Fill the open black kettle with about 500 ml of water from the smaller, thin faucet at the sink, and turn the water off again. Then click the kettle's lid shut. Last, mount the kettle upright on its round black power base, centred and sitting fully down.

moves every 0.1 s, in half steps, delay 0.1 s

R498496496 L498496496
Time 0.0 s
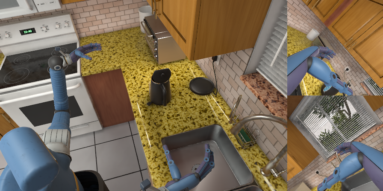C546 R523653330516501599597484484116t515473639i523611642m506611642r489611637e503730185 L415659495598496479479498402116t515527639i523389642m506389642r489389637e323779479

R497492498 L497492498e509502502
R495480496e503502512 L495480496e526496505
R495466496501500498500e504496518 L495468496e537486507
R495456496e501482516 L496456495501500498500e538474508
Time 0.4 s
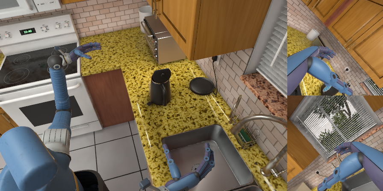C546 R523649330516501599597484484116t515473639i523611642m506611642r489611637e504729187 L415656495598495479479498402116t515527639i523389642m506389642r489389637e328777481

R496450495e501472516 L496448495e539466511
R498446496e501466516 L498444496e535458513
R500452497e499468512 L500452497e527462507
R500460497e497472508 L498460499e518468499
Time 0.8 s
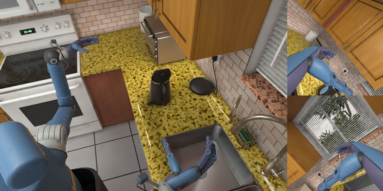C546 R522638330516501599597484484116t515473639i523611642m506611642r489611637e504722189 L415645495598495479479498402116t515527639i523389642m506389642r489389637e335769484

R498458496e495470506 L497456498e520466500
R498456496e495466506 L498454496e520464500
R500458497e495466506 L500456497e520464500
R500460497e497468508 L500458497e518466499
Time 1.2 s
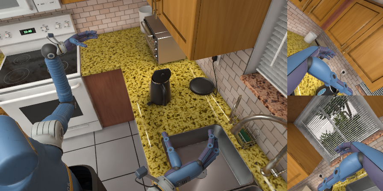C546 R523629330516501599597484484116t515473639i523611642m506611642r489611637e503714190 L415636495598495479479498402116t515527639i523389642m506389642r489389637e340761484

R500456497e497466508 L500456497e519464501
R500458497e498468506 L500458497e520464500
R498462496e498470506 L500458497e520466500
R498464496e498472509 L498460496e523468499
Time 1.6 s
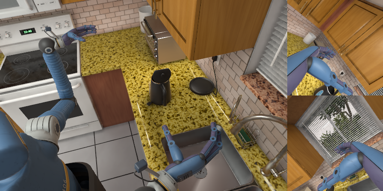C546 R523621330516501599597484484116t515473639i523611642m506611642r489611637e502707191 L415628495598495479479498402116t515527639i523389642m506389642r489389637e344753485

R498464499e498474509 L499462494e526468499
R500468497e497478508 L500466497e528474496
R500478497e495486506 L500476497e530482492
Re498498506 L500488497499500502500e528494493
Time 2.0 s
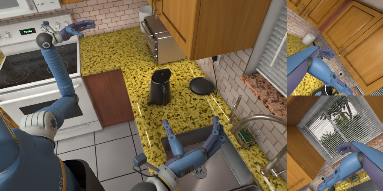C546 R523615330516501599597484484116t515473639i523611642m506611642r489611637e501702192 L415621495598495479479498402116t515527639i523389642m506389642r489389637e350747484

R498498496 L498496496
hold
hold
R497494498500500500500
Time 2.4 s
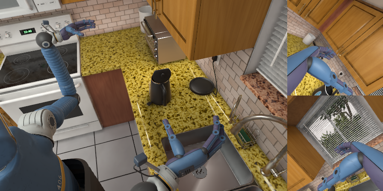C546 R523615330516501599597484484116t515473639i523611642m506611642r489611637e501703192 L415622495598496479479497402116t515527639i523389642m506389642r489389637e352747484

R498494496t501500500i500501500
Rt518513504i501510497m500505500r500501500
Rt556548499i502524490m500522498r499512498
Rt571586479i503536480m499536493r497523494
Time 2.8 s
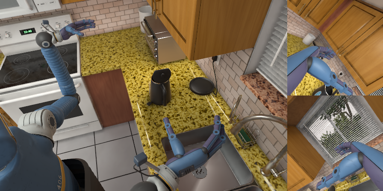C546 R523615330516501599597484484116t539488643i524622639m506619642r489615637e501702192 L415622495598496479479497402116t515527639i523389642m506389642r489389637e352746484

Rt546610454i503534477m498551478r495533488
Rt494602446i502524481m498533483r494537479
Rt472563464i501513488m499518486r495525484
Rt476525487i500504495r497512489
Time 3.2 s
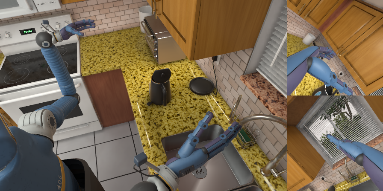C546 R523615330516501599597484484035t574613586i527658614m504667623r483659617e501702192 L415621495598495479479497402116t515527639i523389642m506389642r489389637e352746484

Rt491505499i499489508m500496503r499501498
Rt501498502i497459519m500471516r501485510
Rt505495503i496437512m500439517r504454519
Rt506495503i497440498m500437505r505436509
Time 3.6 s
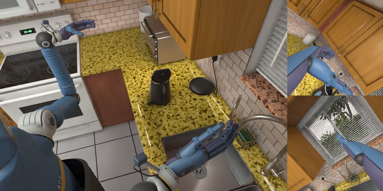C546 R523615330516501599597484484000t567616586i524618631m504636638r483641628e501702192 L415621495598495479479497402116t515527639i523389642m506389642r489389637e352746484

Rt505495504i498465492m501452493r504442498
Rm501476492r502464489
Ri500494497m500489496
Rt500499500m500494497
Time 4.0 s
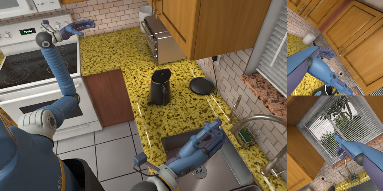C546 R523615330516501599597484484000t572611590i522582622m505586630r488579623e501702192 L415621495598495479479497402116t515527639i523389642m506389642r489389637e352746484

Ri500498498m500497498r500498499 Lt501500500i500499500
Lt518487504i501490497m500495500r500499500
Lt556453499i502476490m500478498r499488498
Lt571414479i503465480m499464493r497477494
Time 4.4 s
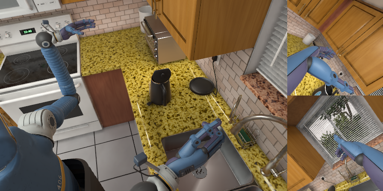C546 R523615330516501599597484484000t572610590i522580620m505584628r488578622e501702192 L415621495598495479479497402116t539512643i524378639m506381642r489385637e352746484

Lt546390453i503467477m498449478r495467488
Lt494398446i502476481m498467483r494463479
Lt472437465i501487488m499482486r495475484
Lt477476488i500495495m500496496r497488489
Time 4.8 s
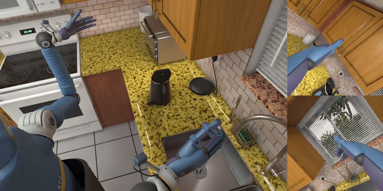C546 R523615330516501599597484484000t572610590i522580620m505584628r488578622e501702192 L415621495598495479479497402034t574387586i527342614m504333623r483341617e352746484

Lt491498503i501504505m500512510r499501500
Lt493509512i502516515m500575527r502541524
Lt486517517i502532525m501629491r507607514
Lt476522517i501534522m501616436r509626459
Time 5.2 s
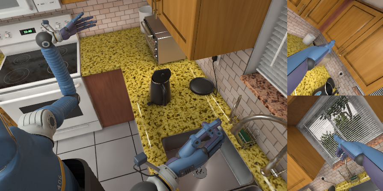C546 R523615330516501599597484484000t572610590i522580620m505584628r488578622e501702192 L415621495598495479479497402000t559391597i529357628m504412646r484389641e352746484

Lt477517510i501524514m502559427r507583424
Lt484511504r503525438
Lt493505501m500500490
Lt497502500i500501500m500499493r500499492
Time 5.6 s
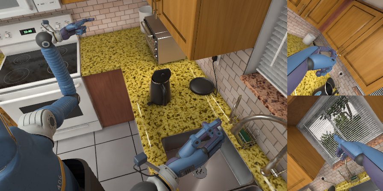C546 R523615330516501599597484484000t572610590i522580620m505584628r488578622e501702192 L415621495598495479479497402000t536409606i530381642m506471573r492473566e352746484

R498500499 Lt499501499
R504508501500494500500 Lt499501500m500499496r500499497
R515520503498488499500
R531540505497480498500
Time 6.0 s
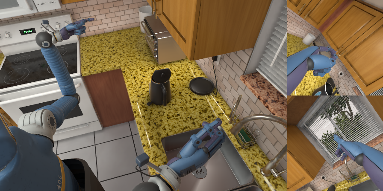C546 R525617331512502599598483488000t572610590i522580620m505584628r488578622e500704191 L415621495598495479479497402000t534410606i530382642m506470568r492472561e352746484

R543558512497472498500
R551570515498464499500
R553574519498462499500
R552572521498464499500
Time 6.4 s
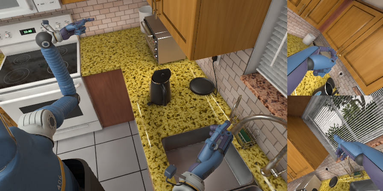C546 R534632335488504599598482513000t572610590i522580620m505584628r488578622e494709185 L415621495598496479479497402000t534410607i530382642m506470568r492472561e352746484

R549570521498466499500
R548568523498468499500e507518518
R547566524500470500500e514562552
R545570530500468503500e518586580
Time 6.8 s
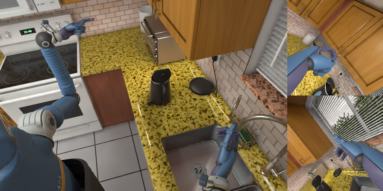C546 R543648340464505593592482536000t572610590i522580620m505584628r488578622e495714188 L415622495598495479479497402000t534410607i530382642m506470568r492472561e352746484

R544574535499464504500e518592600
R540582540501462506500
R537584547502464507500
R530586557503466512500
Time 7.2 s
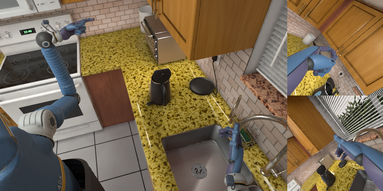C546 R551663347443503582581485557000t572610590i522580620m505584628r488578622e498728205 L415621495598496479479497402000t534410607i530382642m506470568r492472561e352746484

R520584564504468518500
R507580572506474522500
R491570580505482526500 L498496496
R472558586506492529500
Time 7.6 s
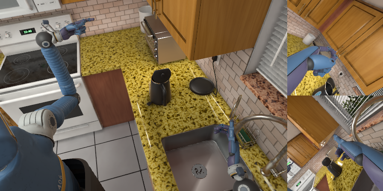C546 R553681362427490568568494573000t572610590i522580620m505584628r488578622e499741228 L415621495598496479479497402000t534410607i530382642m506470568r492472561e352746484

R453544587506504532500e475548544
R442532586508512533500e471546526
R432520582506518532500e475538514
R428514581505524531500e488518499
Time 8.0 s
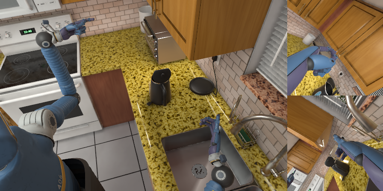C546 R542690384436468570572508569000t572610590i522580620m505584628r488578622e493753238 L415621495598495479479497402000t534410607i530382642m506470568r492472561e352746484

R428510581503528527500e516472475
R435504571502526521500e547422463
R452502549502520514500e563392465
R465504531501514508500e569372471
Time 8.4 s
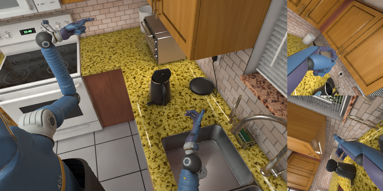C546 R531691399454458578580519557000t572610590i522580620m505584628r488578622e497746234 L415621495598495479479497402000t534410607i530382642m506470568r492472561e352746484

R474502525501512506500e568364485
R477500525499514504500e555380503
R471506533498516506500e542406524
R455510554497522508500e540410557
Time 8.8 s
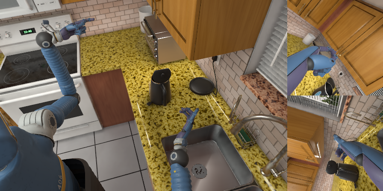C546 R525693406466455583585523547000t572610590i522580620m505584628r488578622e511716231 L415621495598496479479497402000t534410607i530382642m506470568r492472561e352746484

R444520576495530506500e537424594
R443532587492534501500
R452544589488534496500e517466626 L497498498
R463548587485530489500e507476629
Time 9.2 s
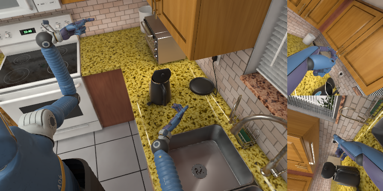C546 R515701424487460591593526525000t572610590i522580620m505584628r488578622e517704252 L415622495598495479479497402000t534410607i530382642m506470568r492472561e352746484

R474554583483528485500e497494622
R486564577481524481500e490508612
R497566572479518477500 L499494494
R504566565481514476500
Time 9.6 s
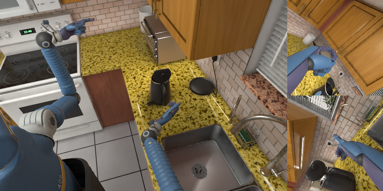C546 R513715442498473596599514506000t572610590i522580620m505584628r488578622e516704275 L415622495598496479479497402000t534410607i530382642m506470568r492472561e352746485

R507562555481510476500
R507546538485508484500
R506526522490504490500
R502510507
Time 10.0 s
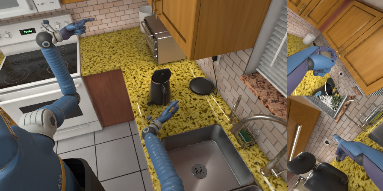C546 R515727451501484599600501499000t572610590i522580620m505584628r488578622e514705286 L415622495598496479479497402000t534410607i530382642m506470568r492472561e352746485

hold
hold
hold
R498496499 L497496498
hold
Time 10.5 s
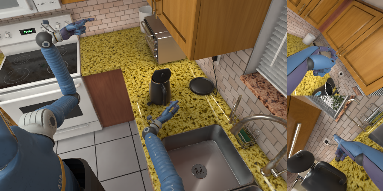C546 R515727452501484599600501499000t572610590i522580620m505584628r488578622e514704286 L415621495598496479479497402000t534410607i530382642m506470568r492472561e352746485

R498494496
hold
R498494496
hold
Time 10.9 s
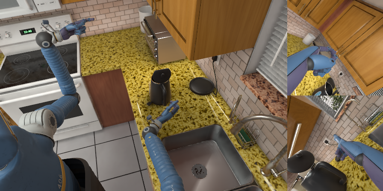C546 R515727452501484599600501499000t572610590i522580620m505584628r488578622e514704286 L415621495598495479479497402000t534410607i530382642m506470568r492472561e352746485

hold
R497496510
R498498523
R499500542e482518549
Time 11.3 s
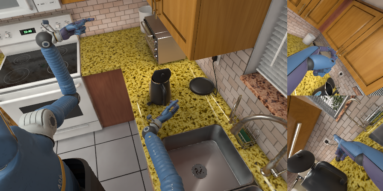C546 R515727454501484599600501499000t572610590i522580620m505584628r488578622e513705288 L415621495598496479479497402000t534410607i530382642m506470568r492472561e351746485

R497500555498502499500e471548553
R495500558e464566553
R493500554e462566549
R492496548e462558549
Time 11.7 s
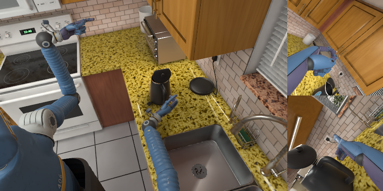C546 R515728467502485599600500498000t572610590i522580620m505584628r488578622e507715297 L415622495598495479479497402000t534410607i530382642m506470568r492472561e352746485

R488496546e462550549
R490496537e468532544
R491496528e478514541 L498496496
R496496522e484502535
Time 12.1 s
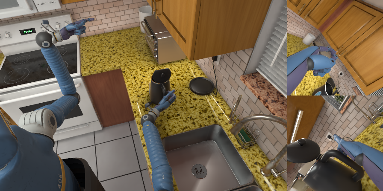C546 R513728476502485599600500498000t572610590i522580620m505584628r488578622e501722305 L415621495598495479479497402000t534410607i530382642m506470568r492472561e352745485

R496498519i500494497m500493497r500493497
R497494515i500484491m500482489r501483490
R496494512i499484490m500483489r501483490
Ri499486489m500484488r501485488
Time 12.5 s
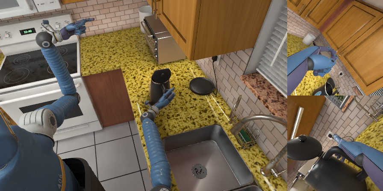C546 R513728479502485599600500498000t572610590i522569614m505571621r488565615e500722308 L415621495598496479479497402000t534410607i530382642m506470568r492472561e352746485

R498496499i500488488m500487487r500488487
Ri500489487m500488486r500490486
Ri500491487m500491486r500492486
Ri500493487m500492485r500493486
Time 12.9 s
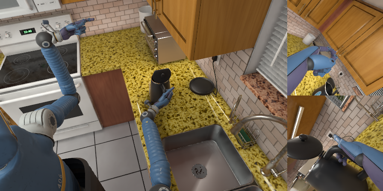C546 R512728480502485599600501498000t572610590i521552596m505553602r489549596e499722309 L415621495598495479479497402000t534410607i530382642m506470568r492472561e352746485

Ri500493487m500492485r500493486
Ri500493486m500492485r500493485
Ri500494486m500493484r500494485
Ri500500499m500500499r500500499
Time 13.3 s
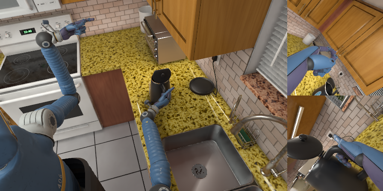C546 R512728480502485599600500498000t572610590i522543579m505542582r489540577e499722309 L415621495598495479479497402000t534410607i530382642m506470568r492472561e352746485

Rt498501500i500501500m500501500r500501500
Rt496502500i500500499m500500499r500500499
Rt494503499i500500498m500500498r500500499
R498496499t494503499i500500498m500500497r500500498
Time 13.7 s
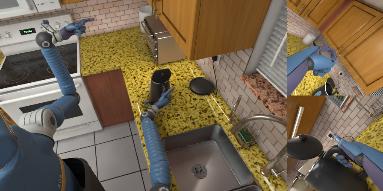C546 R512728480502485599600500498000t569612590i522542578m505542580r489540575e499722309 L415621495598495479479497402000t534410607i530382642m506470568r492472561e352746485

Rt494503499i500500498m500500498r500500498
Rt495502499i500500497m500500496
Ri500500497m500500496r500500497
Ri500500497r500500497
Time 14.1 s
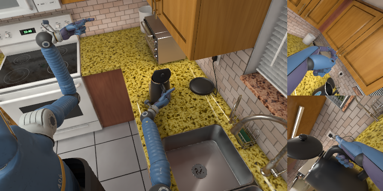C546 R512728480502485599600500498000t563615589i521542576m505543577r488540574e499721309 L415621495598495479479497402000t534410607i530382642m506470568r492472561e352746485

Ri500500497m500500497r500500497
R500488497503500500500t501500500i501500497m500500497r500500497 L504500495
R501476496504502501500t504498501i501500497m500500497r500500497 L513506492503500500500
R501458498506502502500t507497501i500500497m500500497 L532518486
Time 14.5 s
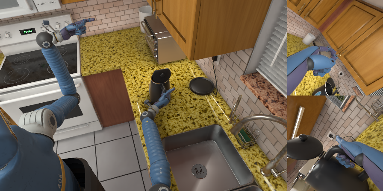C546 R513727480502484599600500498000t563615588i522541573m505542573r488541570e499722309 L417623495598496479479498402000t534410607i530382642m506470568r492472561e352747484

R502438501507504500500t504498501i500500497m500500497r500500497 L553530479504502501500
R505426496510506500500t499501500i500500497m500500497 L572540473506502502500
R509426487510506500500t495502499i500500497m500500497r500500497 L580548472506504502500
R518440466507510500500t495502499i500500496m500500497 L584552470509504502500
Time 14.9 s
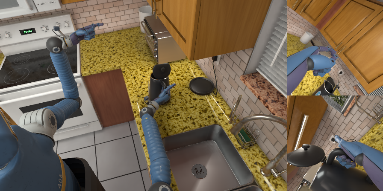C546 R515714480506477597600501494000t565614589i522539571m505541571r488541567e500718310 L432632490597497477477501403000t534410607i530382642m506470568r492472561e354754479

R529464434502514501500t496501499m500501497r500500498 L586552471512506501500
R536484410500516500500t497501499i500500497m500501497r500501498 L587552470513508502500e501544461
R539490400498518499500i500500497m500501497r500501498 L585552468518510503500e496538465
R539492400497518500500m500501497r500501498e523502435 L584552470522510504500
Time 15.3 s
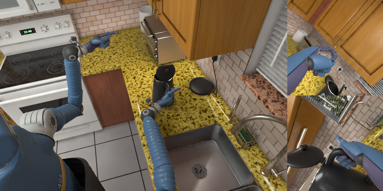C546 R523710463517478596598500482000t560615588i522538570m505539568r488541565e506718297 L451644484596502472472511405000t534410607i530382642m506470568r492472561e354762472

R539494400499518502500i500500497m500501497r500501498e532464439 L585552473524512505500
R539494400500518500500i500500497m500501497r500501498e539426447 L585554473524512505500
R541492401498520499500i501501497m500501497e531440444 L583552472525512506500
R542494399497520500500i501501497m500501497r500501498e521476438 L583552472525512506500
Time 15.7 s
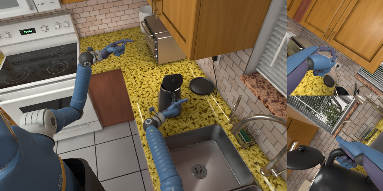C546 R532710441531480593595499469000t560615588i522537568m505538566r489540564e514708282 L470657478593512464463526411000t534410607i530382642m506470568r492472561e354766469

R540496398499518502500i500501496m501501497e518472441 L586552471526514505500
R540496398499518502500m501501497r500501498e519456440 L586552471526514505500
R542490399497518500500m500501497e514466441 L584548470525512506500
R541494401497518500500i501501497m500501497r499501498e509480440 L584550470525512506500
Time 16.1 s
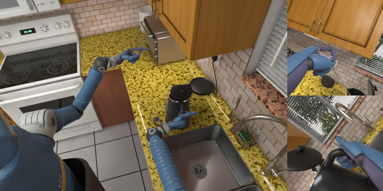C546 R542711419543482589590498456000t560615588i521536566m505538564r489540563e518700266 L489669472588523459453541422000t534410607i530382642m506470568r492472561e355764471

R541496401499518502500m500501497e512454447 L586552471525512506500
R542494399499520502500i501501497m500501497r500501498e514420461 L586550471525512506500
R542490399498520499500i500501497m500501497r500501498e509434457 L585548473524512505500
R545496402497520500500i500501497m500501497r500501498e502470450 L585550473524512505500
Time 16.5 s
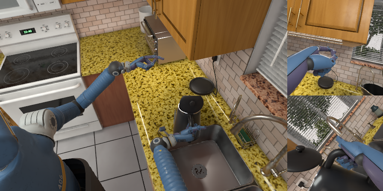C546 R552711398555484582583497444000t560615588i522535565m505537561r488539562e520688254 L508682466583535456444552435000t534410607i530382642m506470568r492472561e359758476

R551502406496524502500i500501497m500501497r500501498 L586550471525512506500
R557508425492528501500i500501497m500501497r500501498 L587550470525512506500
R562520453488532503500i500501497m500501497r500501498e502484524 L587550470524510505500
R564530480485534504500i500501497r500501498e505476558 L586550471524510505500
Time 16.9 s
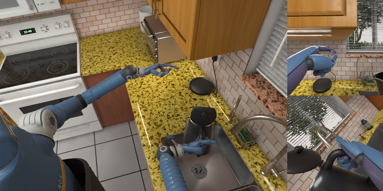C546 R563714382568489573573494431000t560615588i521535564m505537559r488539561e520687246 L524693461578545456437559449000t534410607i530382642m506470568r492472561e365752481

R564530497483534503500i501501497m500501497r500501498e504472580 L585550473525512506500
R562532503482534504500i501501497r500501498e501478583 L586550471524512508500
R558526503484532505500i501501497m500501497r500501498e498498580 L587546470522510507500
R547522500486526505500i500501497r500501498 L586546467524510505500
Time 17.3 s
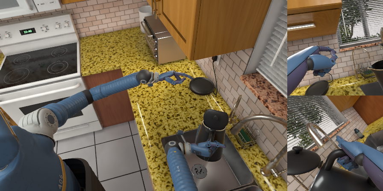C546 R579724381585499553552484416000t560615588i522534562m505536556r488538559e520681262 L546708455571558459430563468000t534410607i530382642m506470568r492472561e382744486

R531512498492518504500i500501497m500502497r500501498 L586544464524512505500
R515502496496512502500i500501497r500501498 L585546466524512505500
R504496498r500501498 L585546468524510505500
Rr500501498 L587548470524510505500
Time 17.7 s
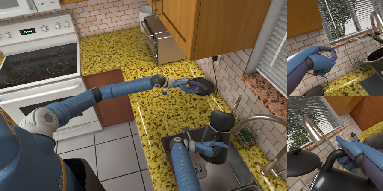C546 R585727380589502545544480412000t560615588i522533561m505536555r488537558e520683267 L564720448565567465425565485000t534410607i530382642m506470568r492472561e399740484

Rr500501498 L588548468524512505500
Rr500501498 L584546467522510507500
R497492498502500504500r500501498 L577542470521510505500
R497492498r500501498 L562534476518508503500
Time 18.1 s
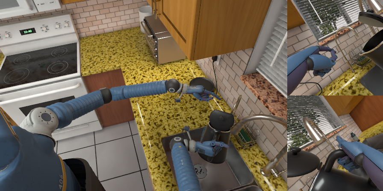C546 R585727381589502545544481412000t560615588i522533560m505536554r488537557e520683268 L580731443560575471422562500000t534410607i530382642m506470568r492472561e412738480

L542520484512504501500
Rr500501498 L520508490506502502500
L505498494
Rr500501498
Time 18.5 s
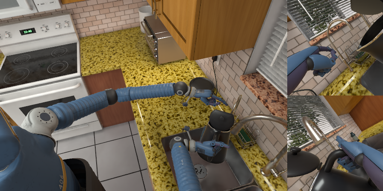C546 R585727381589502545544481412000t560615588i522533560m505536554r488536557e520683267 L589736441557578474421561508000t534410607i530382642m506470568r492472561e422737476

hold
Rr500501498
hold
hold
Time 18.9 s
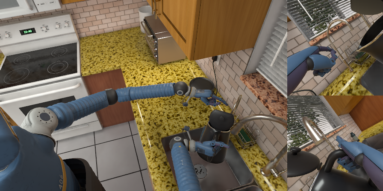C546 R585727380589502545544481412000t560615588i522533560m505536554r488536556e520683267 L589736441557578474421561508000t534410607i530382642m506470568r492472561e423737476

Rr500501498 L495492496
L495490496
hold
Rr500501498
hold
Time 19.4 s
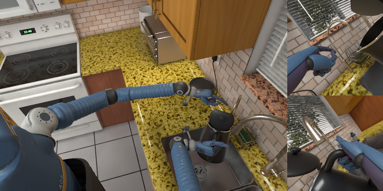C546 R584727381589502545544481412000t560615588i522533560m505536554r488536556e520683268 L588736441557578474421561508000t534410607i530382642m506470568r492472561e422737476

hold
R509494494505498504500r500501498 L507498490
R520496493510496503500 L519502484
R534498490515494503500 L532508476
R543498489516494505500r500501498 L540514472
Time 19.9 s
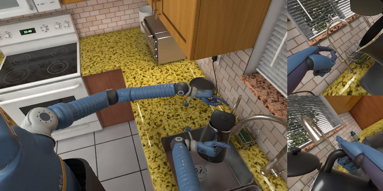C546 R588727380589501546546485412000t560615588i522533560m505536554r488536555e520684266 L592736439557578474421561508000t534410607i530382642m506470568r492472561e426737473

R537496490515494503500 L543516472
R525494493512494504500 L543514472
R511492495 L536514474
L528516479
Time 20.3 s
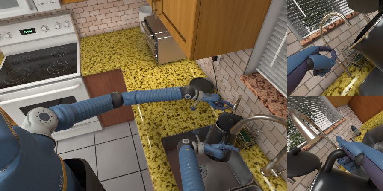C546 R595728379587498550550494413000t560615588i522532560m505536554r488536555e520686264 L600740434557578474421561508000t534410607i530382642m506470568r492472561e433738468

Rr500501498 L522514484
L515514489
R497494498 L510516490
L508518493
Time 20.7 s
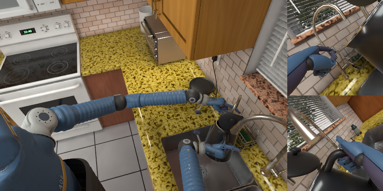C546 R595728379587498550550494414000t560615588i522532560m505536554r488536555e520686263 L606745431557578474421561508000t534410607i530382642m506470568r492472561e438740463

R497494498503500502500 L505516496
L504512495
R498492496 L501506496
hold
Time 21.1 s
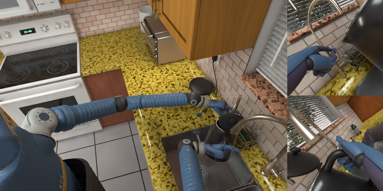C546 R595728379587498550550495414000t560615588i522532560m505536554r488536555e520686263 L608750431557578474421561508000t534410607i530382642m506470568r492472561e439741462

hold
hold
hold
hold
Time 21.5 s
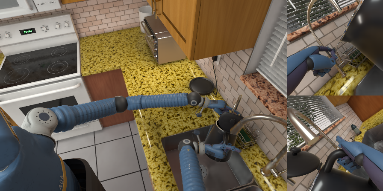C546 R595728379587498550550495414000t560615588i522532560m505536554r488536555e520686263 L608750431557578474421561508000t534410607i530382642m506470568r492472561e439741462

R497492498 L498494496
hold
L496494495
hold
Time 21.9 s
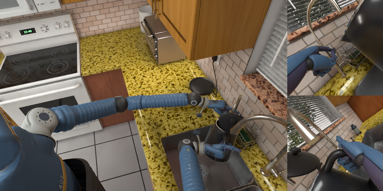C546 R595728379587498550550495414000t560615588i522532560m505536554r488536555e520686263 L608750431557578474421561508000t534410607i530382642m506470568r492472561e439741462

hold
L490494493
L481494489
L472496487
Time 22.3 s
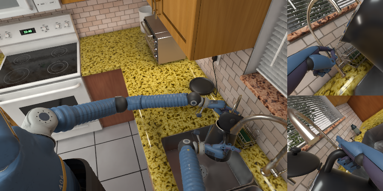C546 R595728379587498550550495414000t560615588i522532560m505536554r488536555e520686263 L607750430557578474421561508000t534410607i529381642m506470568r492472561e439741462

L469498485
L469502485
L470504483
L471510481i502501501
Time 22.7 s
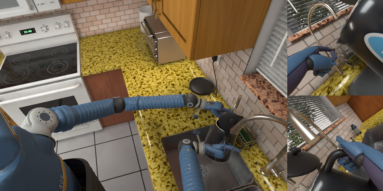C546 R595727379587498550550495414000t560615588i522532560m505536554r488536555e520686263 L601751428557578474421561507000t534410607i528381641m506470568r492472561e433745463

L474510481
L477510483i502503501
L482510487
L490504490
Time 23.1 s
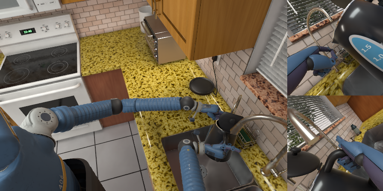C546 R595728379587498550550495414000t560615588i522532560m505536554r488536555e520686263 L596753425557578474421561507000t534410607i530382642m506470568r492472561e429748463

hold
L496496502
L494494508
L493492517i501504502
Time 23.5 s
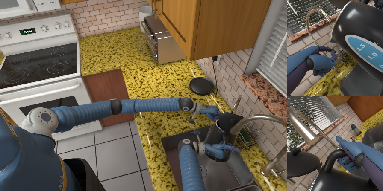C546 R595728379587498550550495414000t560615588i522532560m505536554r488536555e520686263 L596754425557578474421561507000t534410607i530380641m506470568r492472561e429749463

L490492520
L489494522i499505502
L489496519i498505502
L485500514
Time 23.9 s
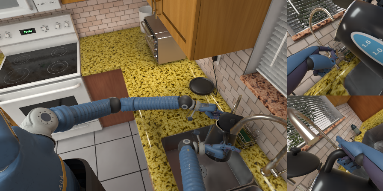C546 R595728379587498550550495414000t560615588i522532560m505536554r488536555e520686263 L594754429557578474421561508000t534410607i531383642m506470568r492472561e426746467

L482504507i499499500
L482508501i499498499
L482508497
L484508491i500499499
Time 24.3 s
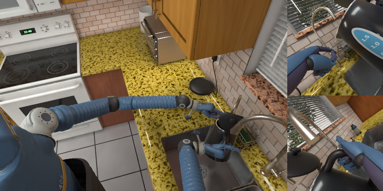C546 R595728379587498550550495414000t560615588i522532560m505536554r488536555e520686263 L591756431557578474421561508000t534410607i529383643m506470568r492472561e423747468

L488506486
L494502481
L501496478
L502496477
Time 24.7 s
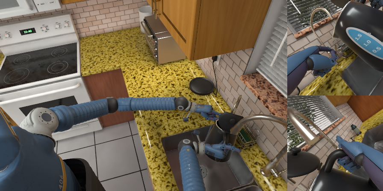C546 R595728379587498550550495414000t560615588i522532560m505536554r488536555e520686263 L590758429557578474421561508000t534410607i530382642m506470568r492472561e422750467

L503494480
L500494483
L501494486
hold
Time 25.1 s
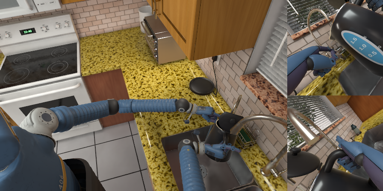C546 R595728379587498550550495414000t560615588i522532560m505536554r488536555e520686263 L590758425557578474421561508000t534410607i530382642m506470568r492472561e424751465

hold
hold
hold
hold
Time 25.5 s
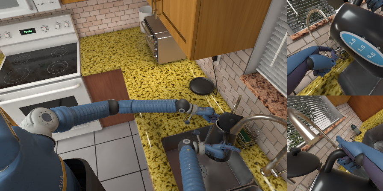C546 R595728379587498550550495414000t560615588i522532560m505536554r488536555e520686263 L591758425557578474421561508000t534410607i530382642m506470568r492472561e424751465

hold
hold
hold
hold
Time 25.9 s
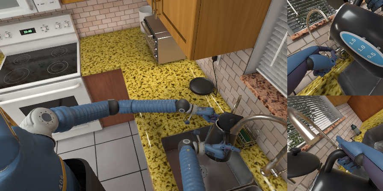C546 R595728379587498550550495414000t560615588i522532560m505536554r488536555e520686263 L591758425557578474421561508000t534410607i530382642m506470568r492472561e424751465

hold
hold
hold
hold
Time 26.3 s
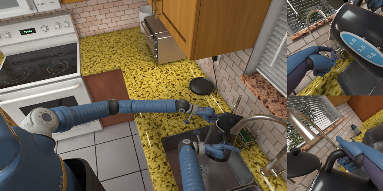C546 R595728379587498550550494414000t560615588i522532560m505536554r488536555e520686263 L591758425557578474421561508000t534410607i530382642m506470568r492472561e424751465

hold
hold
hold
hold
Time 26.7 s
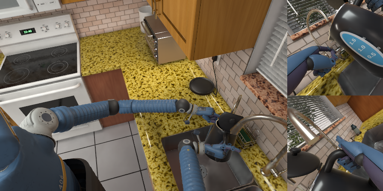C546 R595728379587498550550494414000t560615588i521532560m505536554r488536555e520686263 L591758425557578474421561508000t534410607i530382642m506470568r492472561e424751465

hold
hold
hold
hold
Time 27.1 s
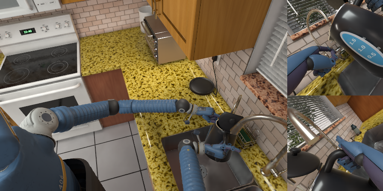C546 R595728379587498550550494414000t560615588i521532560m505536554r488536555e520686263 L591758425557578474421561508000t534410607i530382642m506470568r492472561e424751465

hold
hold
hold
hold
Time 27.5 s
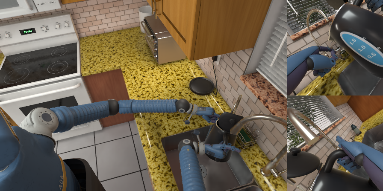C546 R595728379587498550550494414000t560615588i521532560m505536554r488536555e520686263 L591758425557578474421561508000t534410607i530382642m506470568r492472561e424751465

hold
hold
hold
hold
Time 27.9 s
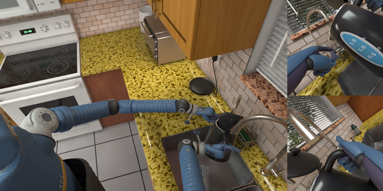C546 R595728379587498550550494414000t560615588i521532560m505536554r488536555e520686263 L591758425557578474421561508000t534410607i530382642m506470568r492472561e424751465

hold
hold
hold
hold
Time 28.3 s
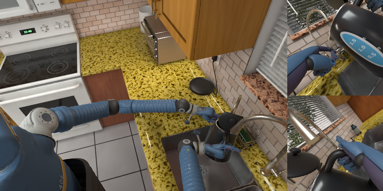C546 R595728379587498550550494414000t560615588i521532560m505536554r488536555e520686263 L591758425557578474421561508000t534410607i530382642m506470568r492472561e424751465

hold
hold
hold
hold
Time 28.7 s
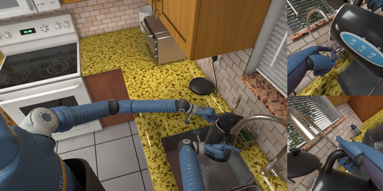C546 R595728379587498550550494414000t560615588i521532561m505536554r488536555e520686263 L591758425557578474421561508000t534410607i530382642m506470568r492472561e424751465

hold
hold
hold
hold
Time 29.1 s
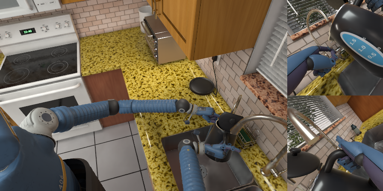C546 R595728379587498550550494414000t560615588i521532561m505536554r488536555e520686263 L591758425557578474421561508000t534410607i530382642m506470568r492472561e424751465

hold
hold
hold
hold
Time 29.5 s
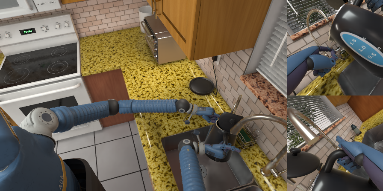C546 R595728379587498550550494414000t560615588i521532561m505536554r488536555e520686263 L591758425557578474421561508000t534410607i530382642m506470568r492472561e424751465

hold
hold
hold
hold
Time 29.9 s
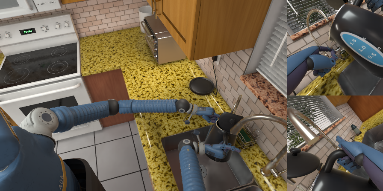C546 R595728379587498550550494414000t560615588i521532561m505536554r488536555e520686263 L591758425557578474421561508000t534410607i530382642m506470568r492472561e424751465

hold
hold
hold
hold
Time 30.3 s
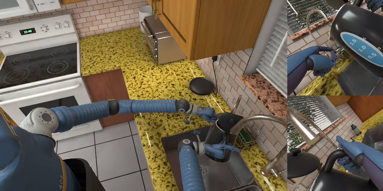C546 R595728379587498550550494414000t560615588i521532561m505536554r488536555e520686263 L591758425557578474421561508000t534410607i530382642m506470568r492472561e424751465

hold
hold
hold
hold
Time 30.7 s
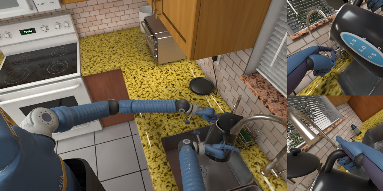C546 R595728379587498550550494414000t560615588i521532561m505536554r488536555e520686263 L591758425557578474421561508000t534410607i530382642m506470568r492472561e424751465

hold
hold
hold
hold
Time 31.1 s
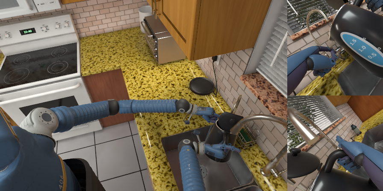C546 R595728379587498550550494414000t560615588i521532561m505536554r488536555e520686263 L591758425557578474421561508000t534410607i530382642m506470568r492472561e424751465

hold
hold
hold
hold
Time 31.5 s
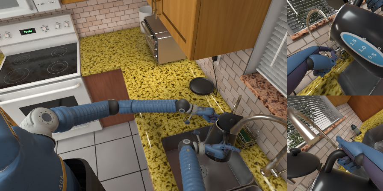C546 R595728379587498550550494414000t560615588i521532561m505536554r488536555e520686263 L591758425557578474421561508000t534410607i530382642m506470568r492472561e424751465

hold
hold
hold
hold
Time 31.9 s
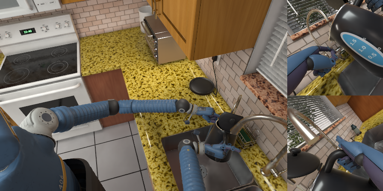C546 R595728379587498550550494414000t560615588i521532561m505536554r488536555e520686263 L591758425557578474421561508000t534410607i530382642m506470568r492472561e424751465

hold
hold
hold
hold
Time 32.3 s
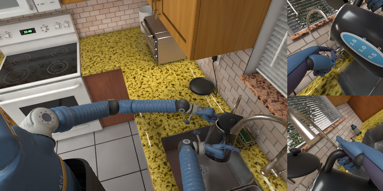C546 R595728379587498550550494414000t560615588i521532561m505536554r488536555e520686263 L591758425557578474421561508000t534410607i530382642m506470568r492472561e424751465

hold
hold
hold
hold
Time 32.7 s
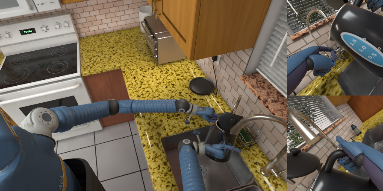C546 R595728379587498550550494414000t560615588i521532561m505536554r488536555e520686263 L591758425557578474421561508000t534410607i530382642m506470568r492472561e424751465

hold
hold
hold
hold
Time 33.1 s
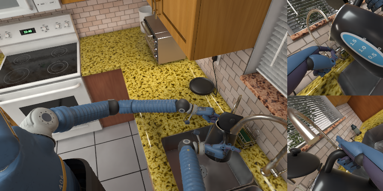C546 R595728379587498550550494414000t560615588i521532561m505536554r488536555e520686263 L591758425557578474421561508000t534410607i530382642m506470568r492472561e424751465

hold
hold
hold
hold
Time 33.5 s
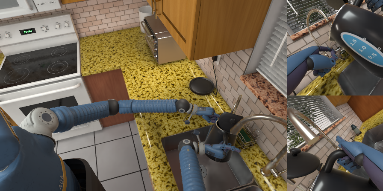C546 R595728379587498550550494414000t560615588i521532561m505536554r488536555e520686263 L591758425557578474421561508000t534410607i530382642m506470568r492472561e424751465

hold
hold
hold
hold
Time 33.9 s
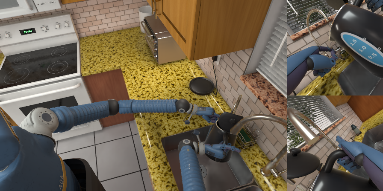C546 R595728379587498550550494414000t560615588i521532561m505536554r488536555e520686263 L591758425557578474421561508000t534410607i530382642m506470568r492472561e424751465

hold
hold
hold
hold
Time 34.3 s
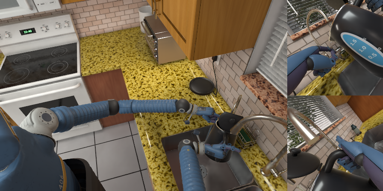C546 R595728379587498550550494414000t560615588i521532561m505536554r488536555e520686263 L591758425557578474421561508000t534410607i530382642m506470568r492472561e424751465

hold
hold
hold
hold
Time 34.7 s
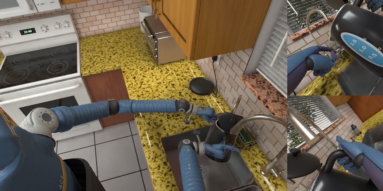C546 R595728379587498550550494414000t560615588i521532561m505536554r488536555e520686263 L591758425557578474421561508000t534410607i530382642m506470568r492472561e424751465

hold
hold
hold
hold
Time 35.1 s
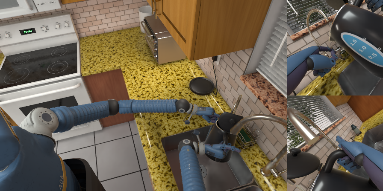C546 R595728379587498550550494414000t560615588i521532561m505536554r488536555e520686263 L591758425557578474421561508000t534410607i530382642m506470568r492472561e424751465

hold
hold
hold
hold
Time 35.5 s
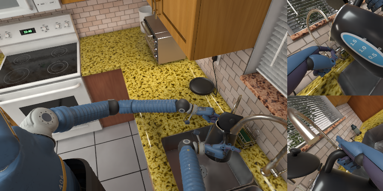C546 R595728379587498550550494414000t560615588i521532561m505536554r488536555e520686263 L591758425557578474421561508000t534410607i530382642m506470568r492472561e424751465

hold
hold
hold
hold
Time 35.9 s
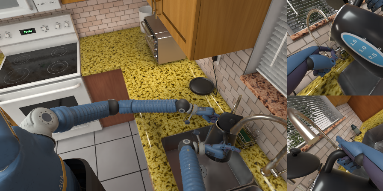C546 R595728379587498550550494414000t560615588i521532561m505536554r488536555e520686263 L591758425557578474421561508000t534410607i530382642m506470568r492472561e424751465

hold
hold
hold
hold
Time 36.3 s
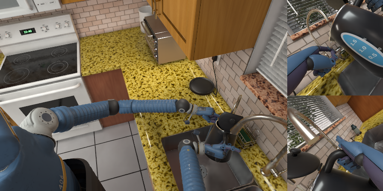C546 R595728379587498550550494414000t560615588i521532561m505536554r488536555e520686263 L591758425557578474421561508000t534410607i530382642m506470568r492472561e424751465

hold
hold
hold
hold
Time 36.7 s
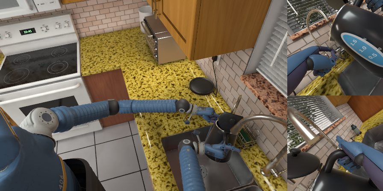C546 R595728379587498550550494414000t560615588i521532561m505536554r488536555e520686263 L591758425557578474421561508000t534410607i530382642m506470568r492472561e424751465

hold
hold
hold
hold
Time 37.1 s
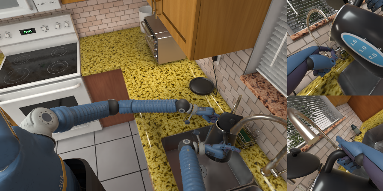C546 R595728379587498550550494414000t560615588i521532561m505536554r488536555e520686263 L591758425557578474421561508000t534410607i530382642m506470568r492472561e424751465

hold
hold
hold
hold
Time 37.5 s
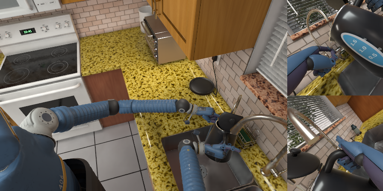C546 R595728379587498550550494414000t560615588i521532561m505536554r488536555e520686263 L591758425557578474421561508000t534410607i530382642m506470568r492472561e424751465

hold
hold
hold
hold
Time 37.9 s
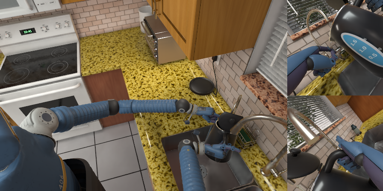C546 R595728379587498550550494414000t560615588i521532561m505536554r488536555e520686263 L591758425557578474421561508000t534410607i530382642m506470568r492472561e424751465

hold
hold
hold
hold
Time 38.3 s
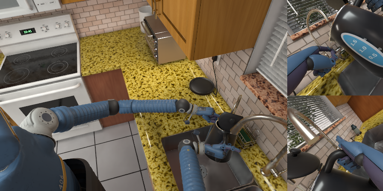C546 R595728379587498550550494414000t560615588i521532561m505536554r488536555e520686263 L591758425557578474421561508000t534410607i530382642m506470568r492472561e424751465

hold
hold
hold
hold
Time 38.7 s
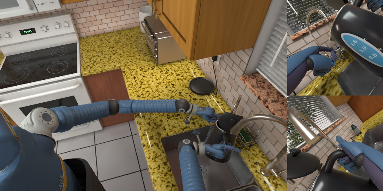C546 R595728379587498550550494414000t560615588i521532561m505536554r488536555e520686263 L591758425557578474421561508000t534410607i530382642m506470568r492472561e424751465

hold
hold
hold
hold
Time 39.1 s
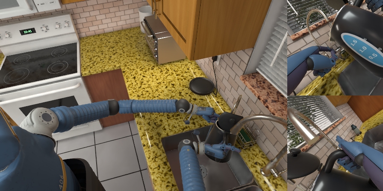C546 R595728379587498550550494414000t560615588i521532561m505536554r488536555e520686263 L591758425557578474421561508000t534410607i530382642m506470568r492472561e424751465

hold
hold
hold
hold
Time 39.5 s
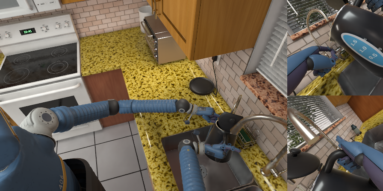C546 R595728379587498550550494414000t560615588i521532561m505536554r488536555e520686263 L591758425557578474421561508000t534410607i530382642m506470568r492472561e424751465

hold
L498494496
L504488495
L511480495
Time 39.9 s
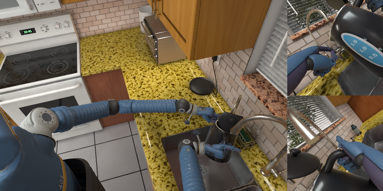C546 R595728379587498550550494414000t560615588i521532561m505536554r488536555e520686263 L591758425557578474421561508000t534410607i530382642m506470568r492472561e424751465

L518476496
L522474497
L525476496i500498499
L527478497i500497499
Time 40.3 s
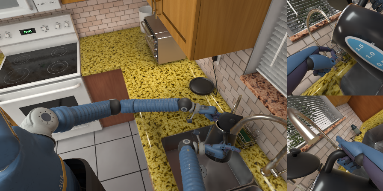C546 R595728379587498550550494414000t560615588i521532561m505536554r488536555e520686263 L595754425557578474421561508000t534410607i529384642m506470568r492472561e429748463

L528482499
L527486500
L524488501
L520492503i500498500
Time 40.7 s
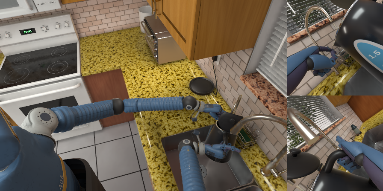C546 R595728379587498550550494414000t560615588i521532561m505536554r488536555e520686263 L602752425557578474421561508000t534410607i530382642m506470568r492472561e435745461

L516492502
L513494499
L507494498i499498499
L500494497
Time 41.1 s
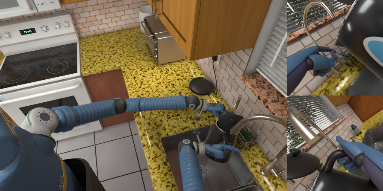C546 R595728379587498550550494414000t560615588i521532561m505536554r488536555e520686263 L606751426557578474421561508000t534410607i531381642m506470568r492472561e438744460

L488494496
L478492496i498498499
L466490500i499500500
L455488507i500502501
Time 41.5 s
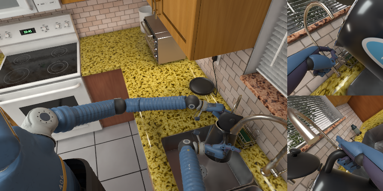C546 R595728379587498550550494414000t560615588i521532561m505536554r488536555e520686263 L603751426557578474421561508000t534410607i529379641m506470568r492472561e434745462

L451480516
L453476523i500502500
L463480520i500501500
L475484514
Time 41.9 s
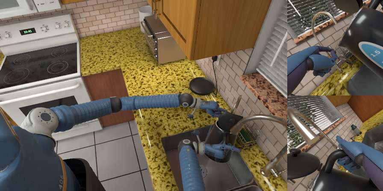C546 R595728379587498550550494414000t560615588i521532561m505536554r488536555e520686263 L594748430557578474421561508000t534410607i529382642m506470568r492472561e426745468

hold
L496494499
hold
hold
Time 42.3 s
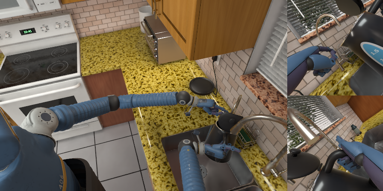C546 R595728379587498550550494414000t560615588i521532561m505536554r488536555e520686263 L592747431557578474421561508000t534410607i529382642m506470568r492472561e425745469

L489488505
R495490496 L481480513
R485488497 L465466527
R471488499 L452454542
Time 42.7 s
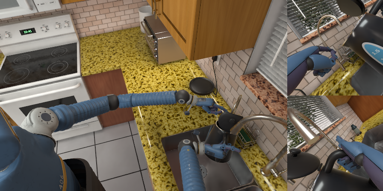C546 R595728379587498550550494414000t560615588i521532561m505536554r488536555e520686263 L589745434557578474421561508000t534410607i529382642m506470568r492472561e422743472

R447486501 L441442551
R426484500 L438436551502500501500e452456552
R417478498506498502500 L435428544
R414472499510496500500 L434422536502502504500
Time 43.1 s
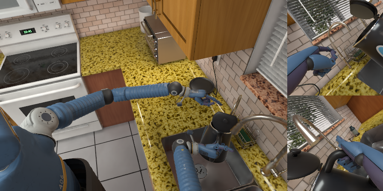C546 R583727379586498550550494414000t560615588i521532561m505536554r488536555e520685261 L577733445557578475421560508000t534410607i529382642m506470568r492472561e410734484

R412462498516494495500r500501498 L432420525502502507500
R411450497522490491500 L434416519501502508500
R414440496527486490500 L435416514501502508500
R418438504530484490500 L433414513504500508500
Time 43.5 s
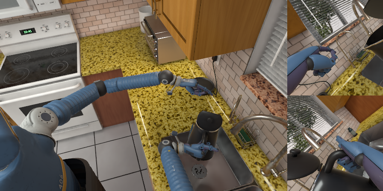C546 R564719379583488555555499416000t560615588i521532561m505536554r488536555e520684258 L563717451553581475418557509000t534410607i529382642m506470568r492472561e401724492

R426446530527482490500 L433416513504500508500
R437458558524478491500 L435414514503502510500
R457474582521478495500 L436416513501502508500
R473490594514480501500 L432418507501502508500
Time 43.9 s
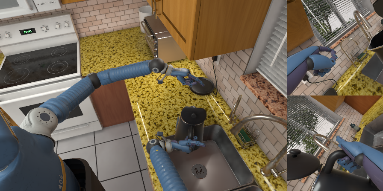C546 R550710386574474562565506424000t560615588i521532561m505536554r488536555e520683262 L550702454549584477415552511000t534410607i529382642m506470568r492472561e395715497

R482498599510480503500r500501498 L426422500504502508500
R485498598509480502500 L419428488504502508500
R483496597509482502500 L415440474502500507500
R485498595508482503500 L413448463501500506500
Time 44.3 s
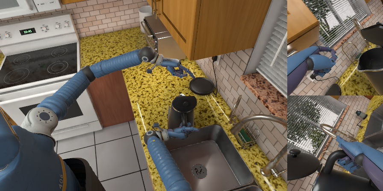C546 R545711408564470570575509435000t560615588i521532561m505536554r488536554e519686276 L535687455544587479413547513000t534410607i529382642m506470568r492472561e386704502

R484506585506482505500e482516569 L412458455501502506500e438452517
R489514569506486505500 L411464452502502507500
R493526540506490505500r500501498 L411466449502502507500
R498536513505496504500 L419474448501502506500
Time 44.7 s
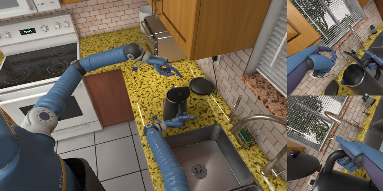C546 R542713427556468576582511444000t560615588i521531561m505536554r488536554e515689290 L516678447540589480411543513000t534410607i529382642m506470568r492472561e373693505

R500532500502498504500e492538511 L455502450
R500518500499500504500e492538507 L494530454500500503500
R502510501e492540504 L515536466
R500508503e491538506 L515524483
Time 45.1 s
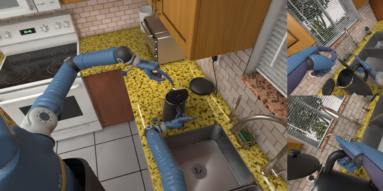C546 R542722429554469578583510446000t560615588i521531561m505536554r488536554e514697291 L507680436538591481410540514000t534410607i529382642m506470568r492472561e370691506

Re494524505 L506510492
R494494501
hold
hold
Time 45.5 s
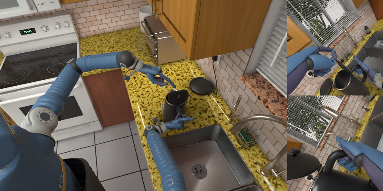C546 R541723430554469578583510446000t560615588i521532560m505536554r488536554e513699291 L508683435537591480410540514000t534410607i529382642m506470568r492472561e370692506

L500496497
hold
L500496497
hold
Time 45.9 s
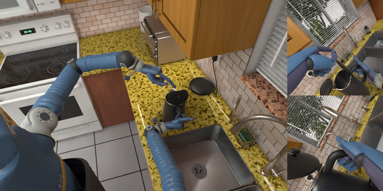C546 R542723430554468578583510446000t560615588i521532560m505536554r488536554e513699291 L508683435537591480410540514000t534410607i529382642m506470568r492472561e371692506

hold
hold
R500494497504500505500 L498508496
L498524493
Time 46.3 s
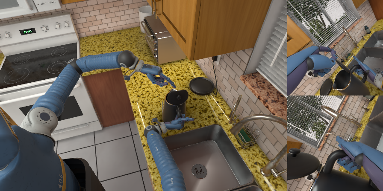C546 R542723430554468578583510446000t560615588i521532560m505536554r488536554e513699291 L508683435537591480410540514000t534410607i529382642m506470568r492472561e370692506

R500494497 L495544489
R501494498 L495556489
L495556496
L496546509
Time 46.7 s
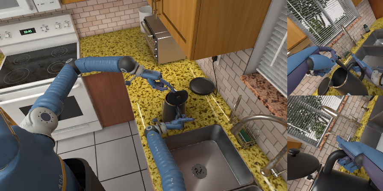C546 R542724430554469578583511446000t560615588i521531560m505536553r488536554e513699291 L508694434537591480410540514000t534410607i529382642m506470568r492472561e365692506

L494528528
L493510540
R500494497504500505500 L491502546502500501500
L493506547502500504500
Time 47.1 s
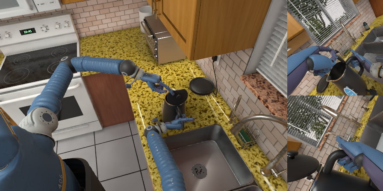C546 R542724430555469578583511446000t560615588i521531560m505536553r488536554e513699291 L507700441537591481410540514000t534410607i529382642m506470568r492472561e357684506

L494512552506500509500
L493520557508500513500
L493528554508500516500
L492534544510500517500
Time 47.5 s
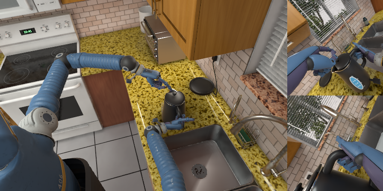C546 R542724430555469578583511446000t560615588i521531559m505536553r488536554e513699290 L506704453531594484407533516000t534410607i529382642m506470568r492472561e354680506

L497532525508500513500
L497524510
L497520500503500502500
L497518498
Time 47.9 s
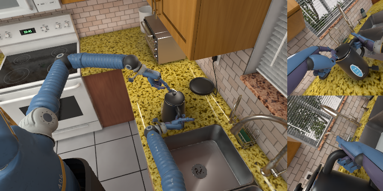C546 R542724430555469578583512446000t560615588i521532559m505536553r488536554e513699290 L504712459523597488405525517000t534410607i529382642m506470568r492472561e354682506

L498520496
L500520497
Rr500501498 L500518497
L498518496
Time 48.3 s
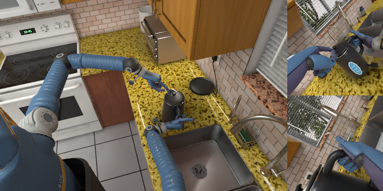C546 R542724430555469578583512446000t560615588i521532559m505536553r488536554e513699290 L505716459524596488405525517000t534410607i529380641m506470568r492472561e354681506

L498512496i501502501
L498504496500500503500i501504501
R500492500 L501494496i500505502
L501482496i500505502
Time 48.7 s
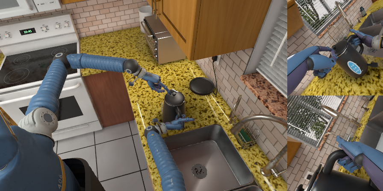C546 R542724430554469578583511446000t560615588i521531559m505536553r488536554e513699290 L504717459524596488405526517000t534410607i530379641m506470568r492472561e353681506

L499460494i500504502
L498442496
L497446498i500499500
L498460496i500498499
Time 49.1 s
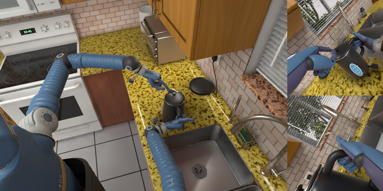C546 R542724430555469578583511446000t560615588i521531559m505536553r488536553e513699290 L505709459523597488405525517000t534410607i530384643m506470568r492472561e355682506

L498480496
hold
hold
hold
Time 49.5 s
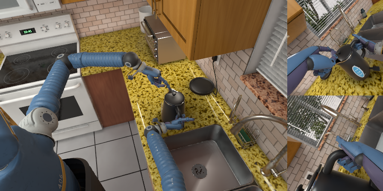C546 R542724430555469578583511446000t560615588i521531559m505536553r488536553e513699290 L504706459523597488405525517000t534410607i530382642m506470568r492472561e356682506

R498492499 L498494496
hold
hold
R500492497
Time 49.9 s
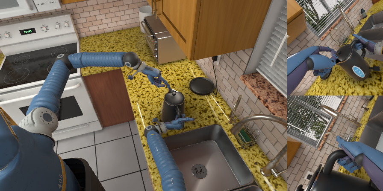C546 R542723430555469578583511446000t560615588i521531559m505536553r488536553e513699290 L504706459523597488405524517000t534410607i530382642m506470568r492472561e356682506

R498498496500500500500i501501499m500500501r500500501
Rt504499501i500503521m500497524r501497523
R500498497t508497502i500522549m500514556r500515554
Rt509496502i501547557m500547570r499540562
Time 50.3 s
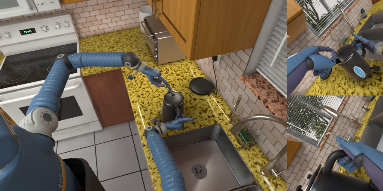C546 R542724430554469578584510446000t562615588i521530570m505531566r489532567e513699290 L504706459523597488405525517000t534410607i530382642m506470568r492472561e356682506

Rt508496502i502552540m500551549r498540541
Ri501528512m500533518r499525515
Ri500509502m500513503r499512504
Rt501500500m500504501
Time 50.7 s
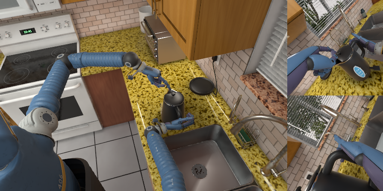C546 R542724430554469578584511446000t572610590i522580620m505580627r488572620e513699290 L504706459523597488405525517000t534410607i530382642m506470568r492472561e356682506

hold
R497498498r500501500
R498500496
hold
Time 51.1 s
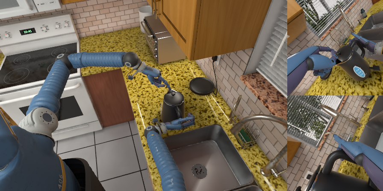C546 R542724430554469578584511446000t573610590i522580620m505583628r487578622e513699290 L504706459523597488405525517000t534410607i530382642m506470568r492472561e356682506

R498498496
R498500496
R498500496 L494494498
R498500496 L486490502504500498500
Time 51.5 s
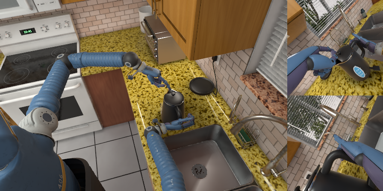C546 R542725429555469578583511446000t573611590i522580620m505583628r487578622e513700290 L504706459523597488405525517000t534410607i530382642m506470568r492472561e355682506

R496500495 L473482503511500495500
R495500494498500499500 L459474505520502493500
R493500490493502500500 L454470501527502490500
R489502482487502501500 L462472492531502488500
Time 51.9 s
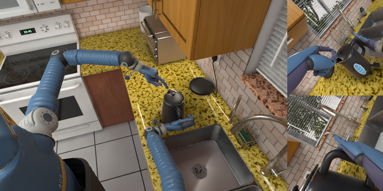C546 R541726429555470578583510446000t573611590i522580620m505583628r487578622e514700290 L498703461527596498406526520000t534410607i530382642m506470568r492472561e346668505

R485504477483502500500 L478478479533502489500
R485506474480504497500 L495486469533502489500
R482508470481504499500 L511492461533500489500
R477506461488502499500 L523498455534500490500
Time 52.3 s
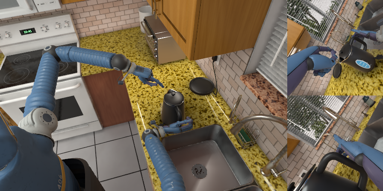C546 R538728424557480580582503443000t573611590i522580620m505583628r487578622e515697286 L495699458535591521408528528000t534410607i530382642m506470568r492472561e347670506

R467506446 L531502448536498492500
R456508428497500500500 L539506440536498492500e618638495
R446502415 L547510433536498492500
R434484414496500502500 L552516426536498492500
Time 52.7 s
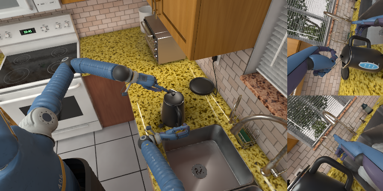C546 R531731412557484581582500442000t573611590i522580620m505583628r487577622e517696276 L503700448540581543410526534000t534410607i530382642m506470568r492472561e372699505

R426468418494498505500 L554524426535496493500
R424456427492498507500 L557530425536494494500
R434450427489498505500 L558536424536494494500
R460452416487494501500 L560542422535494496500
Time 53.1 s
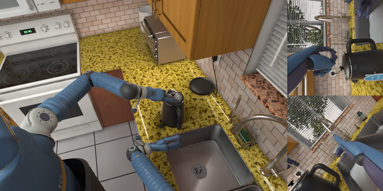C546 R516725395557491582582500443000t573611590i522580620m505583628r487577622e520690265 L516705434542565564410521538000t534410607i530382642m506470568r492472561e402720494

R495460405486488495500 L557548423534492498500
R532470402487482491500 L554554420536490499500
R555478401488480486500 L546562424536490499500e584548430
R563484405488480486500 L536570430533488502500e573540434
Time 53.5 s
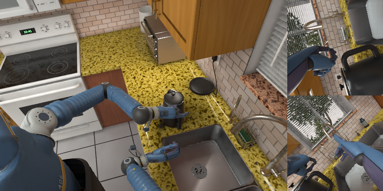C546 R517718375549497587587491451000t573611590i522580620m505583628r487577622e520675239 L528716419538546581408513536000t534410607i530382642m506470568r492472561e424733478

R563484407488480486500e472428365 L524572441531486505500
R563484407488480486500e463430371 L507574453527484507500
R562484409488480486500 L498566466522486507500
R558486414488482489500 L493548480515490506500
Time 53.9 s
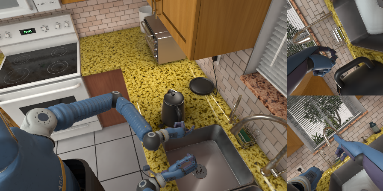C546 R531716356535501594591478466000t573611590i522580620m505583628r487577622e512660211 L532731408527528592404502527000t534410607i530382642m506470568r492472561e434740466

R550486425490484490500 L493526490508494503500
R533488448493488492500
R519494471495494496500
R507496490
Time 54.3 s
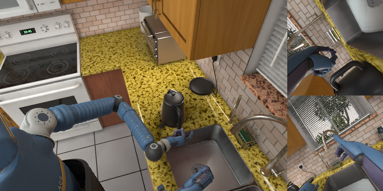C546 R540714342525505597593470477000t573611590i522580620m505583628r487577622e505655195 L531736405523523595403498524000t534410607i530382642m506470568r492472561e435742464

R500496500498500499500
L497498500
hold
hold
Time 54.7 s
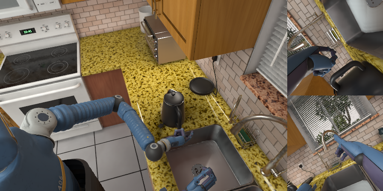C546 R540714341525506597593470478000t573611590i522580620m505583628r487577622e504655195 L531736406523524594403499524000t534410607i530382642m506470568r492472561e435742464

hold
R496496502 L498496503
R496498505e506496512 L496496505
Re505498511
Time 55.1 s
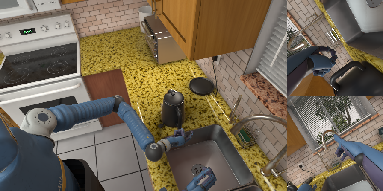C546 R540714342525506597593470478000t573611590i522580620m505583628r487577622e505654196 L531736406523524594403499524000t534410607i530382642m506470568r492472561e434741465

hold
L497498500
hold
Lt503498500i500496498m500501503
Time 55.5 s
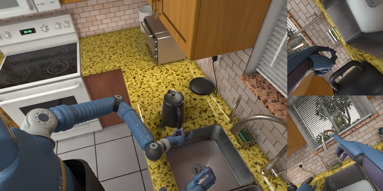C546 R540714342525506597593470478000t573611590i522580620m505583628r487577622e505654196 L531736406523524594403499524000t534410607i530382642m506470568r492472561e435742465

Lt514491498i499487494m500502527r500503513
R497496500 Lt523483492i498472483m499465572r498490555
Lt523478484i497468478m498391567r494430578
Lt515479479i498477482m499364523r490372542
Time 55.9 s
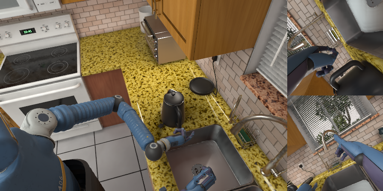C546 R540714342525506597593470478000t573611590i522580620m505583628r487577622e505654196 L531736406523524594403499524000t554399603i528361631m505459624r492473599e435742465

Lt505486484i499489490r491385500
Lt500494493i500493492m500462478r498439477
Lt501499499i499501500m500494495
Lt503503502i498525514m500516509r502505503
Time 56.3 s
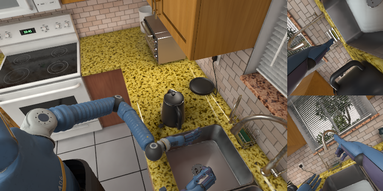C546 R540714342525506597593470478000t573611590i522580620m505583628r487577622e505654196 L531736406523524594403499524028t564381585i527342614m504335625r482346621e435742465

Lt506505503i497553515m500548516r503532513
Lt503504503i497559504m501564508r504559509
Lt505505504i498544494m501556493r503560497
Lt503504503i499523494m500531490r502542488
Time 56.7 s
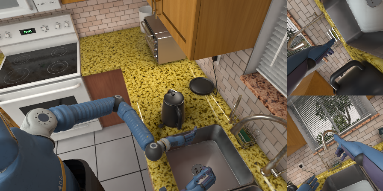C546 R540714342525506597593470478000t573611590i522580620m505583628r487577622e505654196 L531736406523524594403499524000t569386588i523402627m505394639r486393633e435742465

Li499511497r501519491
Li500507497m500506497
hold
L500498510i500502498
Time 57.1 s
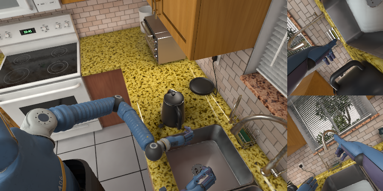C546 R540714342525506597593470478000t573611590i522580620m505583628r487577622e505654196 L531736406523524594403499524000t572390590i523419621m505415629r487422622e435742465

L503498522500498500500
L509500539500496500500
L514500555500496500500
L511500563500496500500e472480531
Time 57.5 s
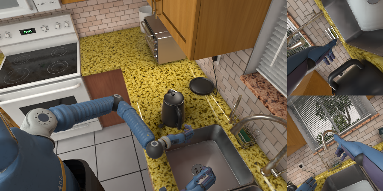C546 R540714342525506597593470478000t573611590i522580620m505583628r487577622e505654196 L532736410522524595403498523000t572390590i522420620m505416628r487422622e433741467

L504500562e471478533
L497496555
L492500548
L493494540
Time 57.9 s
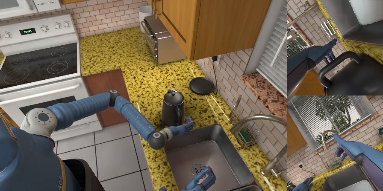C546 R540714342525506597593470478000t573611590i522580620m505583628r487577622e505654196 L533737425520524595402498521000t572390590i522420620m505416628r487422622e424737475

L496496529i500503499m500503499r500503499
L499498519i499514492m500515491r501514492
L499498514i499516490m500517489r501516490
L500496510i499515489m500516489r501515489
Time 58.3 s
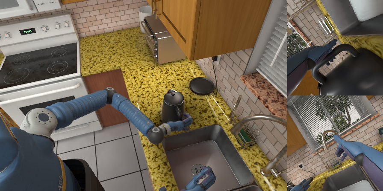C546 R540714342525506597593470478000t573611590i522580620m505583628r487577622e505654196 L533737431520524595402498521000t572390590i522430615m505426623r488432617e421735478

Li500512488m500514487r500513487
Li500511488m500513487r500512487
Li500509487m500511486r500510486
Li500507487m500508486r500508486
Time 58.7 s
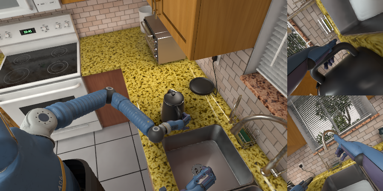C546 R540714342525506597593470478000t573611590i522580620m505583628r487577622e505654196 L533737432520524595402498521000t572390590i521446600m505445606r488449600e421735478

Li500507487m500507485r500507486
L497496500i500507486m500508485r500507485
Li500500499m500508484r500506485
L497496500i500499502m500506487r500504488
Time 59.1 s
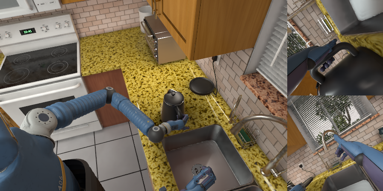C546 R540714342525506597593470478000t573611590i522580620m505583628r487577622e505654196 L533737432520524595402498521000t572390590i521455583m505455587r488459581e421735478

Li501500500m500499500r500500501
Li500500499m500499500r500499500
Li500501498m500500499r500500499
Li500501497m500500498r500500499
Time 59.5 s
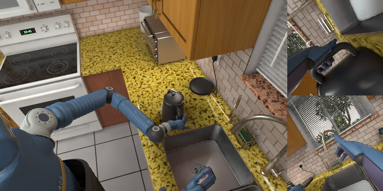C546 R540714342525506597593470478000t573611590i522580620m505583628r487577622e505654196 L533737432520524595402498521000t572390590i522455585m505457581r488460576e421735478

Lm500500498r500500498
Li500501497m500500498
Li500501496m500500496r500500497
Lr500500497
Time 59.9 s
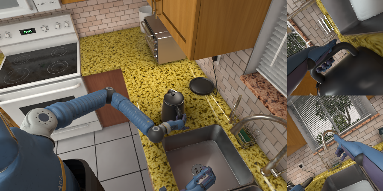C546 R540714342525506597593470478000t573611590i522580620m505583628r487577622e505654196 L533737432520524595402498521000t572390590i522456583m505458578r488460574e421735478

Li500501497m500500496r500500497
Li500501497r500500497
Li500501497m500500497r500500497
Li500501497m500500497
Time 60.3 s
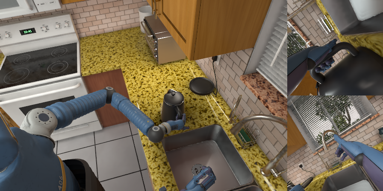C546 R540714342525506597593470478000t573611590i522580620m505583628r487577622e505654196 L533737432520524595402499521000t572390590i522458580m505459574r488460570e420735479

Li500500497m500500497r500500497
L500490500502500501500i500500497m500500497
L500484500502500504500i500500497m500500497r500500497
L502468501505500506500i500500497m500500497
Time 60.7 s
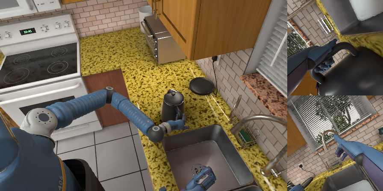C546 R540714342525506597593470478000t573611590i522580620m505583628r487577622e505654196 L533737432520524595402497521000t572390590i522459577m505460571r488460567e421735478

L504450501507502510500i500500497m500500497r500500497
L507440500508504516500i500500497m500499497e528466503
L508434499508504516500i500500497m500499497e530462502
L514432505509506514500i500500496m500499497r500499496
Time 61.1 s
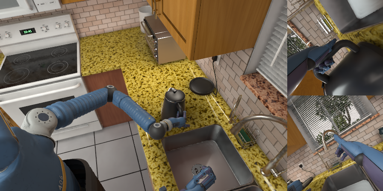C546 R540714342525506597593470478000t573611590i522580620m505583628r487577622e505654196 L535730433520521596403490522000t571388589i521460575m505460569r489462567e424731479

L523442517511508513500m500499497
L537462537508512509500m500499497
L549480556506518505500i500500497m500499497r499499496
L556490569504522501500m500499497
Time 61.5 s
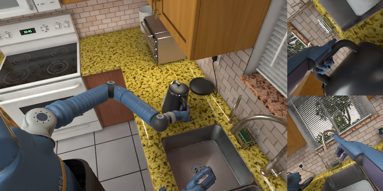C546 R540714342525506597593470478000t573611590i522580620m505583628r487577622e505654196 L542719438525519595406481529000t571388589i521460573m505460566r489463566e424722483

L560494574503522500500i500500497m500499497
L560496574504524501500i501500497m500499497r500499496e468472526
L561496572506524499500m500499497e472470524
L561494572506524499500i500500497m500499497e477474521
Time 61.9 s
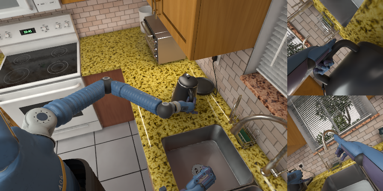C546 R540714342525506597593470478000t573611590i522580620m505583628r487577622e505654196 L556720454540518590412482543000t571388589i522461572m505461565r489464565e417717489

L561494572506524499500i500500497m500499497e483478517
L561494572506524499500i500500497m500499497r500498496e491476513
L561492572506524499500i500500497m500499497
L561492572506524499500i500500497m500499497r499498496
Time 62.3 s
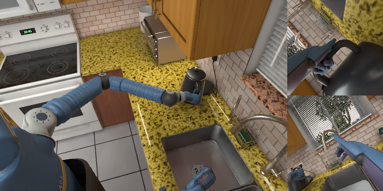C546 R540714342525506597593470478000t573611590i522580620m505583628r487577622e505654196 L571721469554517582419483557000t571388589i522462571m505461563r489465563e414712492

L561494572506524499500i500500497m500499497
L561492572506524499500i500500497r499498496
L560492571506524499500i500500497m500499497
L553490563506522499500i500500497r500498497
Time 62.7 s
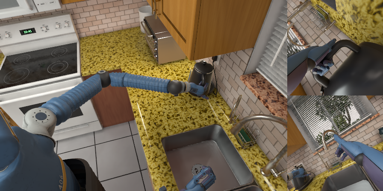C546 R540714342525506597593470478000t573611590i522580620m505583628r487577622e505654196 L585722485567516572430483569000t571388589i522463570m505462562r489465561e416708493

L542490551506518499500m500499497r500498497
L528490536504512501500i500500497
L518488523504508501500r499498497
L510488517i500499497m500499497r499499497
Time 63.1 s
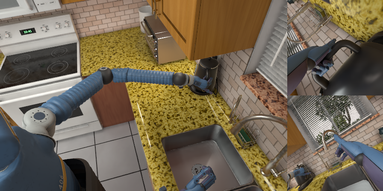C546 R540714342525506597593470478000t573611590i522580620m505583628r487577622e505654196 L594722493575515565437484576000t570388589i522463568m506462560r489466559e419703493

Li500499497
Li500499497m500499497r499499497
Li500499497r499498497
Lm499499497
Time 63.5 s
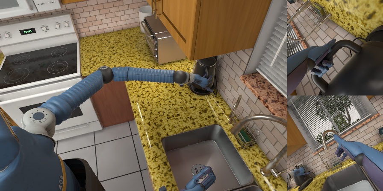C546 R540714343525506597593470478000t573611590i522580620m505583628r487577622e505654196 L595722496575515564438485577000t570387589i522464566m506463557r489467556e419701493

L498494493506502502500i500499497r499498497
L498498496
L497506498506502499500i500499497m500498497r499498497
L497512500504500498500
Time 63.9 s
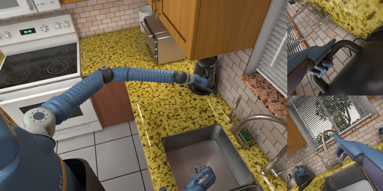C546 R540714342525506597593470478000t573611590i522580620m505583628r487577622e505654196 L595723496576515563438485577000t570387589i522464565m505463556r489467555e419703492

L497514500507500498500i500499497r499498497
L497506498
L495498496509500502500r499498497
Li500499497
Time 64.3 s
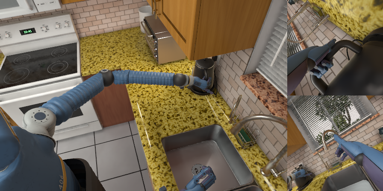C546 R540714342525506597593470478000t573611590i522580620m505583628r487577622e505654196 L596727497577512563438487578000t570387589i522465564m506463555r489468554e419708491

L495488496508500503500r499498497
hold
L498490496508500503500r499498497
L499492494i499499497
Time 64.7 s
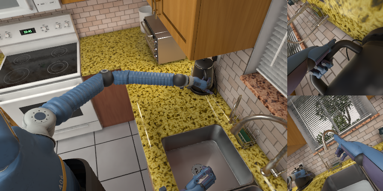C546 R540714342525506597593470478000t573611590i522580620m505583628r487577622e505654196 L595727497577512563438486577000t570387589i523465563m506464555r489468552e419707491

L500496493506500505500
L502498491m499498499r499498497
L503500490i500499497
L502504491
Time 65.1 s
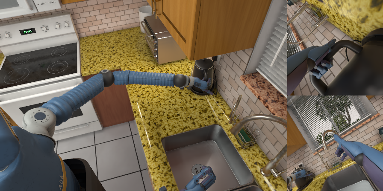C546 R540714342525506597593470478000t573611590i522580620m505583628r487577622e505654196 L596728496576512563438486577000t570387589i522465562m506464554r490468552e420708490

L499506494505500504500
L497504498
L496502499504500505500
L496502499
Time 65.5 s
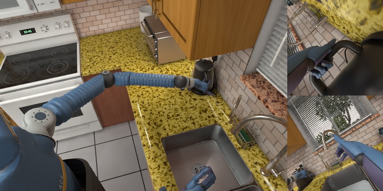C546 R540714342525506597593470478000t573611590i522580620m505583628r487577622e505654196 L597731496576513563438486577000t570388589i523465562m506464554r490468551e421708490

hold
L497500498504500501500
hold
hold
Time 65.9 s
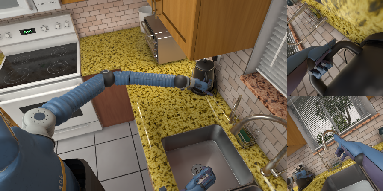C546 R540714342525506597593470478000t573611590i522580620m505583628r487577622e505654196 L597731496576514563439486578000t571388589i522465562m505464554r489468551e421708490

hold
L498498499503500502500
L500498503500500503500
L502498504500500503500i500499497
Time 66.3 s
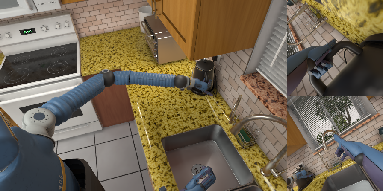C546 R540714342525506597593470478000t573611590i522580620m505583628r487577622e505654196 L597732496576516563439486578000t571389590i522465562m505464554r489468551e421706490

L502498501500500503500
L500498500r499499498
Lr499499498
hold
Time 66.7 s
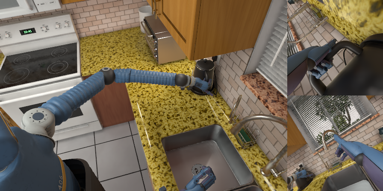C546 R540714342525506597593470478000t573611590i522580620m505583628r487577622e505654196 L597732497576519562439487578000t571389590i523465562m505464553r489468550e422703491

hold
hold
hold
L498490496506500505500r499499498
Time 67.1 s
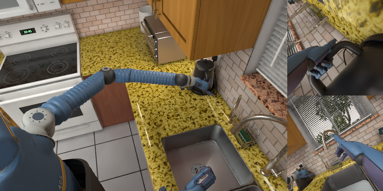C546 R540714342525506597593470478000t573611590i522580620m505583628r487577622e505654196 L597732497576519562439487578000t571389590i523465562m505464553r489468550e422702491

hold
L498490496506500499500
Lr499498497
hold
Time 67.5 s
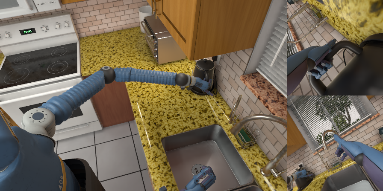C546 R540714342525506597593470478000t573611590i522580620m505583628r487577622e505654196 L597732497576520562439486578000t571388589i523465562m506464553r489469550e422702491

hold
hold
L497490498506500505500
hold
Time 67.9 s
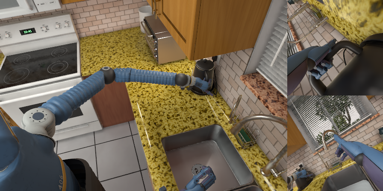C546 R540714342525506597593470478000t573611590i522580620m505583628r487577622e505654196 L597732497576520562439486578000t571388589i523465561m506464553r489469550e423700491

L497490498506500502500
L496490495
L495490496
hold
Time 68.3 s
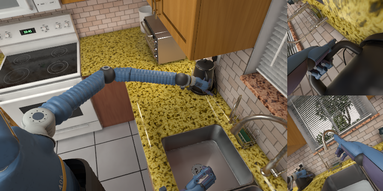C546 R540714342525506597593470478000t573611590i522580620m505583628r487577622e505654196 L597732497576520562439485578000t571388589i523465562m506464553r489469550e422701491

hold
hold
hold
L498496496500500497500i499500501m500500502r499500502
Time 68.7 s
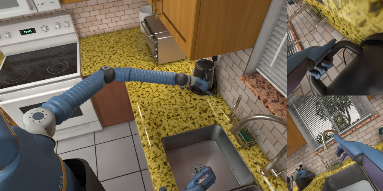C546 R540714342525506597593470478000t573611590i522580620m505583628r487577622e505654196 L597732497576520562439485578000t571388589i523465562m506464553r489469550e422700491

L498500496499500494500i498497524m500502527r500502526
L498504496502498497500i499473551m499484558r500484556
Li501458550m499455566r499457562
Li501460532m499454546r498452544
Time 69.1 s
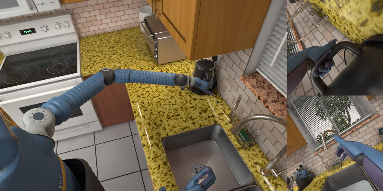C546 R540714342525506597593469478000t573611590i522580620m505583628r487577622e505654196 L597732497576518563438489578000t572389590i521455601m505462597r489466592e422705490

L498500499500500500500i501481510r498470517
Lt501500500i500491504m500486505r499488505
hold
hold
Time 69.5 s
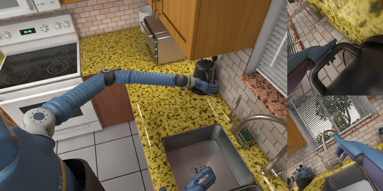C546 R540714342525506597593470478000t573611590i522580620m505583628r487577622e505654196 L598733497576519563438489578000t572390590i522423620m505419628r487424622e422705490

L498496496r500499500
L498498496
L496498495
L496498495
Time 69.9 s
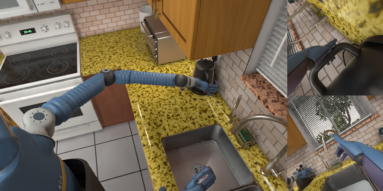C546 R540714342525506597593470478000t573611590i522580620m505583628r487577622e505654196 L597733497576518563438488578000t573390590i522420621m505416628r487423622e422706490

hold
L498498496
hold
L493496492
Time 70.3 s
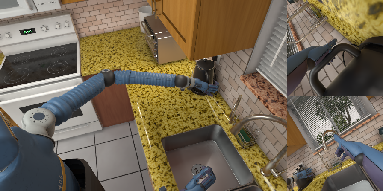C546 R540714342525506597593470478000t573611590i522580620m505583628r487577622e505654196 L597734497576518563438488578000t573390590i522420621m505416628r487423622e422706490

L491490486
L485488479
L479486472
L467486464
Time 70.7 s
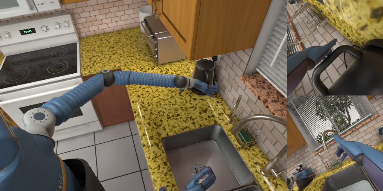C546 R540714342525506597593470478000t573611590i522580620m505583628r487577622e505654196 L595733494576519563438488578000t573390590i522420621m505416628r487423622e419708491

L451480452
L435476443
L423466439
L421458445
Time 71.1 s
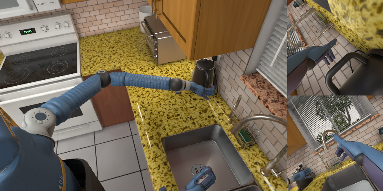C546 R540714342525506597593470478000t573611590i522580620m505583628r487577622e505654196 L584729483576519563438488578000t573390590i522420621m505416628r487423622e409711494

L427454451
L440460463
L458472476
L476484485
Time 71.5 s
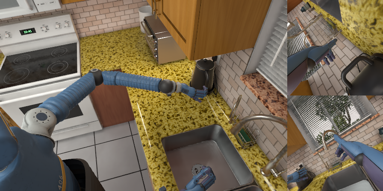C546 R540714342525506597593470478000t573611590i522580620m505583628r487577622e505654196 L570721474576518563438488578000t573390590i522420621m505416628r487423622e400708498

L490490493
hold
L498494496
L498494496
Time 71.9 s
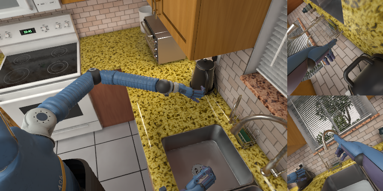C546 R540714342525506597593470478000t573611590i522580620m505583628r487577622e505654196 L568720473576518563438488578000t573390590i522420621m505416628r487423622e399708498

hold
hold
L499494494
hold
hold
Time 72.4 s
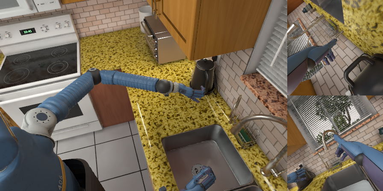C546 R540714342525506597593470478000t573611590i522580620m505583628r487577622e505654196 L568720473576518563438488578000t573390590i522420621m505416628r487423622e399708498

L500496497
hold
hold
hold
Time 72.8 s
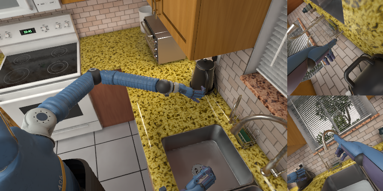C546 R540714342525506597593470478000t573611590i522580620m505583628r487577622e505654196 L568720473576518563438488578000t573390590i522420621m505416628r487423622e399708498

hold
hold
hold
hold
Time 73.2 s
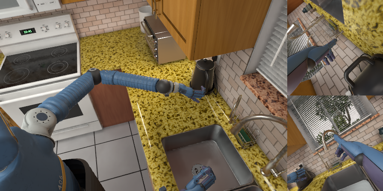C546 R540714342525506597593470478000t573611590i522580620m505583628r487577622e505654196 L568720473576518563438488578000t573390590i522420621m505416628r487423622e399708498

done
